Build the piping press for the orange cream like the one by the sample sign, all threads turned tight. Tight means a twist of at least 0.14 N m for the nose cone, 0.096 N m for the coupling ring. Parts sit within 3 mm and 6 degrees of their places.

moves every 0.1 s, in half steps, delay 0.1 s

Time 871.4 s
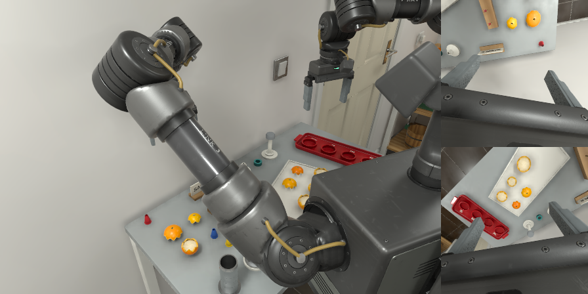C533 R573599455500600500405500468110e634533440 L464612437500600500405500468110e465540374

hold
B501500505
B505500519
L499500498 B509500538
L494502499 B513501554
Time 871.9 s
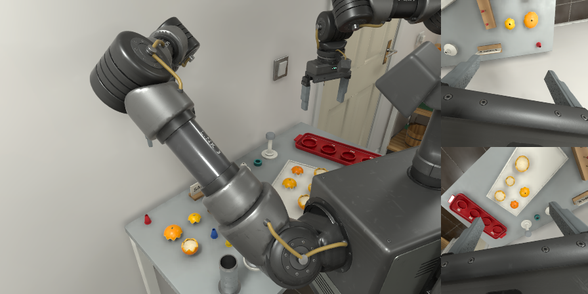C533 R567599455500600500407500464110e628533444 L460612432500600500407500463110e462540369

R490502499 L492504498 B515501563
B516501564
B515501557
B512500545
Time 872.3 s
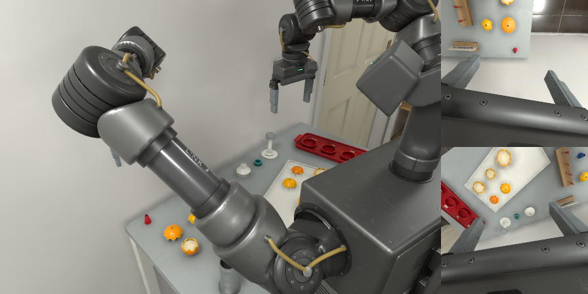C533 R543599455500600500415500448110e606533454 L441613413500600500415500447110e457540351

R508498502 B507500529
hold
R507498500 L507498503
hold
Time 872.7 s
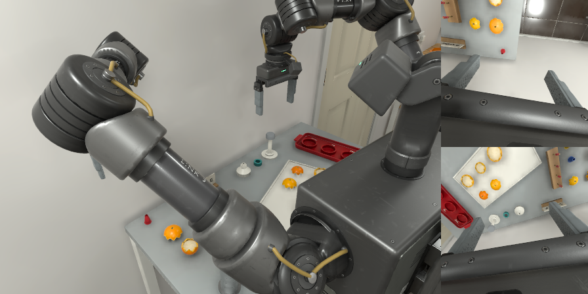C533 R537599454500600500418500443110e600533457 L438612407500600500418500443110e456540346

L501498502
hold
hold
hold
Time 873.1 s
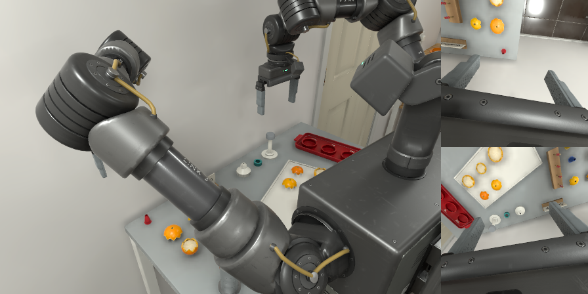C533 R538599454500600500418500443110e601533457 L438612407500600500418500443110e456540347

hold
hold
hold
R501512513500500500460e505500504
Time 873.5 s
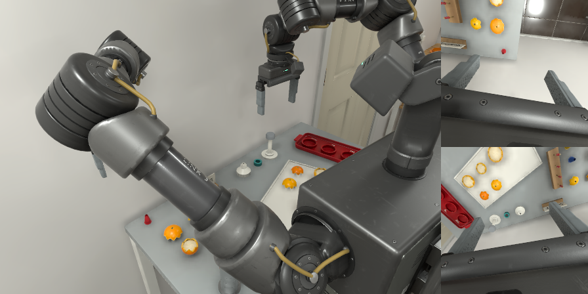C533 R538599454500600500418500443110e601533457 L438612407500600500418500443110e456540347

R503528531500500500460e512502507
R506546553500500500460e514502510
R509560573e513512520
R510570586500500500460e508528538
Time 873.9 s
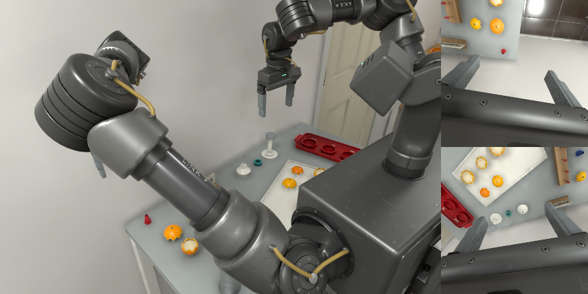C533 R539608464500600500418500443082e603534459 L438612407500600500418500443110e456540347

R511578591e503544548
R508580594e500550552
R509582596501500502500e498552549
R510580593
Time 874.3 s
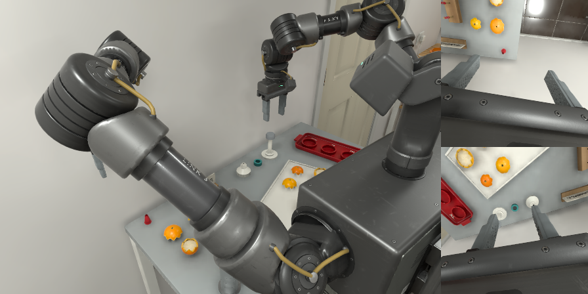C533 R541625484500600499418500443056e602544470 L438612407500600500418500443110e456540347

R511580595e494566549
R511580595e488570548
R510582593
R509576587
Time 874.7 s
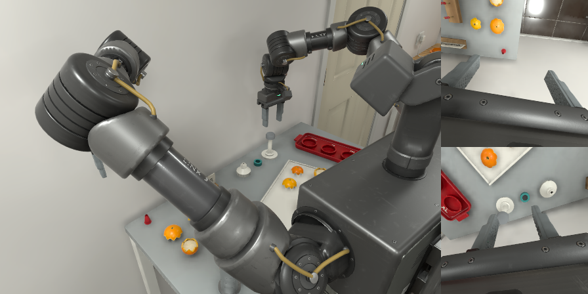C533 R543642503500600499418500443056e600558479 L438612407500600500418500443110e456540347

R508566578e481566529
R506548558
R505532537
R500514519503498501500
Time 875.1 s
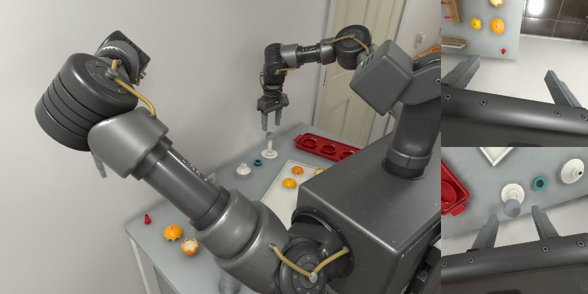C533 R545653516500600499418500443056e597568483 L438612408500600500418500443110e456540347

hold
hold
hold
R500512500
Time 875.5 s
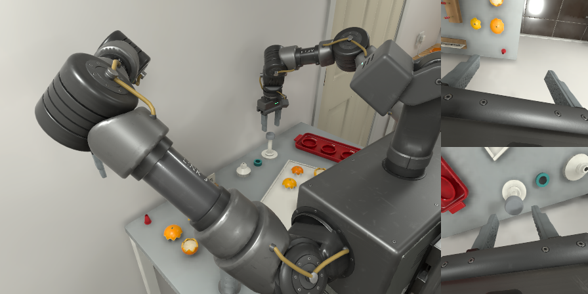C533 R545653517500600500418500443056e596569483 L438612407500600500418500443110e456540347

R500528500
R500540500
R500544500e503538515
R500538500
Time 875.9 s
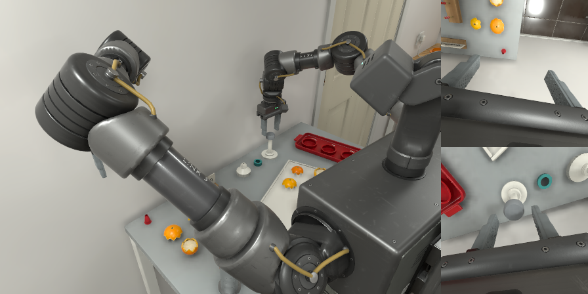C533 R544660517500600500418500443056e596574485 L438612407500600500418500443110e456540347

R500530500
R499514498498500501500
hold
hold
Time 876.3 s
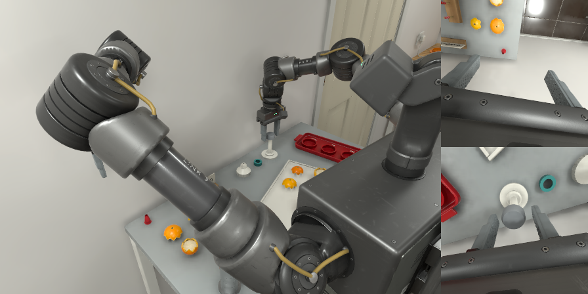C533 R544664517500600500418500443056e597577486 L438612407500600500418500443110e456540347

R500500500500500500477
hold
hold
hold
hold
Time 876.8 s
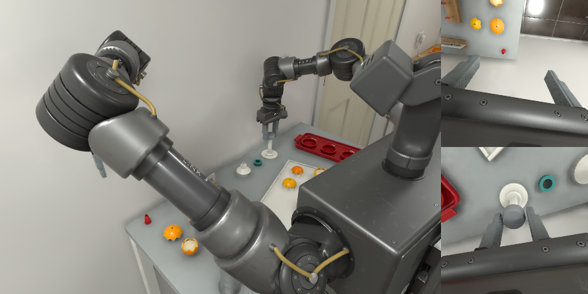C533 R544665517500600500418500443037e596577486 L438612407500600500418500443110e456540347

hold
R502500499500500500496
hold
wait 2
R499480498
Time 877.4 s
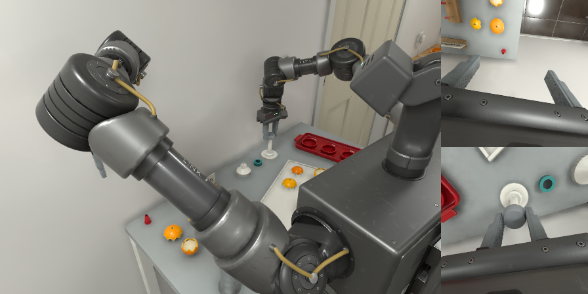C533 R545665517500600500418499443037e597577487 L438612407500600500418500443110e456540347

R496460491502498499500
R486444466500492500500
R475444435500486500500
R464460407500480500500
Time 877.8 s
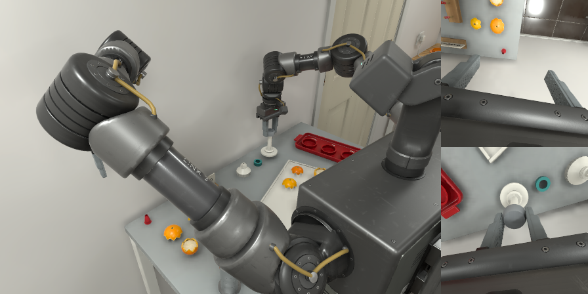C533 R543656512500600500420500440037e597571484 L438612408500600500418500443110e456540347

R457482389500476500500e486472483
R455496382500474500500e475478480
R456498383500474500500
R454498380497472499500
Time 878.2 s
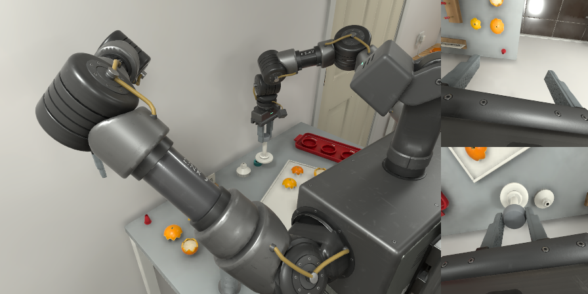C533 R534653490500600501432501427037e592566480 L438612407500600500418500443110e456540347

R454500384497474499500
R460516397498476501500
R468534416500480500500
R481542448500488500500e466520488
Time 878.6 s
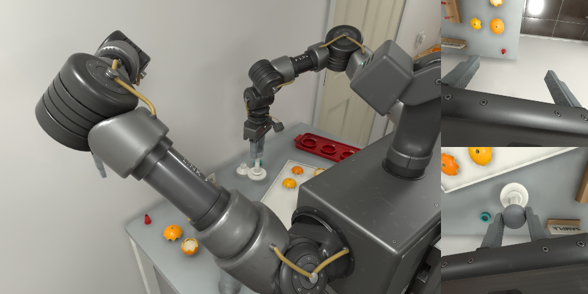C533 R525655467500600500446500416037e582567475 L438612407500600500418500443110e456540347

R493540478e482520497
R500524496e495514503
Re499506503
R500500500
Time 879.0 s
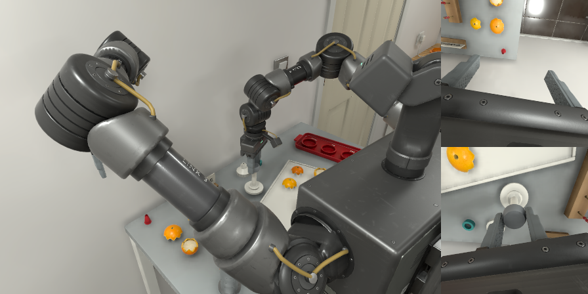C533 R523661462500600500449500414037e580570475 L438612407500600500418500443110e456540347

hold
R500502500
R500512500
R500520500
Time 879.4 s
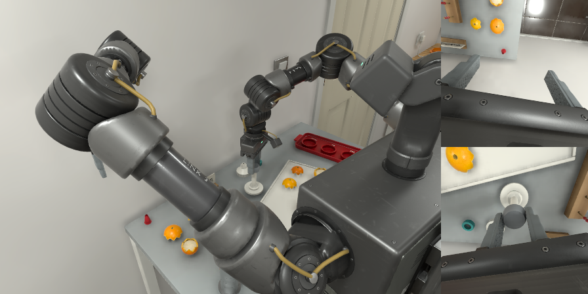C533 R523662462500600500449500414037e580571475 L438612407500600500418500443110e456540347

R500516500
hold
R502500499
hold
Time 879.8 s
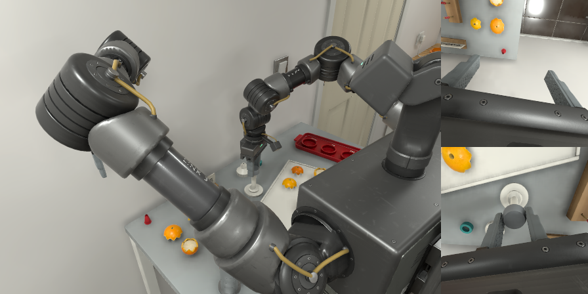C533 R523664462500600500449500414037e579572476 L438612407500600500418500443110e456540347

hold
hold
R500500500500498500512 L499500503496526498462
R500498500 L498500504493554497500
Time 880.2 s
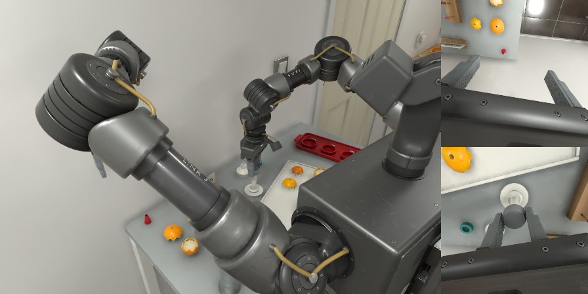C533 R523664462500600500449500414037e579572476 L438612407501600499414500449110e457540348

R501484502500488500500 L496502505491580497500
R502464503500474500500 L494502506487594499500
R504444509500450500500 L493502507486602500500
R507438519500428500525e520442483 L492500505487602501500
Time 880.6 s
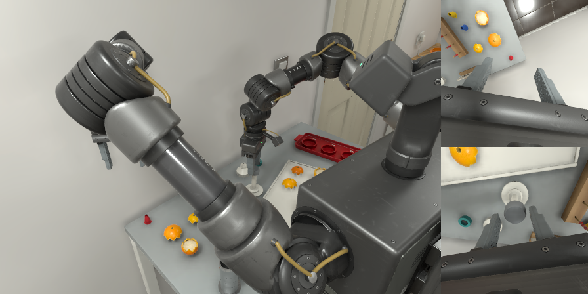C533 R523658463500600500467500406049e581568474 L437613409499600491400500509072e463537356

R513458535500412500500e523452488 L492500505486602504500
R516488547500404500500e521474499 L488500508488602508500
R520518556500400500500e517496508 L488502510489604509500
R521534562500398500500e514504510 L487502513490604511500
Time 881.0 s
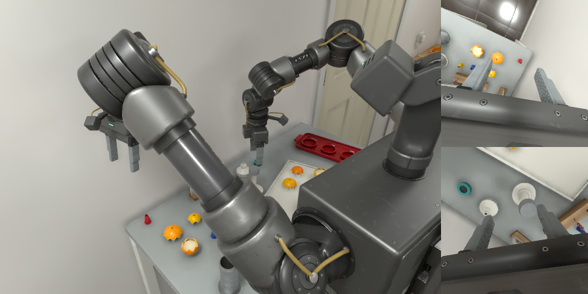C533 R526654472500600500532500405074e585561474 L434613410486598487433500574072e466535360

R522540560500398500500e509508511 L488502515494602513500e495492474
R520538556501398502500e512520519 L490500514497602514500e479500459
R519534552501400502500e516534528 L491502513500602514500e461510447
R518534550502400499500e514542529 L494506513500602514500e450522437
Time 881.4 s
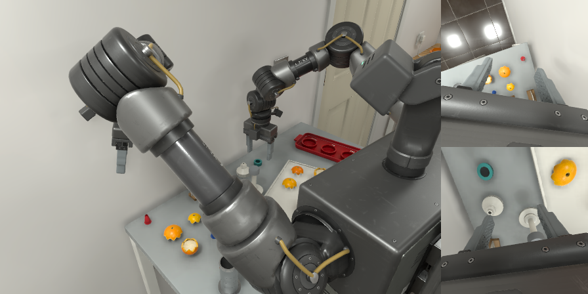C533 R531662484500600499587500450074e588565478 L432613413471596500500500600072e463535353

R516534551502400499500e512538526 L500512514504600514500e442532428
R516532547500406500500e512536523 L506516510506600513500e435546421
R514526536501424502500e513532520 L515522505508602512500e427564412
R508516523501444502500e509522513 L523528499512602511500e426582410
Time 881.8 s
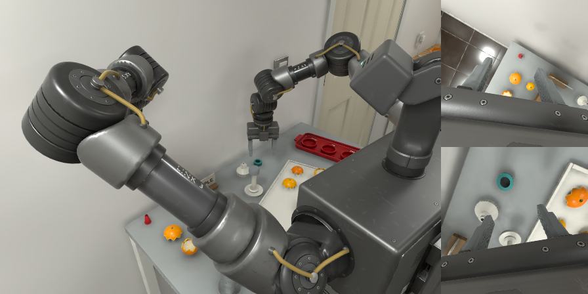C533 R534669494500600499599500513074e590573482 L434616416471592526567500574072e450545337

R505508511502470499500 L533538493515600509500e431592407
L544548486516600506500
L560564476517598504500
R500500500 L575578466517596501500
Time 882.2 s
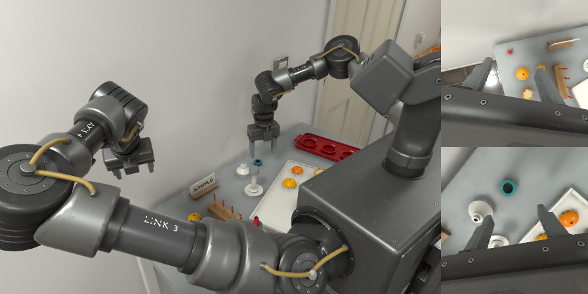C533 R535670495500600500597500526074e590574483 L442627413494587549599500512072e437564318

L584586458517586496500
L589590450516580495500
L590590444518580491500
L589588438522582486500
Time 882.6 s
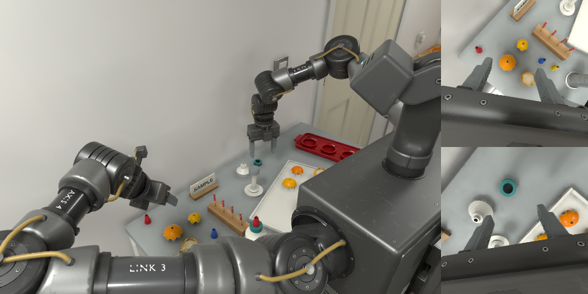C533 R535670495500600500597500526074e590574483 L460645403527580554589501454072e433584304

L588582429525584477500e498588456
L582570424525582469500e499570477
L574560419525582460500e491554501
L566548417521578455500
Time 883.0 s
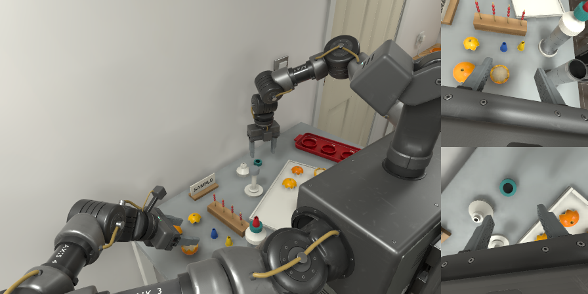C533 R535670495500600500597500526074e590574483 L477659388570561538548500412072e432599298

L555536419515570450500
L543526427509562451500
L530518443504548462500
L519510459502534473500
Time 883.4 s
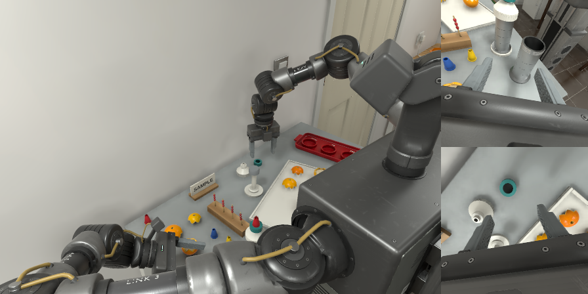C533 R535670495500600500597500526074e590574483 L486666373595532505506500400072e429603312

L510504479500518486500
hold
hold
hold
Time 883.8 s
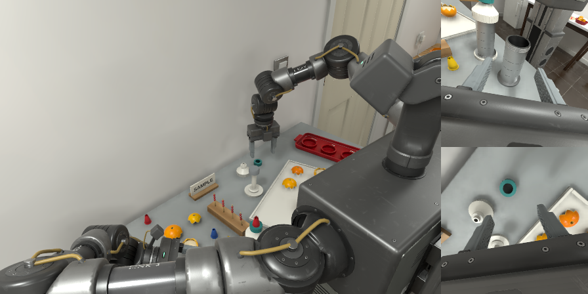C533 R535670495500600500597500526074e590574483 L487666371597526498498500400072e428603317

L519506500
L539512498
L556518498
L558520498e501530497
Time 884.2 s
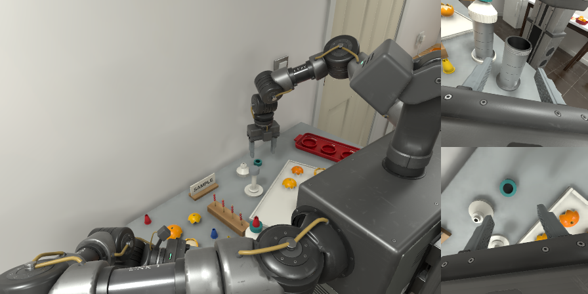C533 R535670495500600500597500526074e590574483 L494668370597526498498500400072e428606316

L551518498500500500500
L535512499
L519506500
hold
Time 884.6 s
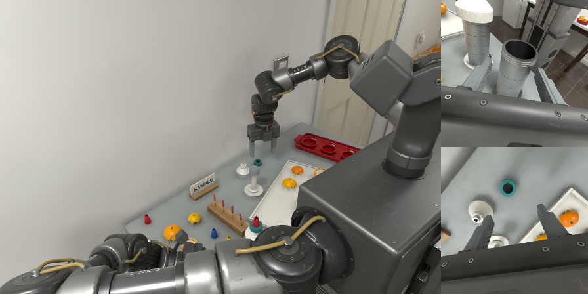C533 R535670495500600500597500526074e590574483 L502671370597526497497500400072e428610317

hold
L500500500500500500467
hold
hold
hold
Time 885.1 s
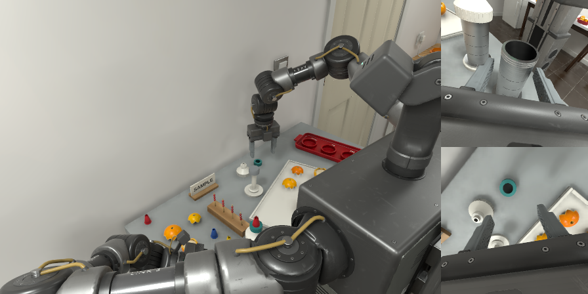C533 R535670495500600500597500526074e590574483 L502671370597526498498500400052e428610317

hold
hold
L500498500500500500492
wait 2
L500480500
L500456500
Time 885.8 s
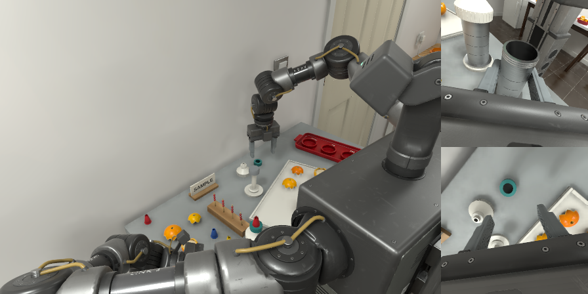C533 R535670495500600500597500526074e590574483 L502670370597526498498500400045e428609316

L501426502
L500404507
L498390530500498500500
L497396554
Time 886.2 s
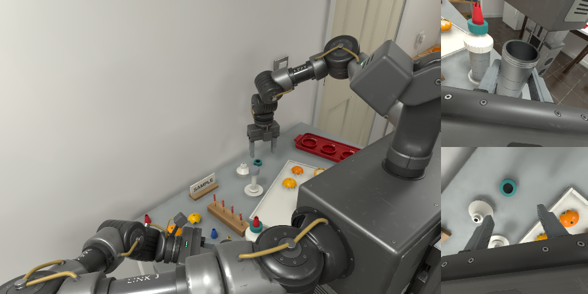C533 R535670495500600500597500526074e590574483 L502652373596527498498500400045e429604310

L493414585499496498500e494476542
L491442608499494498500e493478574
L492468624501494497500
L497484628502492499500
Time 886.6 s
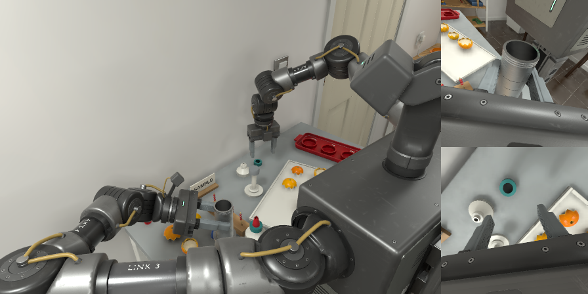C533 R535670495500600500597500526074e590574483 L500638393597526501501500400045e428599323

L505492630500492500500
L515494631500492500500
L526496629500492500500
L536494627502490499500
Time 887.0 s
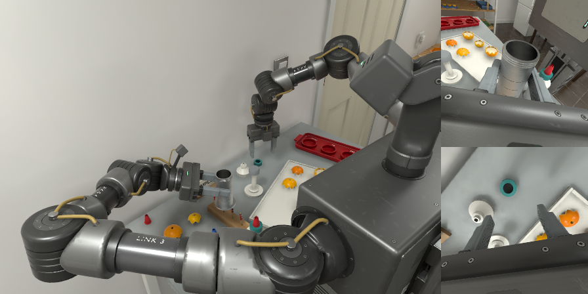C533 R535670495500600500597500526074e590574483 L503636420596526505505499400045e429601346

L548494623502490499500
L558496617500492500500
L567496612501492502500
L571500607501492502500
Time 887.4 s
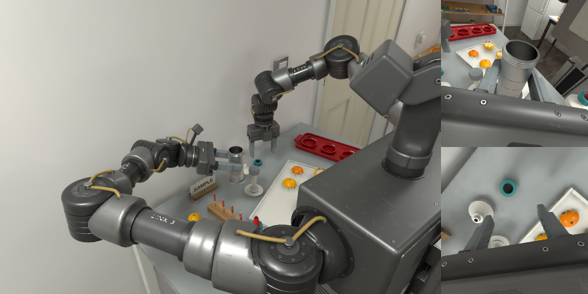C533 R535670495500600500597500526074e590574483 L514635444596526510510499401045e436604368

L568512599500492500500
L560526585502492499500
L540536558
L519538530
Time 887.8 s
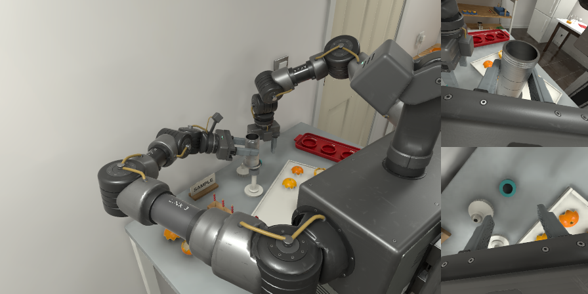C533 R535670495500600500597500526074e590574483 L526638461596525514514500401045e446608383

L506526510
L503512501
hold
hold
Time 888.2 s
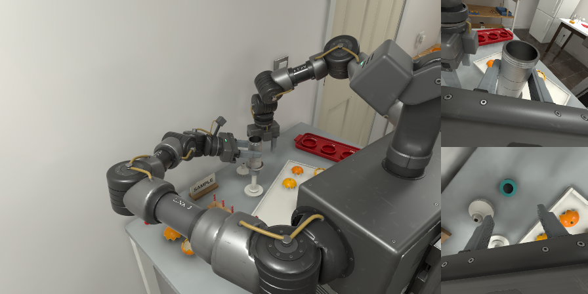C533 R535670495500600500597500526074e590574483 L527642463596526514515500401045e447610385

R497500499498476501500 L500512500
R491500497498452501500e496502498 L499524498
R485498495501430502500e491504497 L499530498
R482500495501416502500e486500493 L499530498
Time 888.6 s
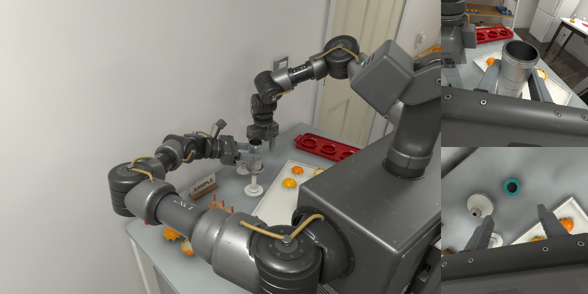C533 R533670495500600500585500553074e589574482 L527646463596526514515500401045e447612385

R483500492500410500500e483500492 L500538500
R480500491500406500500e479500490 L502550499
R478498492500406500500e480504491 L502566499
R480500494500406500500e481502489 L500576500498498501500
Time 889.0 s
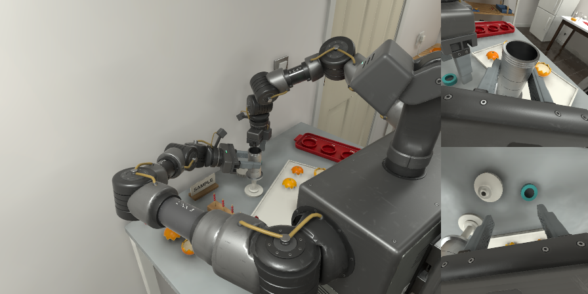C533 R529670493500600500534500594074e585574480 L527656462596526514515500401045e448617386

R476500492500406500500e478504488 L500566500
R472500490501408502500e474502486 L499546498
R464498485501412502500e469508484 L501534497
R459498484500424500500 L500526500
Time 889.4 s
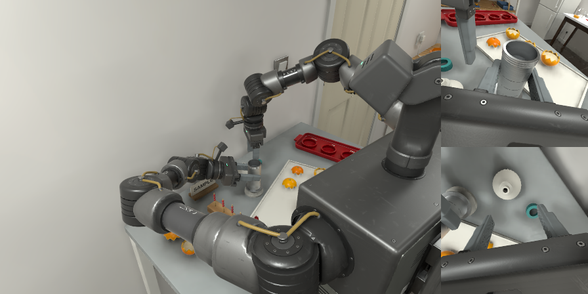C533 R523670491500600500469500595074e580575477 L527668462595526515516499401045e450623387

R457500485500448500500 L500516500
R464500488500468500500
R481500493500486500500
R494498499
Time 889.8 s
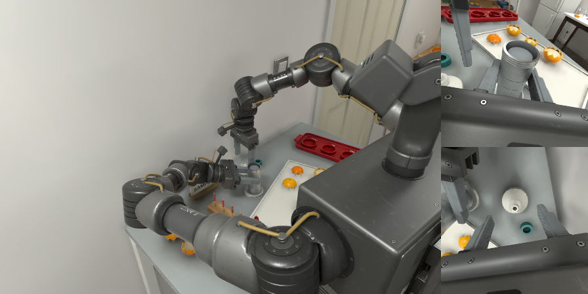C533 R516670488500600499445501583074e573576473 L527669462595526515516500401045e451624387

hold
hold
R500520500
R500542500501500502500
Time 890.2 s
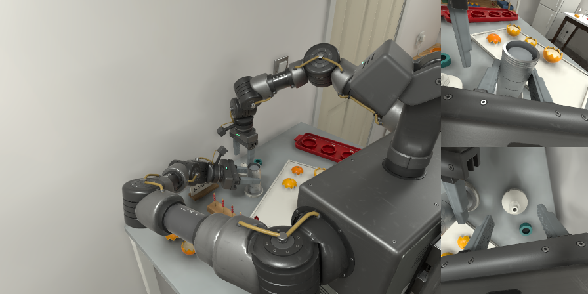C533 R516671489500600500445500583074e573577473 L527669462595526515516500401045e451624387

R500560500e498548516
R500564500e495558515
R500556500
R500542500
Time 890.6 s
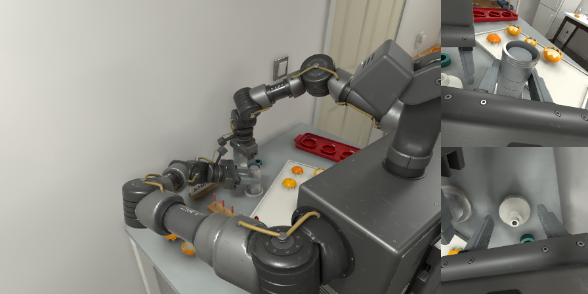C533 R516683488500600500445500583074e572587475 L527669462595526515516500401045e451624387

R500520500
R500506500
hold
R500500500500500500476
hold
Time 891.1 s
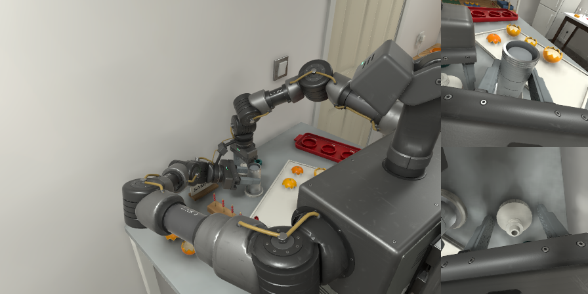C533 R516686489499600500445500583074e571589475 L527669462595526515516500401045e451624387

hold
hold
hold
hold
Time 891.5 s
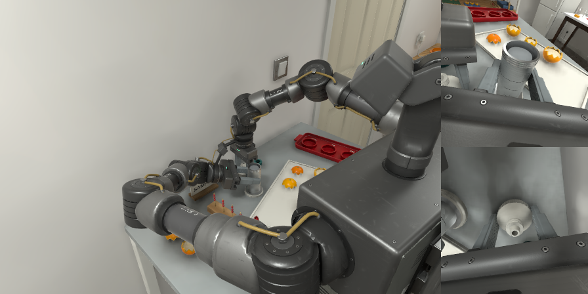C533 R516686489499600500445500583054e571589475 L527669462595526515516500401045e451624387

hold
R500500500500500500493
R500500500500500500504
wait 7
R500480500
R501454502
R501422502
R502398499
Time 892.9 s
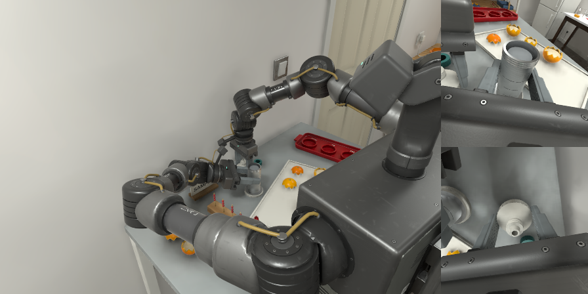C533 R516677489499600500445499583054e573583475 L527669462595526515515500401045e451624387

R503380493500494500500
R504374488499484498500
R510392467499458498500
R515424445501430497500
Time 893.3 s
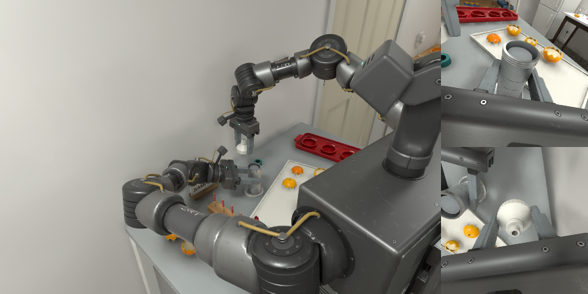C533 R517653485499600500434500575054e577566471 L527669462595526515516500401045e451624387

R519456430502410499500
R522486424500402500500
R522500424497400499500
R520504428499406498500
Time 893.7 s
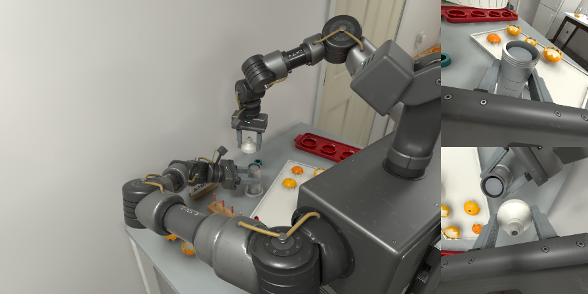C533 R521648470500600500401500516054e581555467 L527669462595526515516500401045e451624387

R516508444500428500500
R511512462500452500500
R505510482497478499500
hold
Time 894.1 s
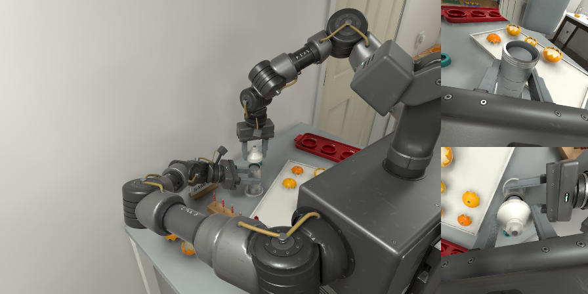C533 R524650462500600500403500478054e582553465 L527669462595526515516500401045e451624387

R498502501500500500500
hold
R501500502500496500500
R500508500500478500500
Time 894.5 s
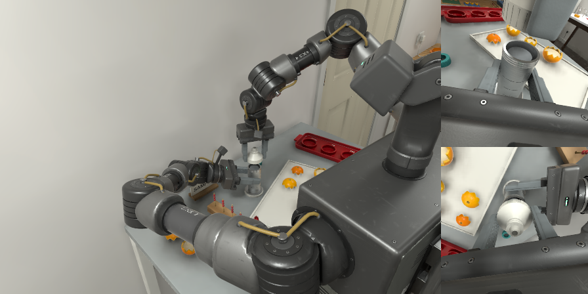C533 R523650462500600500403500476054e582553465 L527669462595526515516500401045e451624387

R500518500500462500500
R499532498500470500500
R500538500500488500500
R500536500
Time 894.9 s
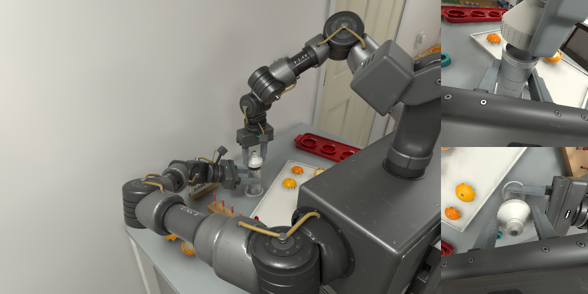C533 R523655461500600500409500459054e580555466 L527669462595526515516500401045e451624387

R500528500500508500500
R500514500500546500500
R498504501501588502500
R498504501498612501500
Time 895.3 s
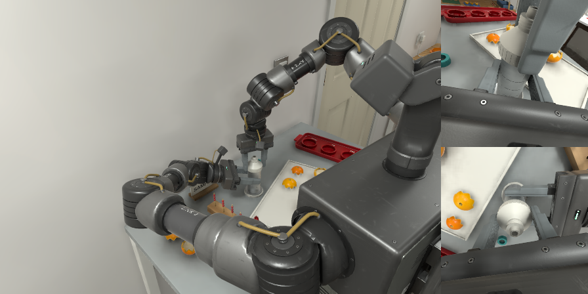C533 R523659461500600501401500489054e579559468 L527669462595526515515500401045e451624387

R498504501498616501500
R498502501500618500500e501520513
R498502501500620500500
R498502501500618500500
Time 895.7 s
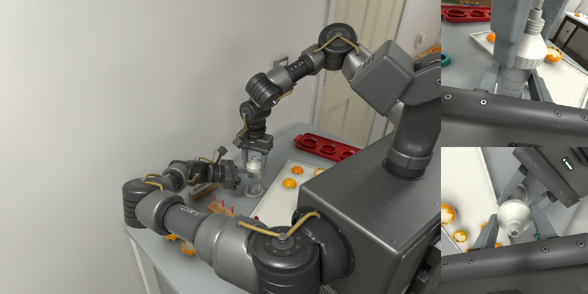C533 R523659461500600500425500566054e580564471 L527669462595526515515500401045e451624387

R498502501500618500500
R498502501499616503500
R498502501499616503500
R499502503500616500500e499520510
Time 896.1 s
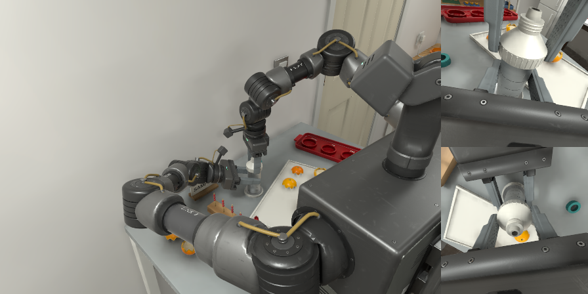C533 R523659462499600500498500600054e580569475 L527669462595526515515500401045e451624387

R499502503500618500500e499506503
R500502500500618500500e500500500
R500502500500616500500e501504502
R500502500498616501500e500500500
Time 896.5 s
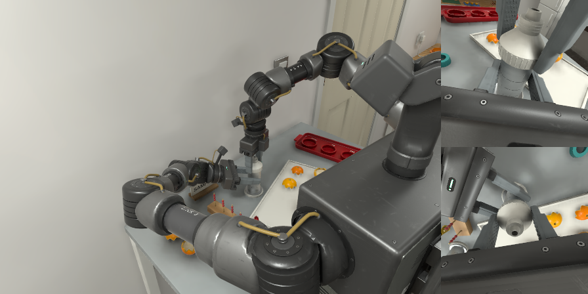C533 R523659462500600501573500568054e580570475 L527669462595526515515500401045e451624387

R500502500498616501500
R500502500498616501500e500498500
R500502500498616501500
R500502500498618501500e503498501
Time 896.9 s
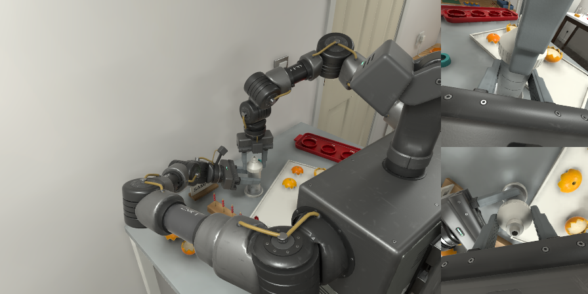C533 R523659462500600500600500491054e580570475 L527669462595526515515500401045e451624387

R500502500500616500500e502498499
R499502498501616502500
R499502498501614502500e501502502
R500502500498616501500e501500502
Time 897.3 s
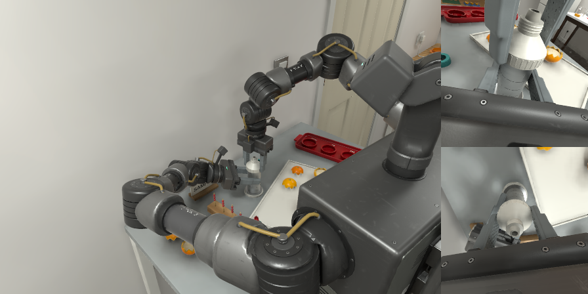C533 R524659462500600500561500421054e580571476 L527669462595526515516500401045e451624387

R499500498498618501500e499496498
R499500498500618500500e500500500
R499500498500616500500
R499500498501616502500e500516507
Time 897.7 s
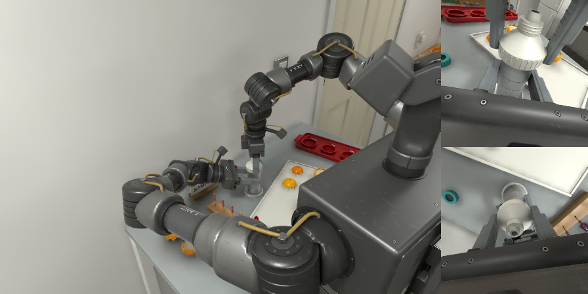C533 R524659462500600500481500402054e580571476 L527669462595526515515500401045e451624387

R497500499499608503500e500498500
R498500501498570501500
R500500500500528500500
hold
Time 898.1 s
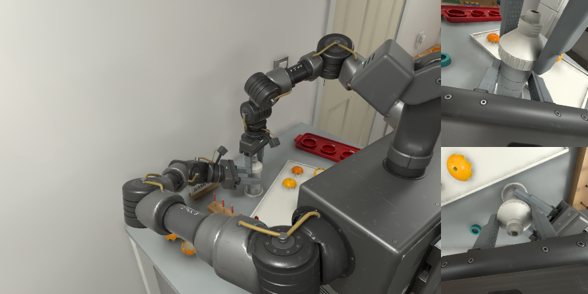C533 R524659462500600500435500424054e580571476 L527669462595526515516500401045e451624387

hold
R498500501500500500510
hold
hold
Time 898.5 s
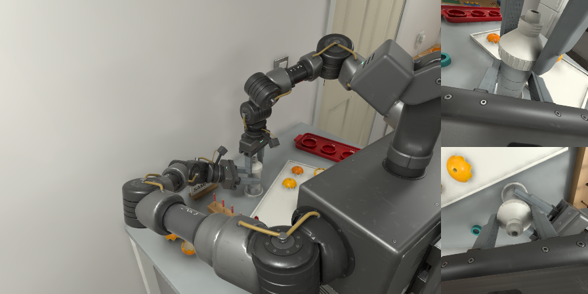C533 R523659462500600500435500424064e580571476 L527669462595526515516500401045e451624387

hold
R502500499500492500500
R502500499500454500500
R500500500500412500500e501480490
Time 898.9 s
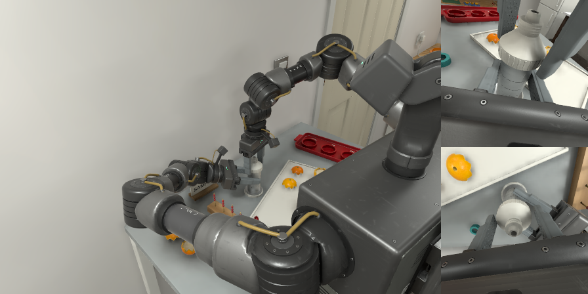C533 R523660461500600500445500416064e580571476 L527669462595526515516500401045e451624387

R500500500500390500500
R500500500500384500500
R500498500500384500500e499476487
R501500502500384500500
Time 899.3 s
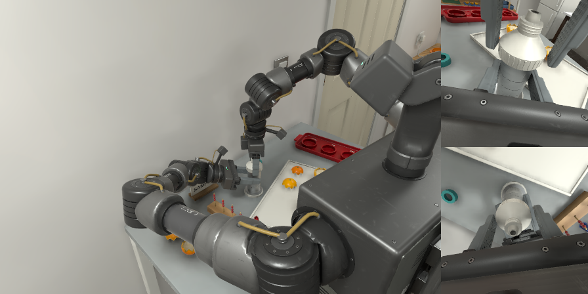C533 R523660461500600500523500403064e580566473 L527669462595526515516500401045e451624387

R501498502500384500500
R500500500500384500500e496476483
R500500500500384500500
R500500500500384500500
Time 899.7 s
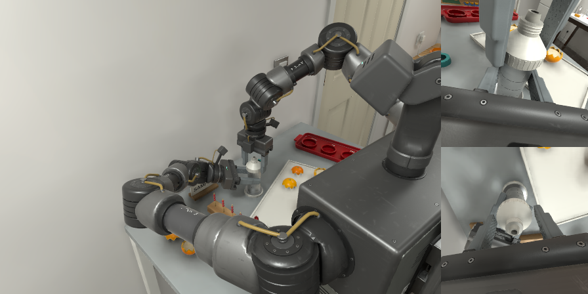C533 R523660462500600500588500452064e579561470 L527669462595526515516500401045e451624387

R500500500501384502500e496476479
R501500502501382502500
R500498500502384499500
R501498502502386499500e497492492
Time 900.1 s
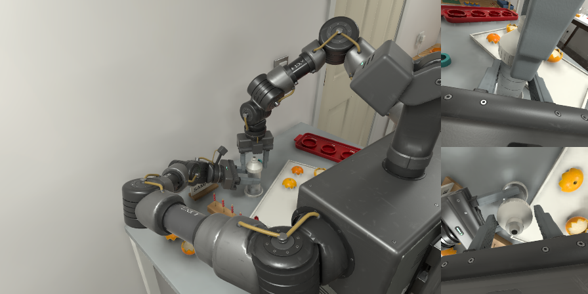C533 R523659462500600500595500533064e578557466 L527669462595526515516500401045e451624387

R500500500500384500500e502502503
R500502500500384500500e503504505
R501500502500384500500e501502502
R500498500500384500500
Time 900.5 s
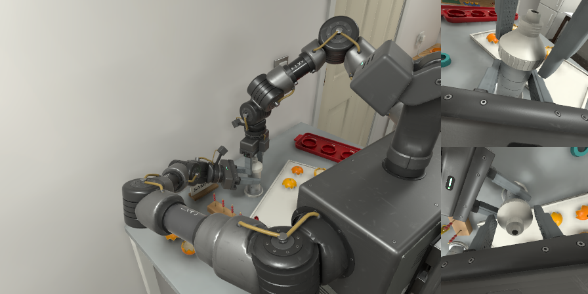C533 R523659462500600500539500592064e578557466 L527669462595526515516500401045e451624387

R498498501500384500500e500500500
R500500500500384500500
R500502500500382500500e500502504
R501500502500384500500
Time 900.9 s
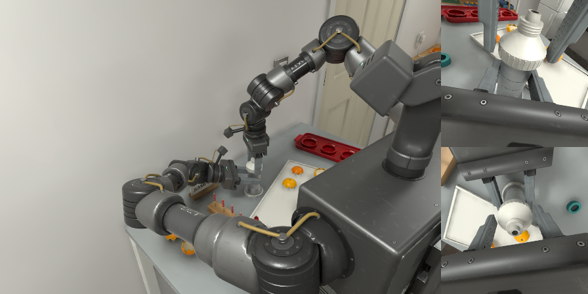C533 R523659462500600500458500591064e578556465 L527669462595526515516500401045e451624387

R500500500500384500500e501502502
R500498500500384500500e500502500
R500500500500384500500e501502502
R498500501500384500500e499498498
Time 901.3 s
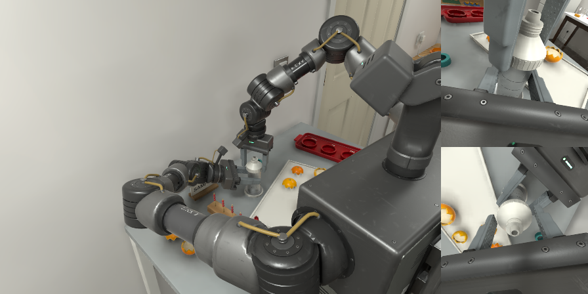C533 R523659462500600500405500530064e578556465 L527669462595526515516500401045e451624387

R500500500500384500500
R500500500500392500500
R500500500500430500500
hold
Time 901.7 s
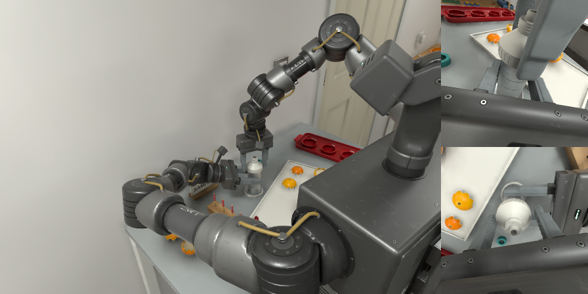C533 R523659462500600500408500460064e577554463 L527669462595526515516500401045e451624387

hold
R500500500500500500485
hold
hold
hold
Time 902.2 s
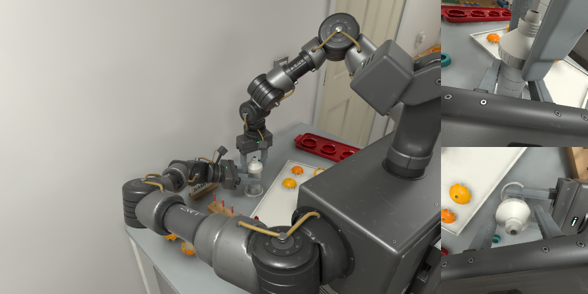C533 R523659462500600500409500458055e577554463 L527669462595526515516500401045e451624387

hold
hold
R500500500501508502493
R500500500501546502504
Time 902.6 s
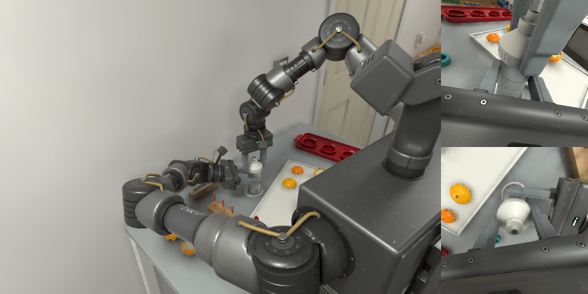C533 R523659462500600500408500460054e577554463 L527669462595526515515500401045e451624387

R500500500500590500500
R500500500498612501500
R500500500498616501500
R499500498500616500500
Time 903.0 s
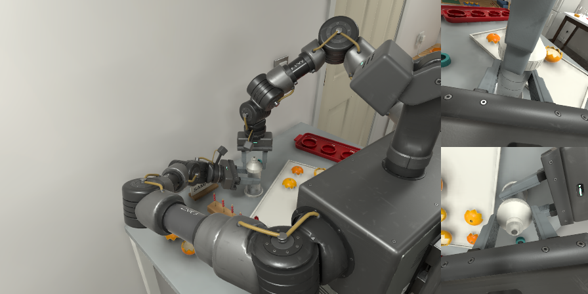C533 R523659462500600500405500530054e579558467 L527669462595526515515500401045e451624387

R497500499500616500500 L500500500500500500500
R497500499500618500500e505518516
R500500500499616503500 L503500501
R500500500501616502500
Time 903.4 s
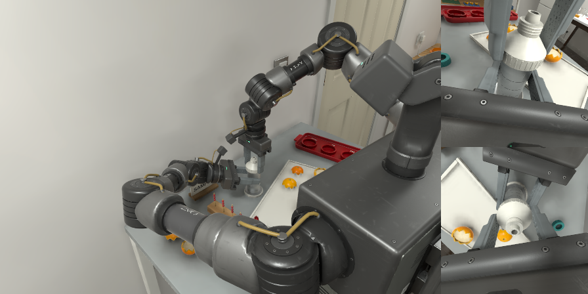C533 R523659462500600500459500591054e580563471 L526669462595526515515500401045e451624387

R500500500500616500500
R497500499500616500500
R497500499498616501500
R499500498499616503500e503518512
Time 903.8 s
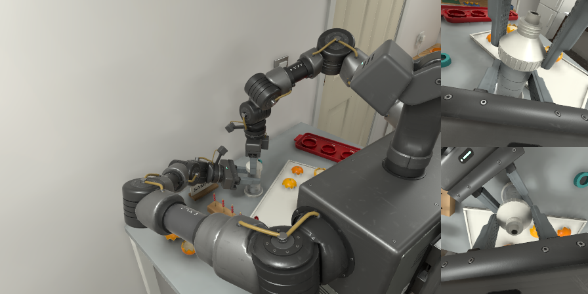C533 R523660462500600500540500592054e580568474 L527669462595526515515500401045e451624387

R500500500501616502500
R500500500500616500500e500508504
R497500499498616501500e501504502
R497500499498616501500
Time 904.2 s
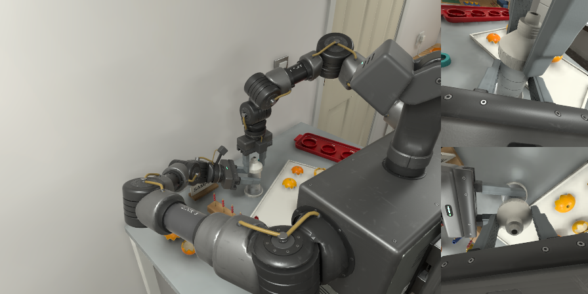C533 R523660462500600500595500533054e580570475 L527669462595526515515500401045e451624387

R497500499501616502500e500500500
R498500501501616502500
R500500500501618502500e502496499
R500500500498616501500e502496499
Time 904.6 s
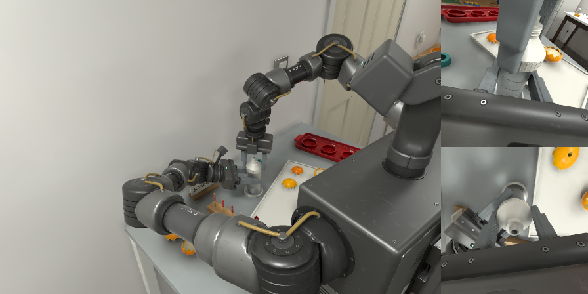C533 R523660462500600500587500451054e580571476 L527669462595526515515500401045e451624387

R497500499498616501500e499498498
R498500501500614500500e499498498
R500500500501614502500
R500500500501618502500e502496499
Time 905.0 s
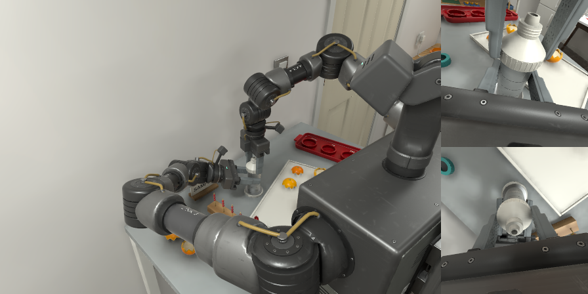C533 R523660462500600500523500403054e580571476 L527669462595526515515500401045e451624387

R500500500500616500500
R499500498500618500500e499508503
R497500499500608500500
R498500501498570501500
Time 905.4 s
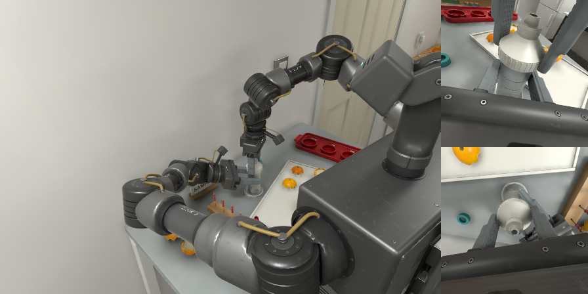C533 R523660462500600500445501417054e580573476 L527669462595526515515500401045e451624387

R500500500498528501500
hold
hold
R499500498500500500510
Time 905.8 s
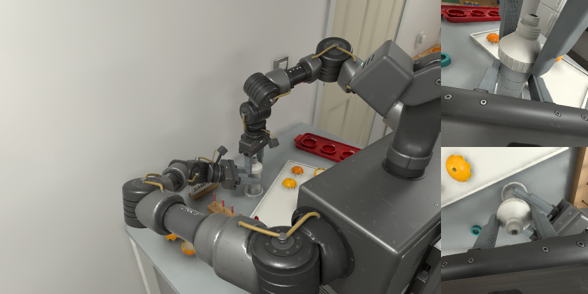C533 R523660462500600500435500424054e580574477 L527669462595526515515500401045e451624387

hold
hold
hold
R500500500500492500500 L500500500
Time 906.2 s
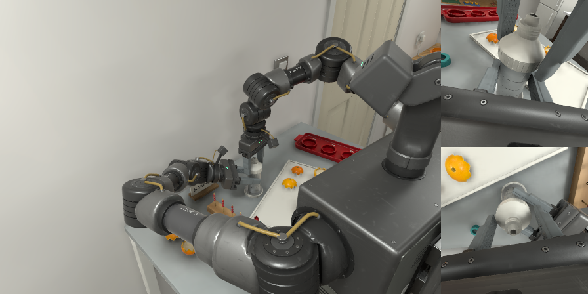C533 R523660462500600500435500424064e580574477 L527669462595526515515500401045e451624387

R500500500500456500500
R500498500500416500500e503480493
R500498500500396500500
R502500499500392500500
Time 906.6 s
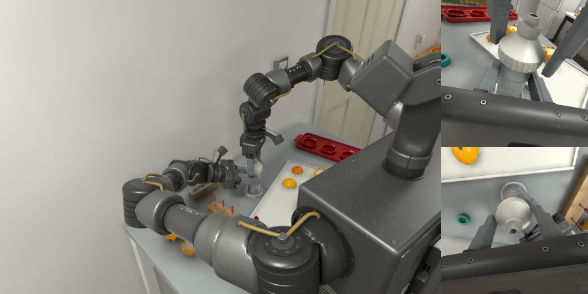C533 R523660462500600500479500402064e580571475 L527669462595526515515500401045e451624387

R502502499500392500500e500478488
R500500500500390500500
R500500500500390500500
R500500500500398500500
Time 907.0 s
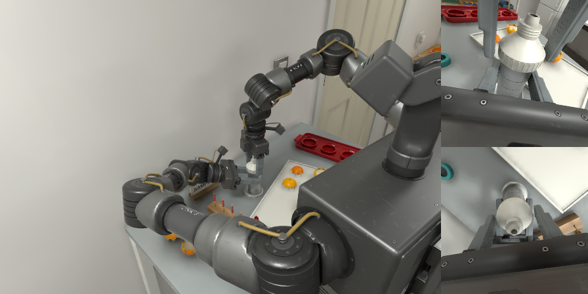C533 R523660462500600500554500416064e580567473 L527669462595526515515500401045e451624387

R501500502501434502500e499482491
R500498500501474502500
R500500500
R500500500500500500485
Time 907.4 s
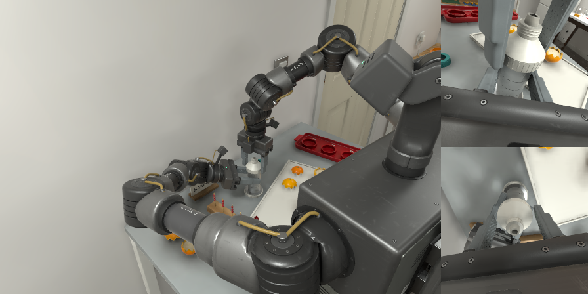C533 R523660462499600500576501435064e580564472 L527669462595526515515500401045e451624387

hold
hold
hold
R500500500500508500500
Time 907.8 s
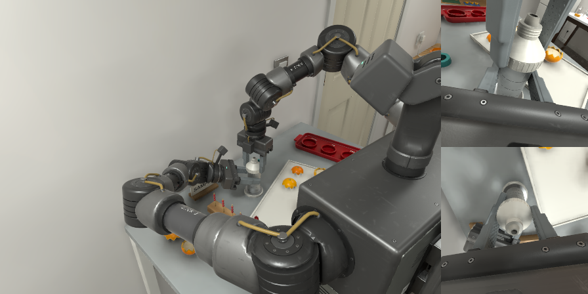C533 R523660462500600500576500435054e580564472 L527669462595526515515500401045e451624387

R500500500500542500493
R500500500500578500504
R500500500500598500500
R500500500500600500500e502518511
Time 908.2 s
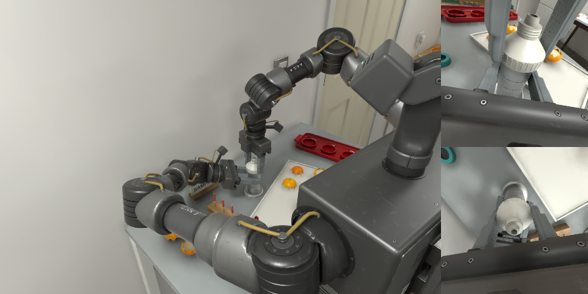C533 R523660462500600500539500408054e580567474 L527669462595526515515500401045e451624387

R500500500498592501500
R500500500498586501500
R500500500500580500500
R500500500500578500500e500512504
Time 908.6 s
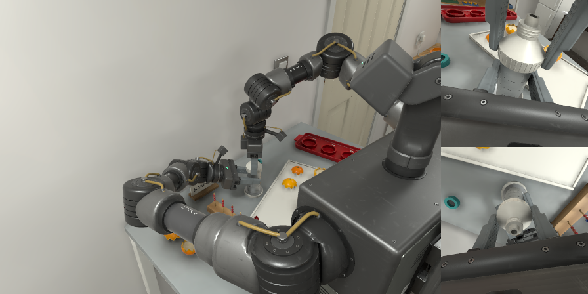C533 R523660462500600500478500402054e580571476 L527669462596526514515500401045e451624388

R500500500500578500500
R500500500500574500500
R500500500500548500500
R501500502500520500500
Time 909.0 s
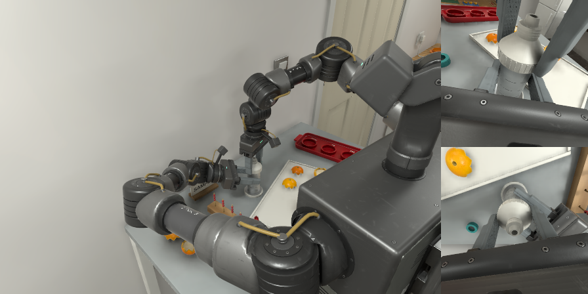C533 R523660462500600500437500423054e580574477 L527669462596526514515500401045e451624388

hold
hold
R500500500500502500512 L500500500500498500519
hold
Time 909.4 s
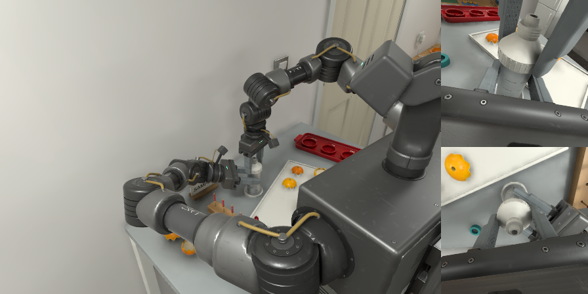C533 R523660462500600500436500423056e580574477 L527669462596526514514500401044e451624388

hold
hold
R502496499 L498498501
R502482499e503472491 L487490499
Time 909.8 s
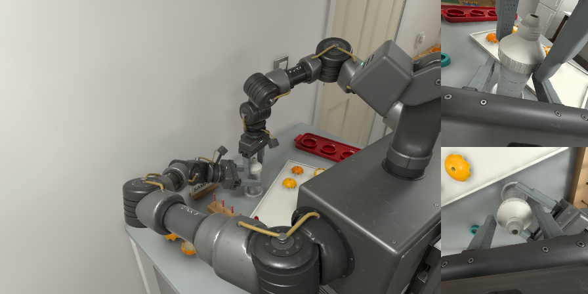C533 R523660462500600500435500424066e580574477 L527669462595526514515500401063e451624388

R503462501e508452483 L473480496
R511438502e521442484 L460470493
R525422505 L451464491
R557430518 L455466493
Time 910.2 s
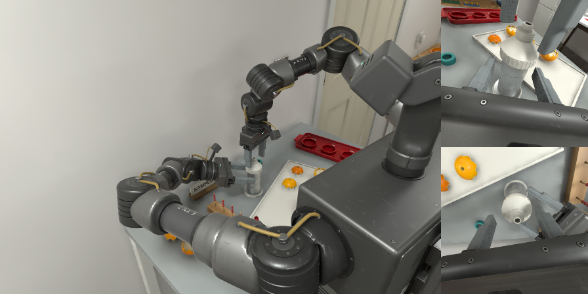C533 R525648463499600500435500424066e585563474 L519664461595526515515500401063e448620384

R588450529e588448515 L468474494500500500474
R606472536e603456520 L482468497498496501500
R612484537e608474523 L489458498499486503500
R604492533 L479456490498460511500e449470421
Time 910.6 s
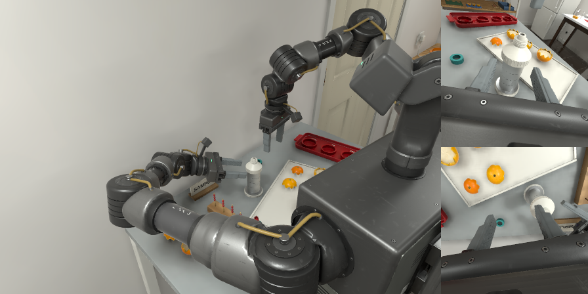C533 R545641469499600500435500424066e605555479 L514657460594527518519499402044e444616380

R589494528 L462460482493434519500e435462387
R565496520 L448476474488414522500
R544496512 L440494470485406521500
R523498509 L436510467481402519500
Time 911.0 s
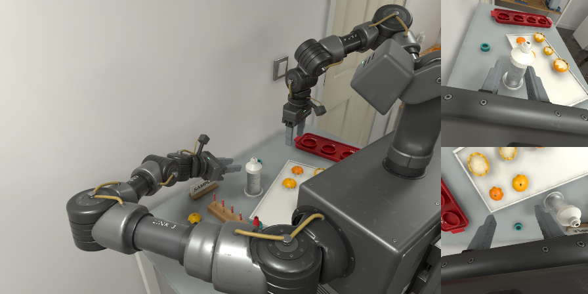C533 R560640474499600500435500424066e620555482 L505652456566542562569499427037e432609357

R508500505 L439516468479406516500e489468464
L444518469477416512500e501454509
L449516469479424509500e513440542
L454514470480430506500e530414573
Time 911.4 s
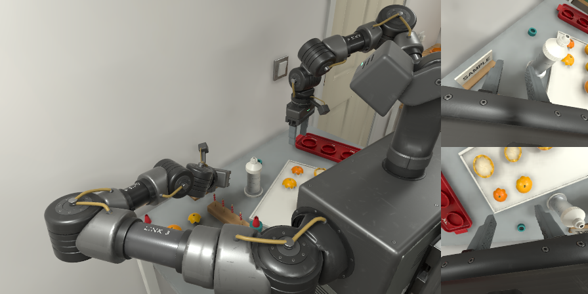C533 R561640474500600500435500424066e621555482 L493655449517557580598499480037e431601355

L458512472482436502500e549396599
L460512475482440502500e575380616
L460510475481442500500e597378621
L457512473480436499500e614386619
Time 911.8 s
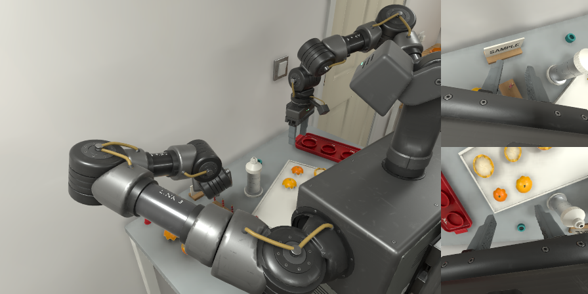C533 R561640475500600500435500424066e621555482 L485658443484567573597498523037e444580375

L452512469481430496500e619406604
L447514465478420492500e618416584
L441516464478412488500e595438555
R500500500 L438516463480404484500e557468533
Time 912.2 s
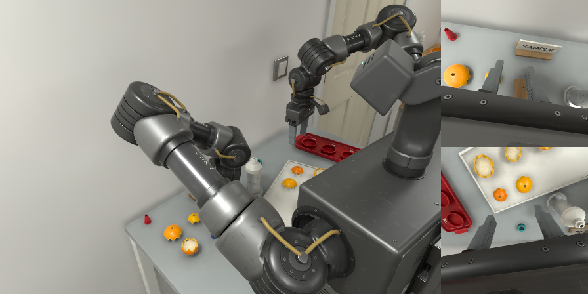C533 R561640475500600500435500424066e621555482 L474661436456577546572499570037e465563391

L440516465482402479500e518496513
L443516467487402475500e490510499
L445518474493402474500e480520494
L447516480497402473500e483512492
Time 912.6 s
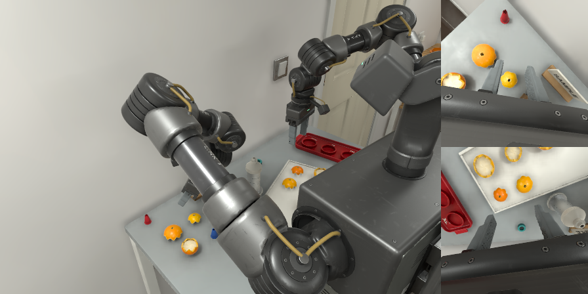C533 R561640475500600500435500424066e621555482 L462664429453588505509499600037e465565391

L446514487502404473500e474516486
L448512493507406474500e461528480
L447516496513404475500e451538472
L447516499518406479500
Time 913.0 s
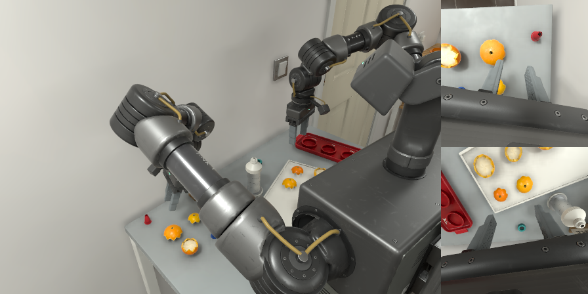C533 R561640475499600500435500424066e621555482 L452667427476596483443500582037e457570387

L446516501520404483500
L446514504522406486500
L446514504525408491500
L448512505523416495500
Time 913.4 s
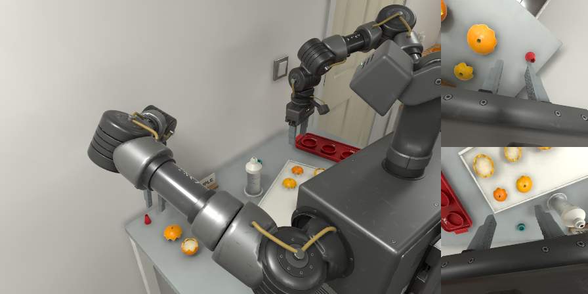C533 R561640475500600500435500424066e621555482 L440670428497599490404500527037e446579378

L457508504519432497500
L472504504514454500500e479512471
L486502504507478500500e491502487
hold
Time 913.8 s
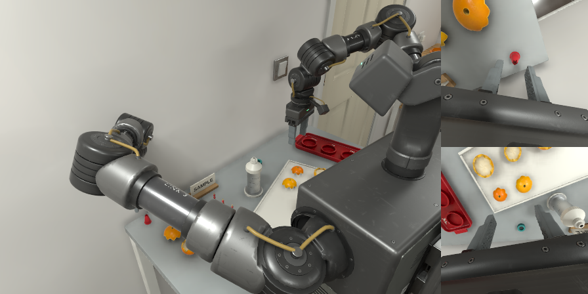C533 R561640475500600500435500424066e621555482 L433672429500600500400500490037e441582371

L501500502500500500500
hold
hold
L502516499
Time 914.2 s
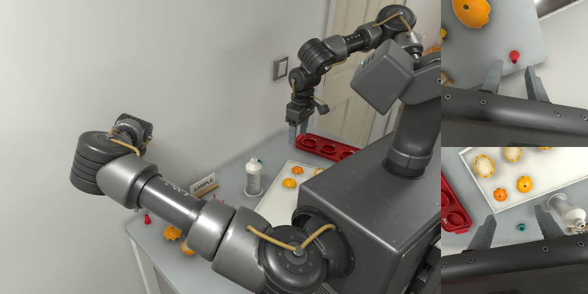C533 R561640475500600500435500424066e621555482 L433672429500600500400500490037e441582371

L502534499
L500550500
L498552501501500502500
L500548500
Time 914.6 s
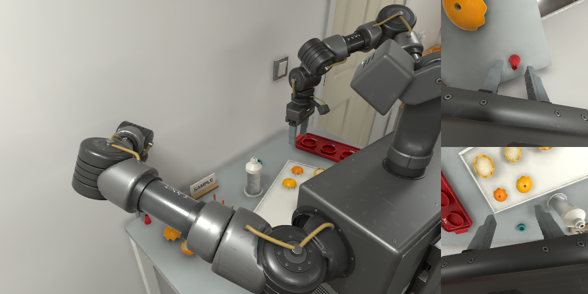C533 R561640475500600500435500424066e621555482 L433681429500600500400500490037e440588373

L502534499
L500518500
L500506500
hold
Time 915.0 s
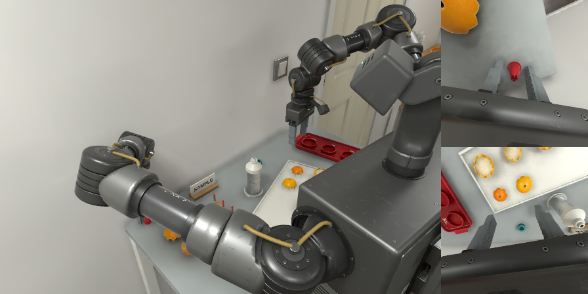C533 R561640475500600500435500424066e621555482 L433685429500600500400500490037e440591373

L500498500500500500478
hold
hold
hold
hold
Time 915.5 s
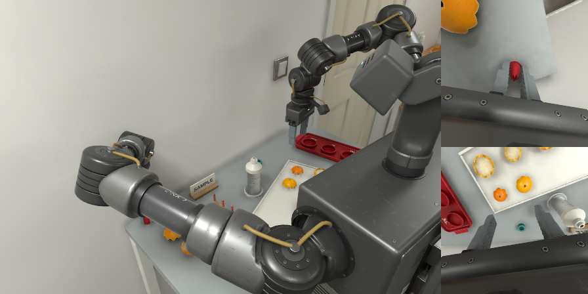C533 R561640475500600500435500424066e621555482 L433685429500600500400500490018e440591373

hold
L511484502500500500497
L523468506
L547452517500502500500
L571446526e522462524
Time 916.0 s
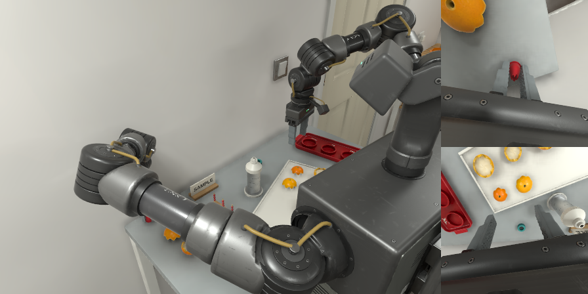C533 R561640475500600500435500424066e621555482 L436681430500600500400500490018e441588374

L593442533500502500500e529456531
L604444536e535460537
L608446538499502498500e541462542
L606448539499504498500e552454547
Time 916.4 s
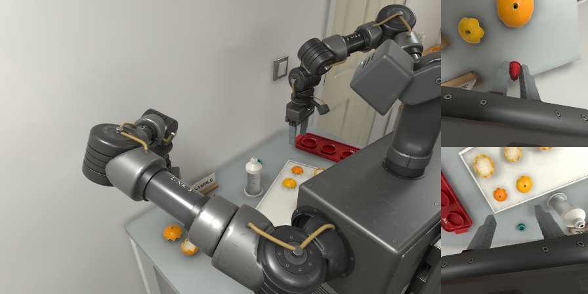C533 R561640475500600500435500424066e621555482 L456669437499600500400499492018e448579381

L608448538e557452549
L606448536500502500500e558458546
L610448538500502500500e564464547
L609446540500502500500e577452546
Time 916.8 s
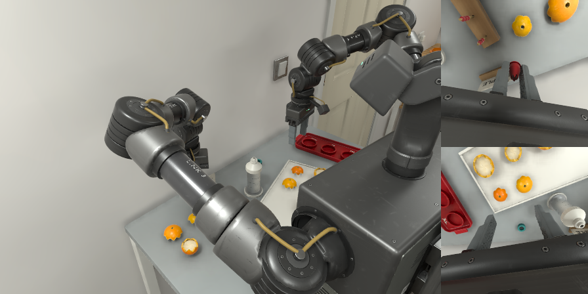C533 R561640475500600500435500424066e621555482 L478658445500600500400500494018e461570391

L606448539e582452542
L606446539500502500500e583460540
L610448538501504497500e583472540
L608452538e586476538
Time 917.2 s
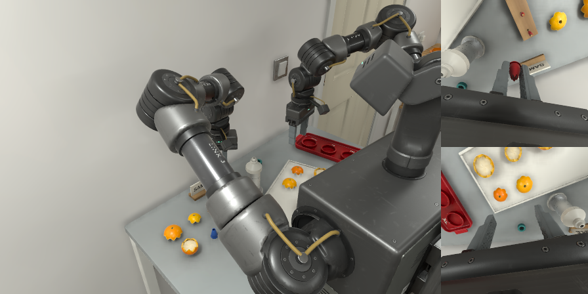C533 R561640475500600500435500424066e621555482 L500647453499600500400499495018e478561399

L602466537500502500500
L593482533500502500500
L562506522
L532522513
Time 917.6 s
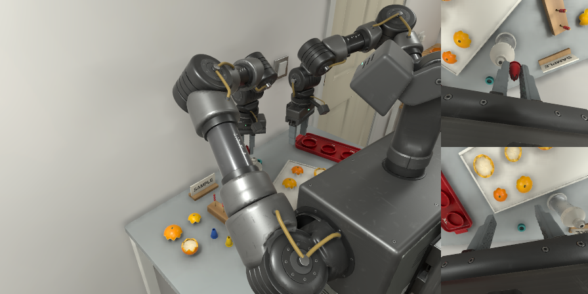C533 R561640475500600500435500424066e621555482 L521641460500600500400500497018e493560406

L510520505
hold
hold
hold
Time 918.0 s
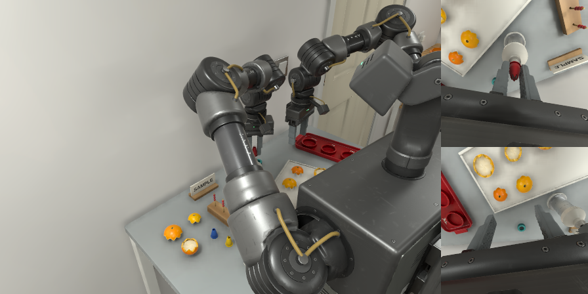C533 R561640475500600500435500424066e621555482 L523645462500600500400500497018e494562408

hold
hold
L497512499
L497524499
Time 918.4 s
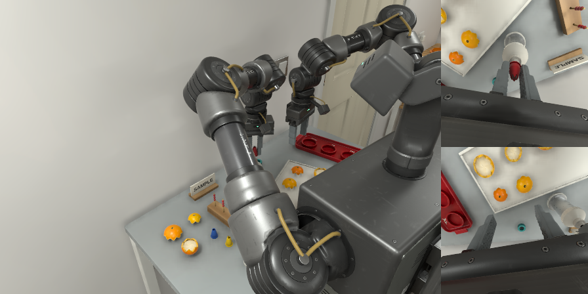C533 R561640475500600500435500424066e621555482 L523645462500600500400500497018e494562408

L499528498500502500500
L500524500
L500514500
hold
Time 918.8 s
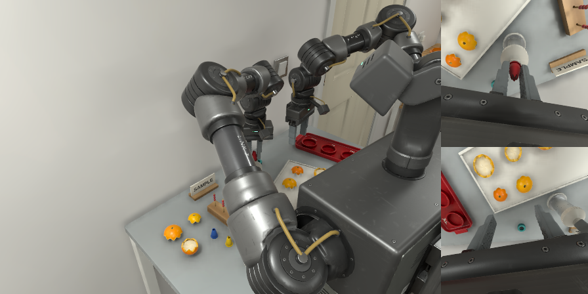C533 R561640475500600500435500424066e621555482 L523650462500600500400500498018e493565409

hold
R493506507500480500484 L499502498500500500511
R482516516500458500500 L500498500
R470528527500434500500 L500480500500502500500
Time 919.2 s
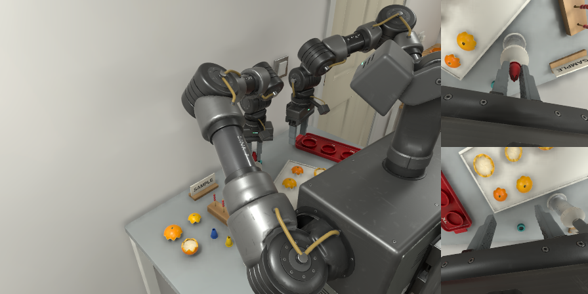C533 R560641475500600500442500418066e619556482 L523650461500600500400500498018e493566409

R462534534502414499500e458512501 L498458501500510500500
R457538537502402499500e451512498 L496436498498538501500
R457540540500400500500e451514498 L495428496497568502540e534438476
R455544541500398500500 L495440496496590500540e540442477
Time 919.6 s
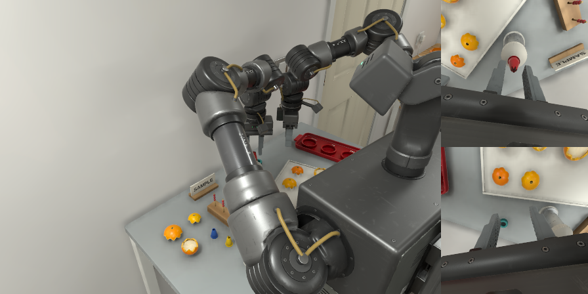C533 R552648483500600500500500400050e610559483 L523641461499600499401500516036e497557405

R454542544501398502500 L494464499494600502529e537456481
R449546547501398502500 L491484501495606503500
R446548549501400502500e443540501 L488494500496606505500
R445552547501398502500e441558505 L490500499498606504500
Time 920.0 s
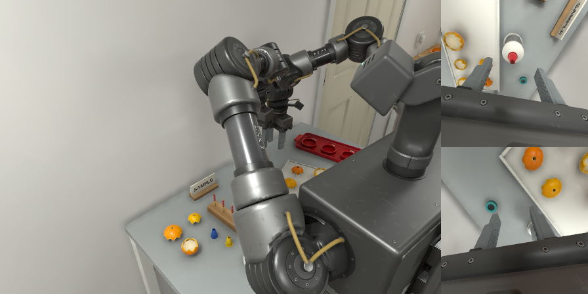C533 R542658492500600500566500425050e598565482 L521634461496600497437500577072e504549402

R448554545501398502500e443562503 L492502498499606506500
R458554539503400501500e452560503 L492502498499606506500e509482487
R469552529503406501500e462556503 L491500501500606504500
R482544516501424502500e477546505 L492502503500608504500e485490488
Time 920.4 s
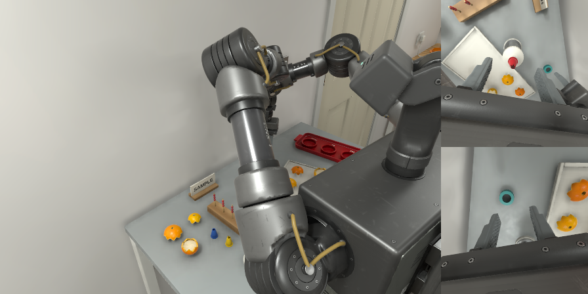C533 R533669501500600500599500488050e587577482 L519634461491600501508500600072e506545399

R490532506500444500500e491530504 L494502502503606505500e484488486
R498516501500468500500 L494504502503608505500e474492486
L494500502505606504500
R500498500 L496502500508604505500
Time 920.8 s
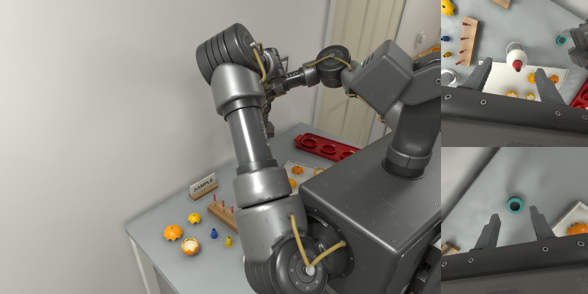C533 R531675502500600500598500522050e586581483 L518635462492599509575500566072e502543396

L496502500510604505500
L495502503514606503500
L495502503519602500500e437498472
L495502503525598494500
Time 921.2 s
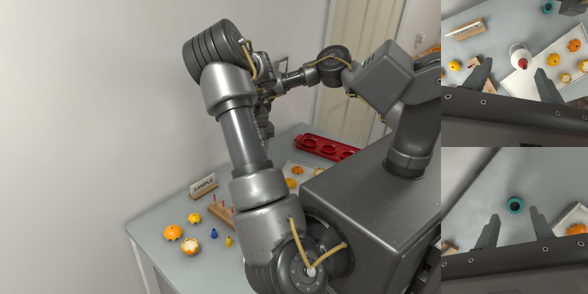C533 R531674502500600500598500522050e586581483 L517635462501598521600500496072e494540391

R499500498 L497502502530596488500e391530468
L497502502535592480500
L498502501537582472500
L499500498537572462500
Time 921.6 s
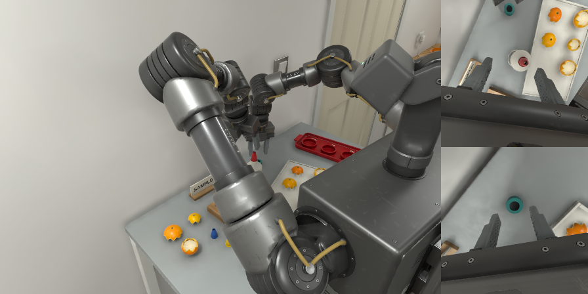C533 R531674502500600500598500522050e586581483 L516636463529590533575500434072e471549384

L501498497535564451500
L500498496533556443500
L498506494529548438500
L496530493524542434500
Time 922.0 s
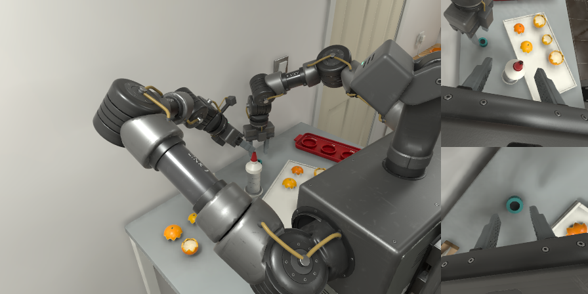C533 R531674502500600500598500521050e586581483 L516635462571563530540500408072e450572379

L496558493518538439500
L496588493511528455500
L500598496506516472500
L502582496501508487500
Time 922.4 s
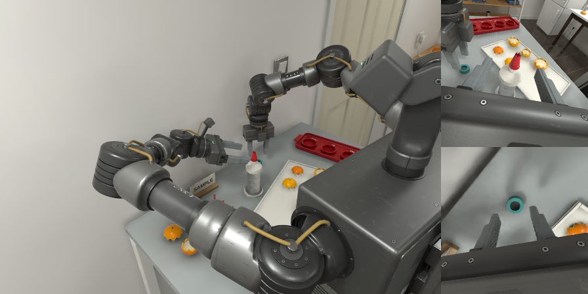C533 R531675502500600500598500521050e586581483 L515649461594529516517500401072e445604384

L503558498
L502528499
hold
hold
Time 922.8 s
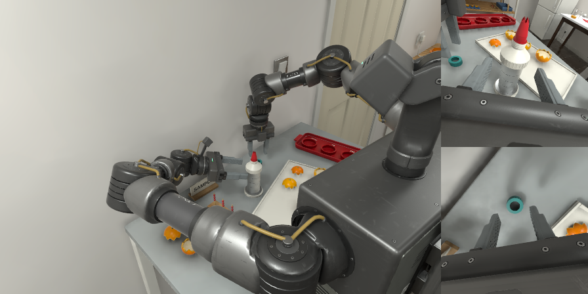C533 R531674502500600500598500522050e586581483 L515659460596526514515500401072e447610385

R500514500 L514512503
R500528500 L529526505
R500540500 L541538505
R500544500 L542540506
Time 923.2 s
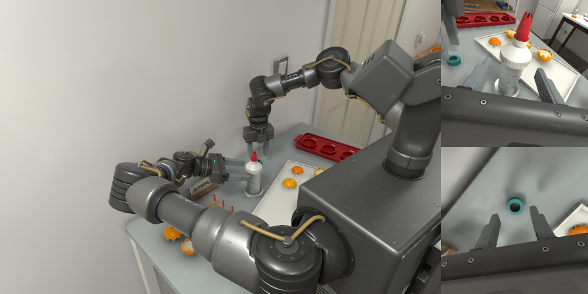C533 R531678502500600500598500521050e585584483 L519663461596526514515500401072e449613388

R500538500501500502500 L537534505
R500528500 L527524504
R502514499 L516514502
R499506498
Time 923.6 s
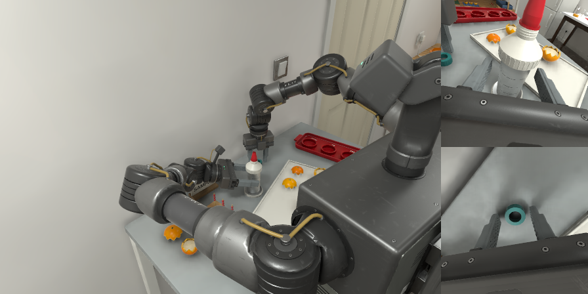C533 R531685502500600500598500521050e585589484 L526669462596526514515500401072e452617391

L500500500
R499500498500500500475 L499498498500500500467
hold
L500500500
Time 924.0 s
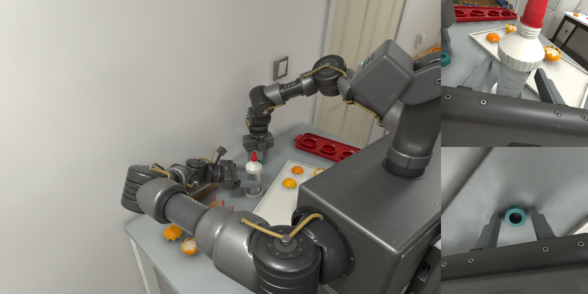C533 R531686502500600500598500521047e585589484 L526669462596526514515500401070e452616391

hold
hold
hold
hold
R500500500500500500490 L500500500500500500492
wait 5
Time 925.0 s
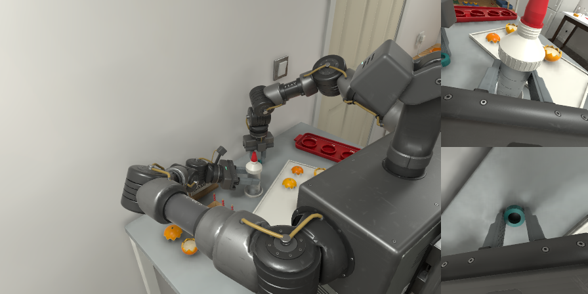C533 R531686502500600500598500521032e585589484 L526669462596526514515500401044e452617391

R505484492500492500500
R510466482500482500500 L500502500
R517450460500462500500
R525444439500442500500
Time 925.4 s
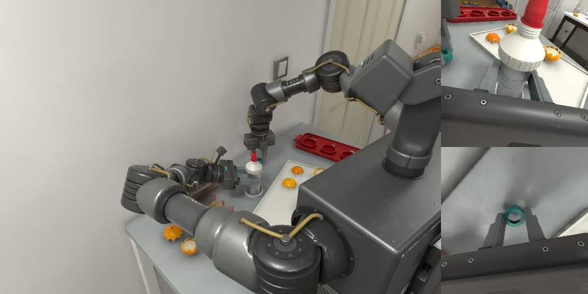C533 R533680498499600501594500535032e588583484 L526669462596526514515500401044e452617391

R535438421499422498500
R540436407499408498500e535418485
R541436400499402498500
R539438401499400498500
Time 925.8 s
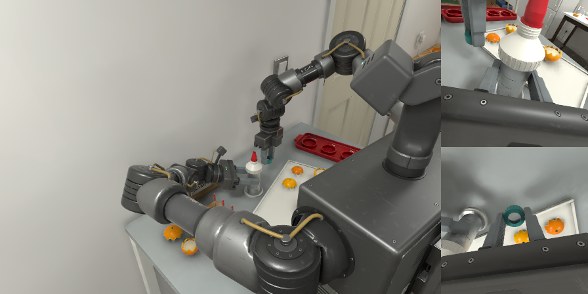C533 R540667480499600501556500583032e595567482 L526669462596526514515500401044e452617391

R531436411499398498500
R521438425499398498500
R506438439499398498500e504438462
R491438453499400498500e496440457
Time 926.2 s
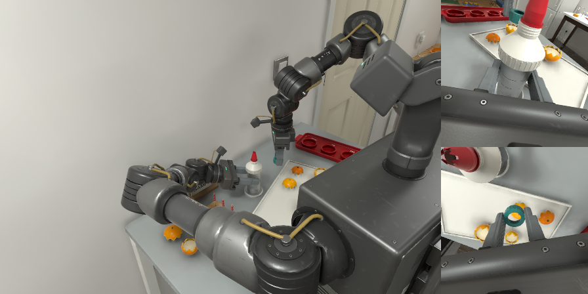C533 R545654464499600501487499599032e599554476 L526669462596526514515500401044e452617391

R478436466499400498500e492446455
R469438477499400498500e489454457
R459438491500400500500e484460456
R451438501500400500500e479462452
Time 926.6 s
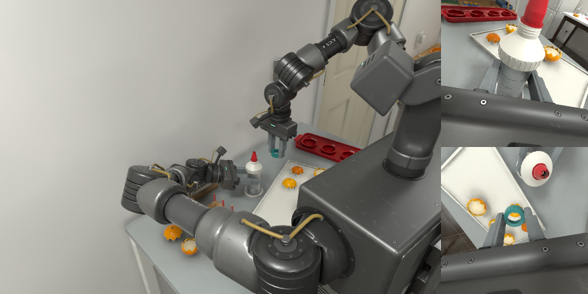C533 R539641459500600500425500566032e596543466 L526669462596526514515500401044e452617391

R445444507500400500500e470468450
R443454511500402500500e463476450
R444482512500406500500
R450512511500418500500
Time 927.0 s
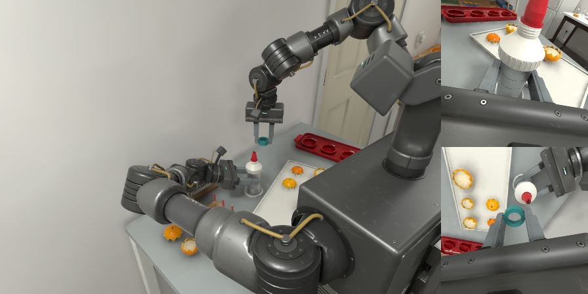C533 R527632461500600500400500502032e589539456 L526669462596526514515500401044e452617391

R469534508500448500500
R487538506501476502500
R498524501
R502510499
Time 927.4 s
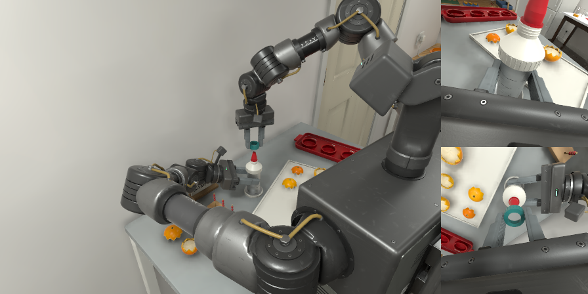C533 R523638462500600500403500477032e584542456 L526669462596526514515500401044e452617391

hold
R500500500
R500502500500496500500
R500506500499478498500
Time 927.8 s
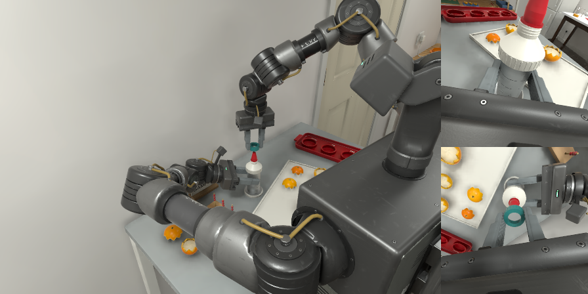C533 R523639462499600500403500476032e584542456 L526669462596526514515500401044e452617391

R500516500499460498500
R500530500500466500500
R500544500500482500500
R500542500500494500500
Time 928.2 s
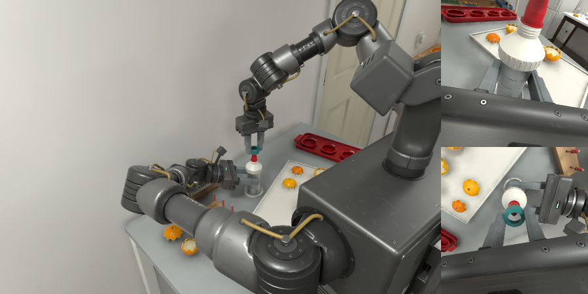C533 R523644462500600500410500456032e581544457 L526669462596526514515500401044e452617391

R500534500
R500526500
R500524500500508500500
R498514501500546500500
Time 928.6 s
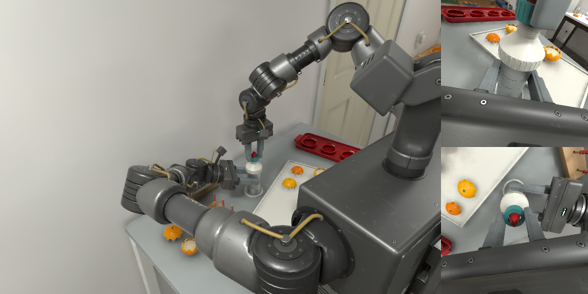C533 R523651462500600500410500457032e579548459 L526669462596526514515500401044e452617391

R500506500500588500500
R500506500500612500500
R500506500500616500500
R500506500500618500500e504520521
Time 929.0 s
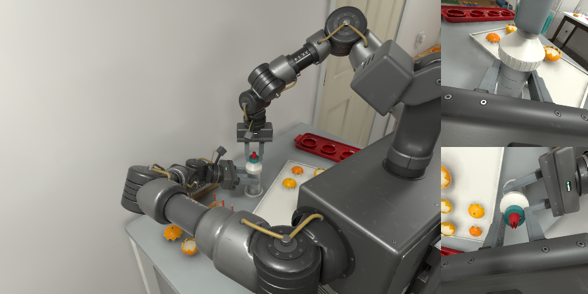C533 R523651462500600500403500526032e580552463 L526669462596526514515500401044e452617391

R500506500500620500500
R500506500500620500500
R500506500500616500500
R500506500498618501500
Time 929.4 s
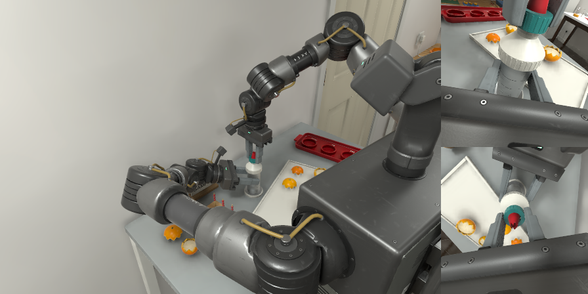C533 R523651462500600500454500589032e581556467 L526669462596526514515500401044e452617391

R500506500498618501500
R500506500500618500500e501522516
R499506498500618500500
R499506498500620500500
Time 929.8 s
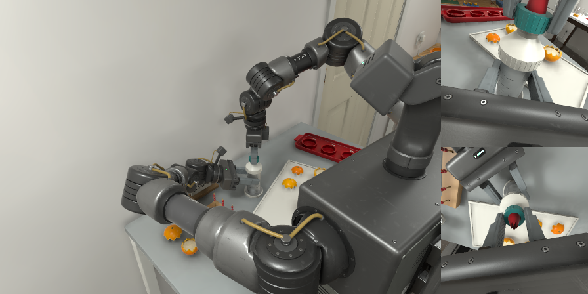C533 R523651461500600500536500593032e581560471 L526669462596526514515500401044e452617391

R499506498500618500500
R500506500500616500500e500522512
R499504498498616501500e499506503
R499504498498618501500
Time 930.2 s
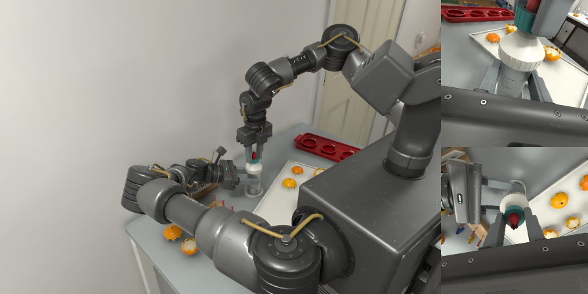C533 R523651461500600500593500536032e582564473 L526669462596526514515500401044e452617391

R499504498500618500500e498498497
R497504499500618500500e499500498
R497504499498618501500e499498498
R498504501498618501500e499502503
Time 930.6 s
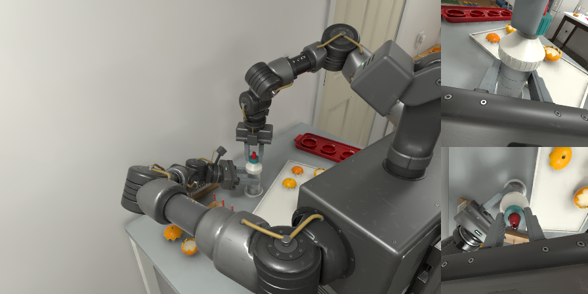C533 R523651461500600500589500455032e581564472 L526669462596526514515500401044e452617391

R498504501498616501500e499506503
R498504501500618500500e500502500
R498504501500620500500
R498504501500618500500e500500500
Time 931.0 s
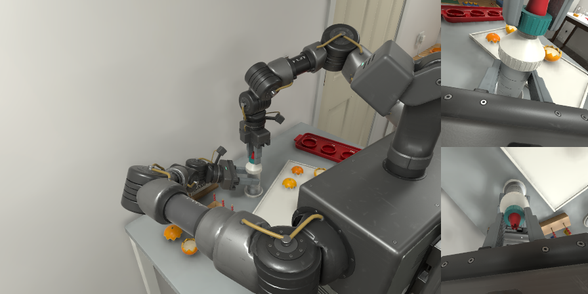C533 R523651461500600500526500403032e581564473 L526669462596526514515500401044e452617391

R498504501498616501500e501500502
R498504501501618502500
R498504501500610500500
R498504501498572501500
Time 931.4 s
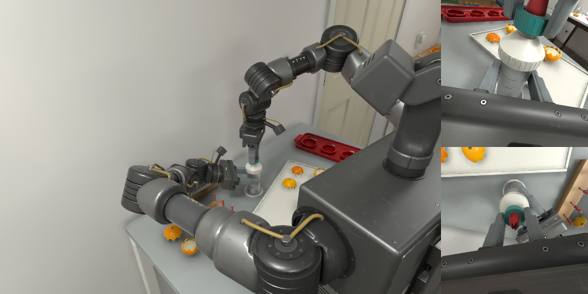C533 R523651461500600500448500415032e581566474 L526669462596526514515500401044e452617391

hold
hold
hold
R498504501500500500510
hold
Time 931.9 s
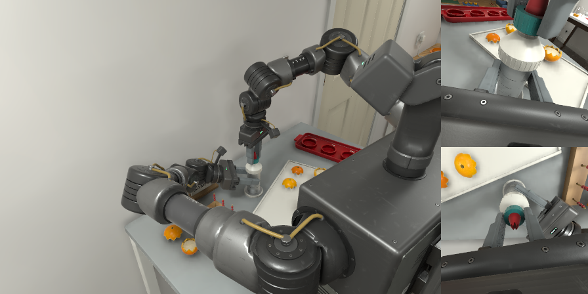C533 R523651462500600500438500422032e581567474 L526669462596526514515500401044e452617391

hold
R500500500
R502498499500476500500
R500498500500432500500e502482492
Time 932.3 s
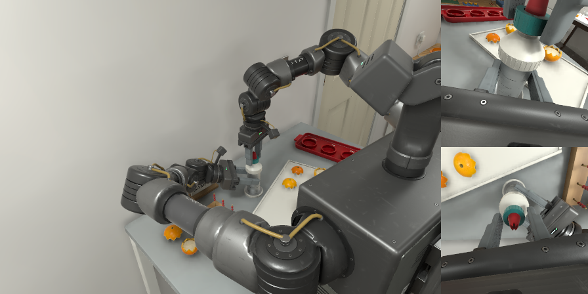C533 R523652462500600500439500421042e581567474 L526669462596526514515500401044e452617391

R500498500500398500500
R500500500500386500500
R500500500500384500500e500476486
R501500502500384500500
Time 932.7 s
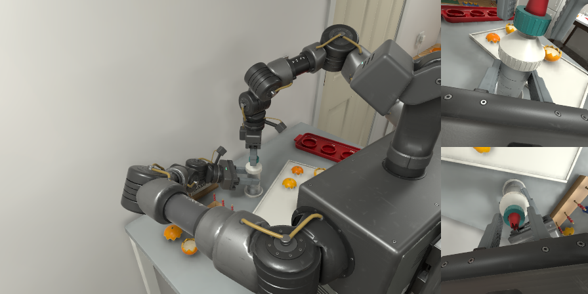C533 R523652461500600500506500400042e581562472 L526669462596526514515500401044e452617391

R501498502500384500500
R502500499500384500500e499476484
R500500500500384500500
R500500500500384500500
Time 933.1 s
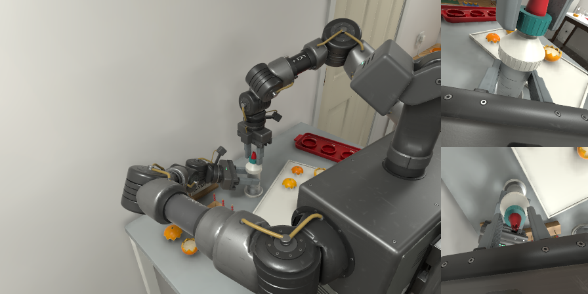C533 R523652461500600500578500438042e581557468 L526669462596526514515500401044e452617391

R500500500500384500500e499476479
R500500500500384500500
R500498500500384500500
R500498500500386500500
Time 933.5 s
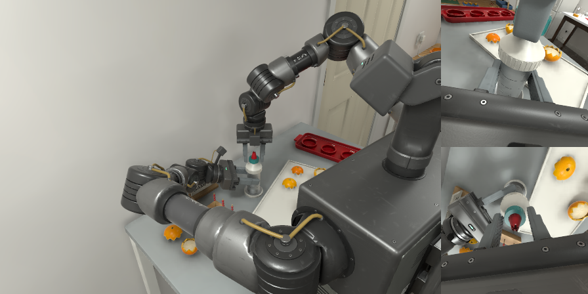C533 R523652461500600500599500517042e580553464 L526669462596526514515500401044e452617391

R501500502500386500500
R501500502500384500500e499490491
R500500500500382500500e501500502
R500500500500384500500
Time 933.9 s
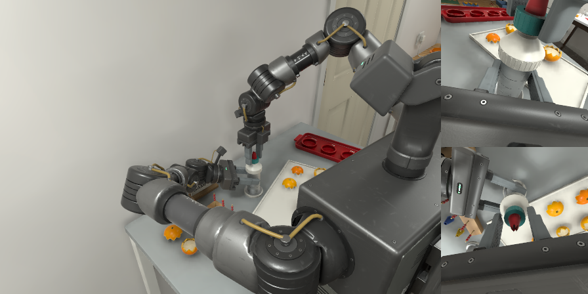C533 R523651462500600500554500584042e580551462 L526669462596526514515500401044e452617391

R500500500500384500500e501500502
R500500500500384500500
R500500500498386501500e501502502
R500500500500384500500e502500499
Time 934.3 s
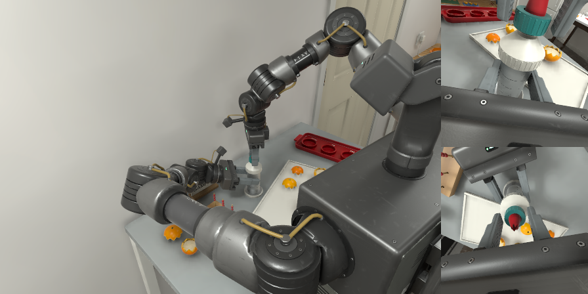C533 R523652462500600500474500597042e580550462 L526669462596526514515500401044e452617391

R500500500500384500500e502504503
R500500500500384500500
R500500500500386500500e501500502
R502500499500384500500
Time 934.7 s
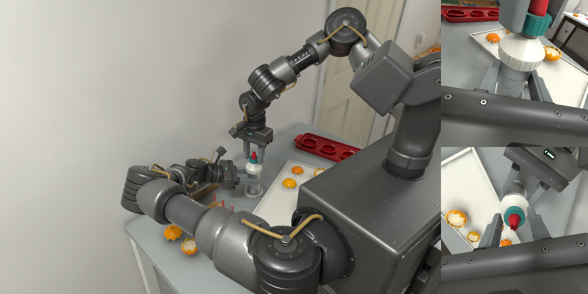C533 R523651461500600500411500546042e580550462 L526669462596526514515500401044e452617391

R501500502500384500500
R501500502500382500500
R500498500500410500500
R500500500500452500500
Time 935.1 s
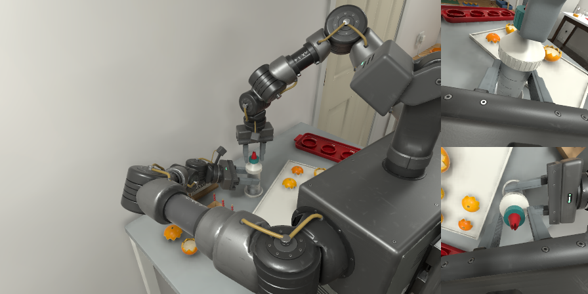C533 R523651462500600500406500467042e579548459 L526669462596526514515500401044e452617391

R500500500
hold
R500500500500502500483
hold
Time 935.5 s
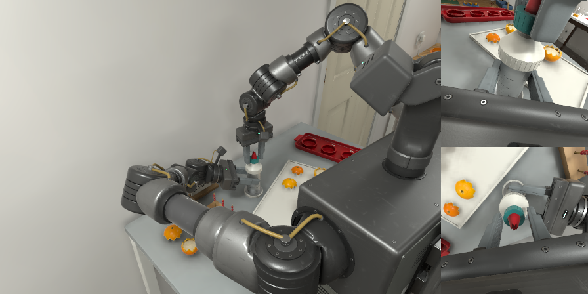C533 R523651461500600500410500455042e579548458 L526669462596526514515500401044e452617391

R500500500500500500500
hold
R500500500
hold
R500500500500524500500
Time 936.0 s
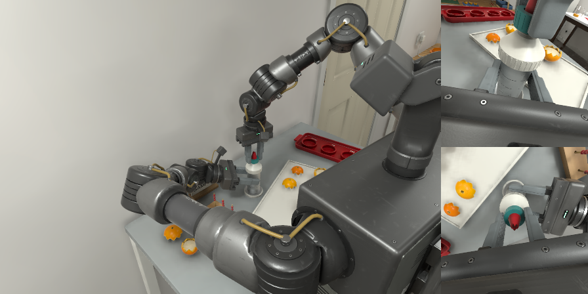C533 R523651461500600500410500455032e579548458 L526669462596526514515500401044e452617391

R500500500500570500490
R500500500500604500500
R500500500500614500500
R500500500500616500500
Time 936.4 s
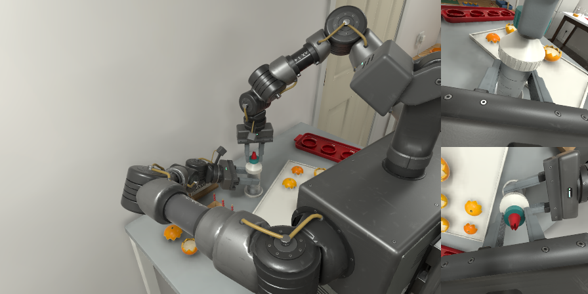C533 R523651461500600500401500516032e580551462 L526669462596526514515500401044e452617391

R500500500500616500500
R500500500500616500500
R500500500498616501500e504518517
R500500500498616501500
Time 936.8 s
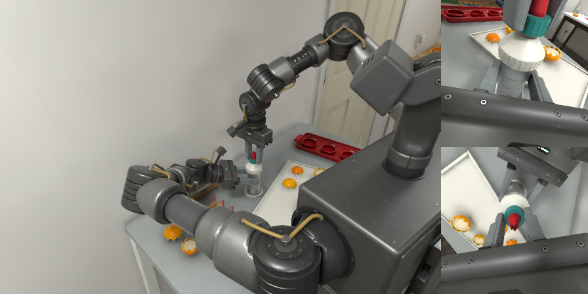C533 R523652461500600500446500584032e581555467 L526669462596526514515500401044e452617391

R500500500500616500500
R500500500500616500500
R500500500500618500500
R500500500500618500500
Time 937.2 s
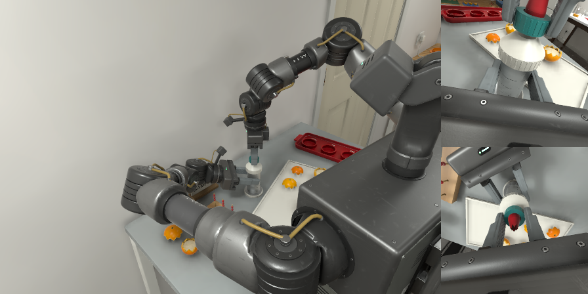C533 R523652461500600500527500596032e581560470 L526669462596526514515500401044e452617391

R500500500500614500500e501518513
R500500500498616501500
R499500498500618500500
R499500498500618500500e499506503
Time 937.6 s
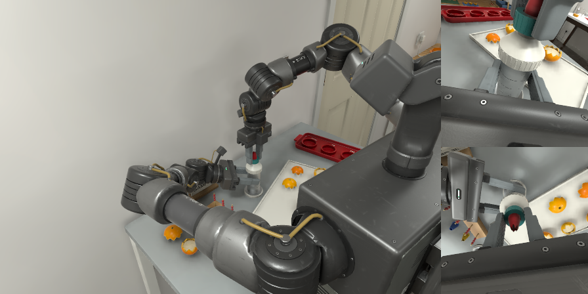C533 R523652462500600500590500545032e581565473 L526669462596526514515500401044e452617391

R499500498500614500500e502496499
R499500498500614500500e502492496
R500500500500616500500
R500500500500616500500e502498499
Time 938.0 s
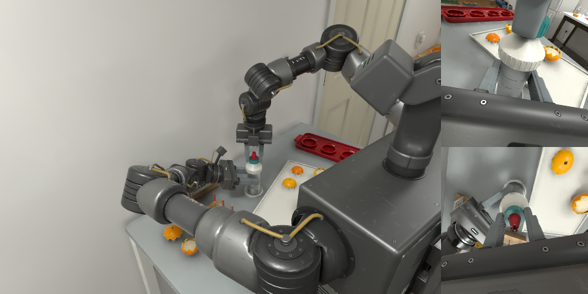C533 R523652461501600500594500465032e581565473 L526669462596526514515500401044e452617391

R500500500501618502500e502496499
R499500498501616502500e502496499
R500500500500616500500e500500500
R498500501500616500500e501502502
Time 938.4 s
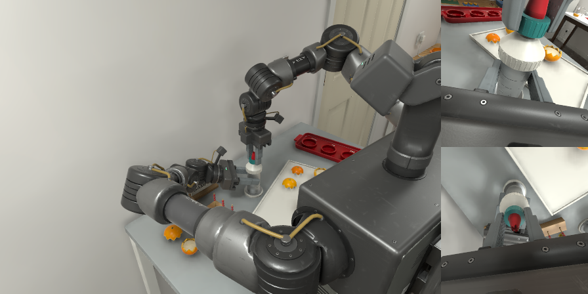C533 R523652461500600500537500407032e581564473 L526669462596526514515500401044e452617391

R498500501500618500500e500498500
R500500500501614502500
R500500500501616502500e502510506
R500500500500590500500
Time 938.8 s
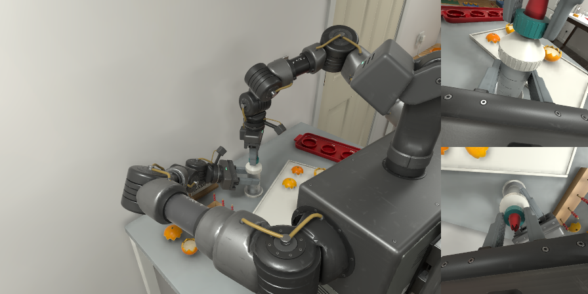C533 R523652461500600500455500411032e581565474 L526669462596526514515500401044e452617391

R498500501500548500500
hold
hold
hold
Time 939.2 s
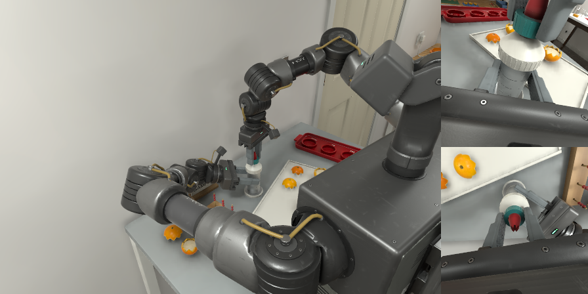C533 R523652461500600500437500422032e581566474 L526669462596526514515500401044e452617391

R500500500500500500510
hold
hold
hold
R500500500500478500500
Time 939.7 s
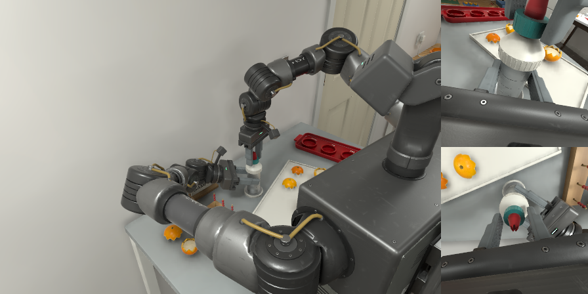C533 R523652461500600500437500422042e581566474 L526669462596526514515500401044e452617391

R500500500500442500500
R500500500500416500500
R500500500500406500500
R500498500500404500500e501478487
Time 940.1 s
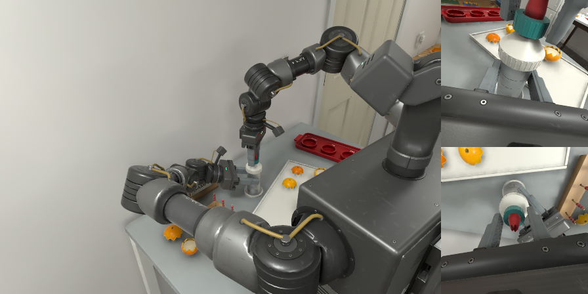C533 R523652461500600500475500403042e581564473 L526669462596526514515500401044e452617391

R500500500500404500500
R500500500500406500500
R502500499500404500500e500480488
R500500500500404500500
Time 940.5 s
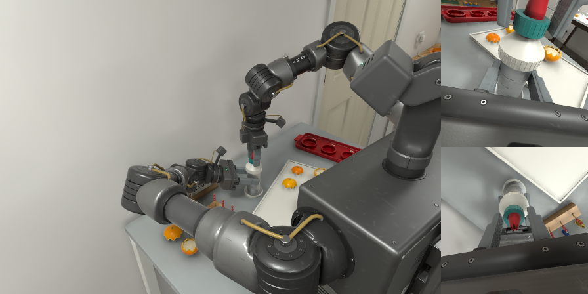C533 R523652461500600500543500410042e581560470 L526669462596526514515500401044e452617391

R501498502500404500500
R500500500500426500500
R500500500500462500500
hold
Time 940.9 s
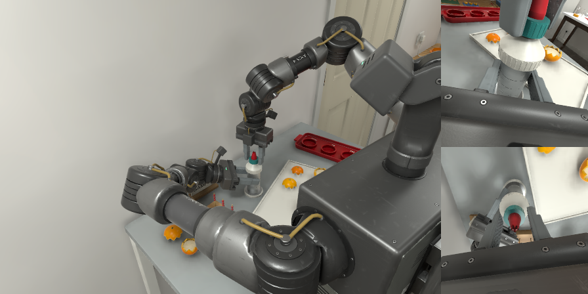C533 R523652461500600500586500448042e581558468 L526669462596526514515500401044e452617391

hold
R500500500500500500483
hold
hold
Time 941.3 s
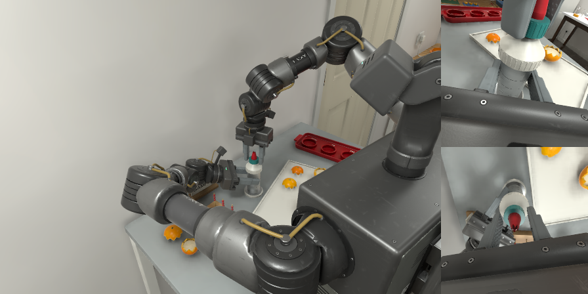C533 R523652461500600500587500450034e581558468 L526669462596526514515500401044e452617391

hold
R501500502500518500500e502498499
R501500502501550502500
R500500500500572500490
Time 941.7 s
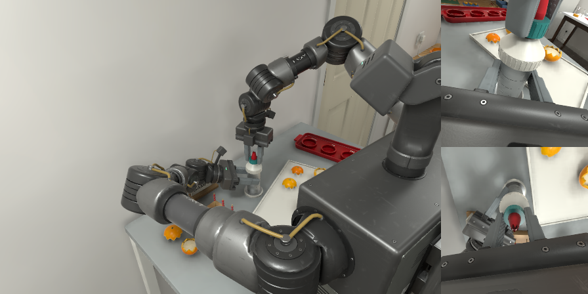C533 R523652461500600500582500443033e581558469 L526669462596526514515500401044e452617391

R500500500500580500500
R500500500500582500500e502514511
R500500500500582500500
R500500500500582500500
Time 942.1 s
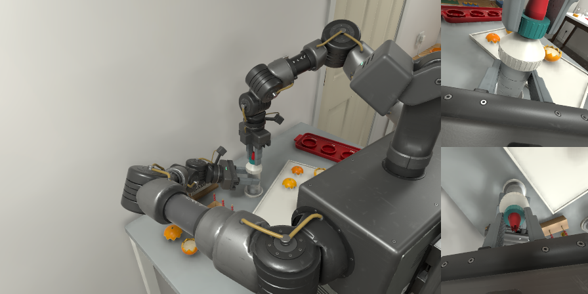C533 R523652461500600500537500407032e581561471 L526669462596526514514500401044e452617391

R500500500500580500500
R500500500500578500500e503510508
R500500500500578500500
R500500500500578500500
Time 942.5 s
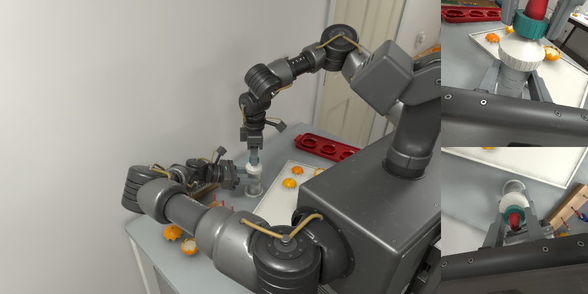C533 R523652462500600500482500402033e581564473 L526669462596526513514500401044e452617391

R500500500500578500500
R500500500500562500500
R500500500500534500500
hold
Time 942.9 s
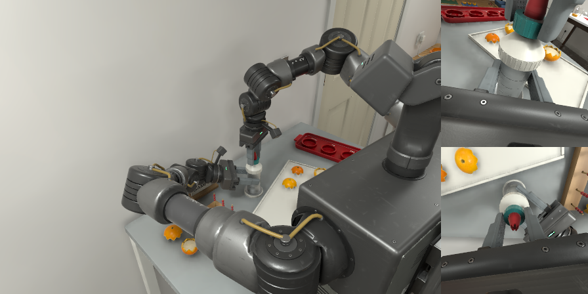C533 R523652462500600500439500421033e581567474 L526669462596526513514500401044e452617391

hold
R500500500500500500520 L500502500501498502520
hold
hold
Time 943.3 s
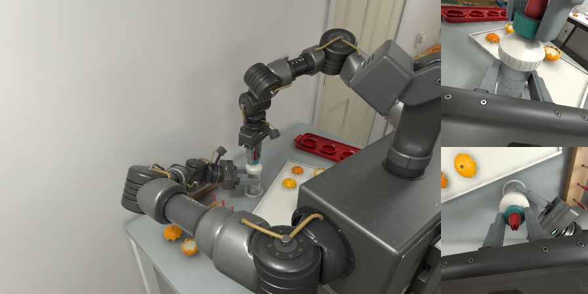C533 R523652461500600500438500422040e581567474 L526670462596526514514500401052e452617391

hold
R500498500
R499484498e504486495
R499466498e509462485 L498498501
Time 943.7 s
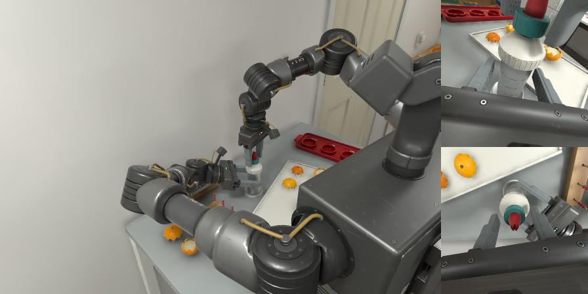C533 R523651462500600500438500422053e581566474 L526670462595526514515500401064e452617391

R502444499e514442474 L487490499
R502424499e515440471 L473480496
R502416499e515446471 L460468493
R500420500e514444467 L451462491
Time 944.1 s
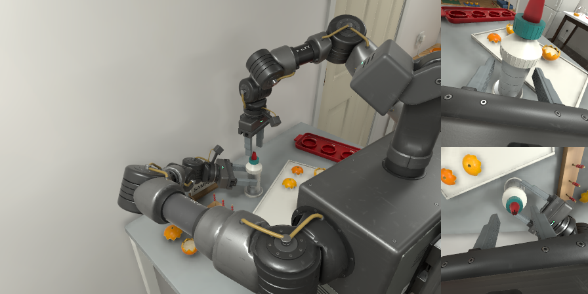C533 R523637461500600500438500422053e584554468 L521666461595526515515501401064e450614388

R500440500e512450466 L455468493
R500458500e509464473 L466476496
R500478500 L482488497
hold
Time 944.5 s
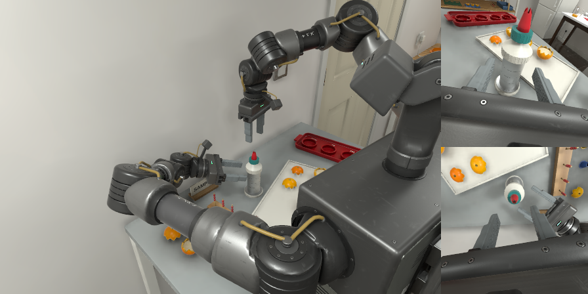C533 R523627461500600500438500422053e586547463 L514661460595526515515501401064e447611385

hold
hold
hold
hold
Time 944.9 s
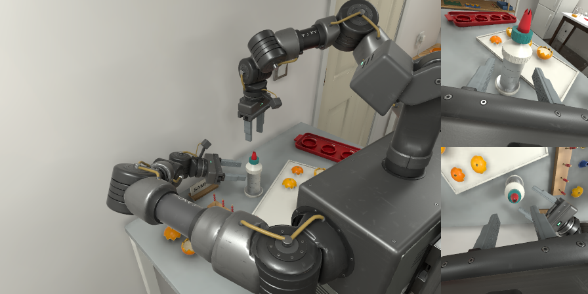C533 R523627462500600500438500422053e585547463 L514661460595526514515501401064e447611385

hold
hold
hold
hold
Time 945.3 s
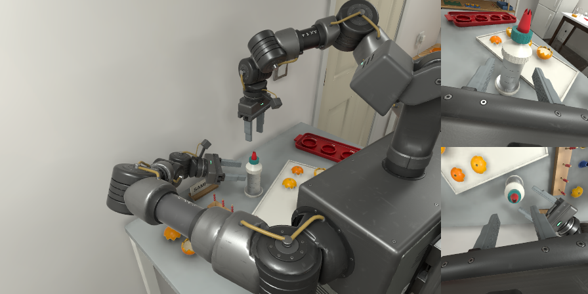C533 R523627461500600500438500422053e585547463 L514661460595526514515501401064e447611385

hold
hold
hold
hold
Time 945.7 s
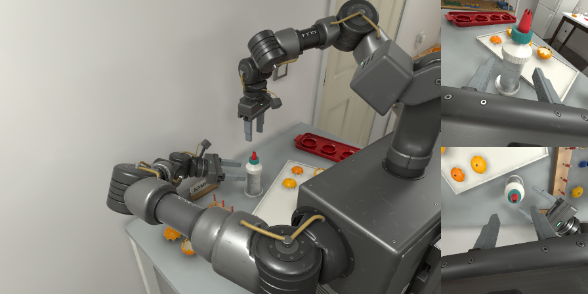C533 R523627461500600500438500422053e585547463 L514661460595526514515501401064e447611385

done
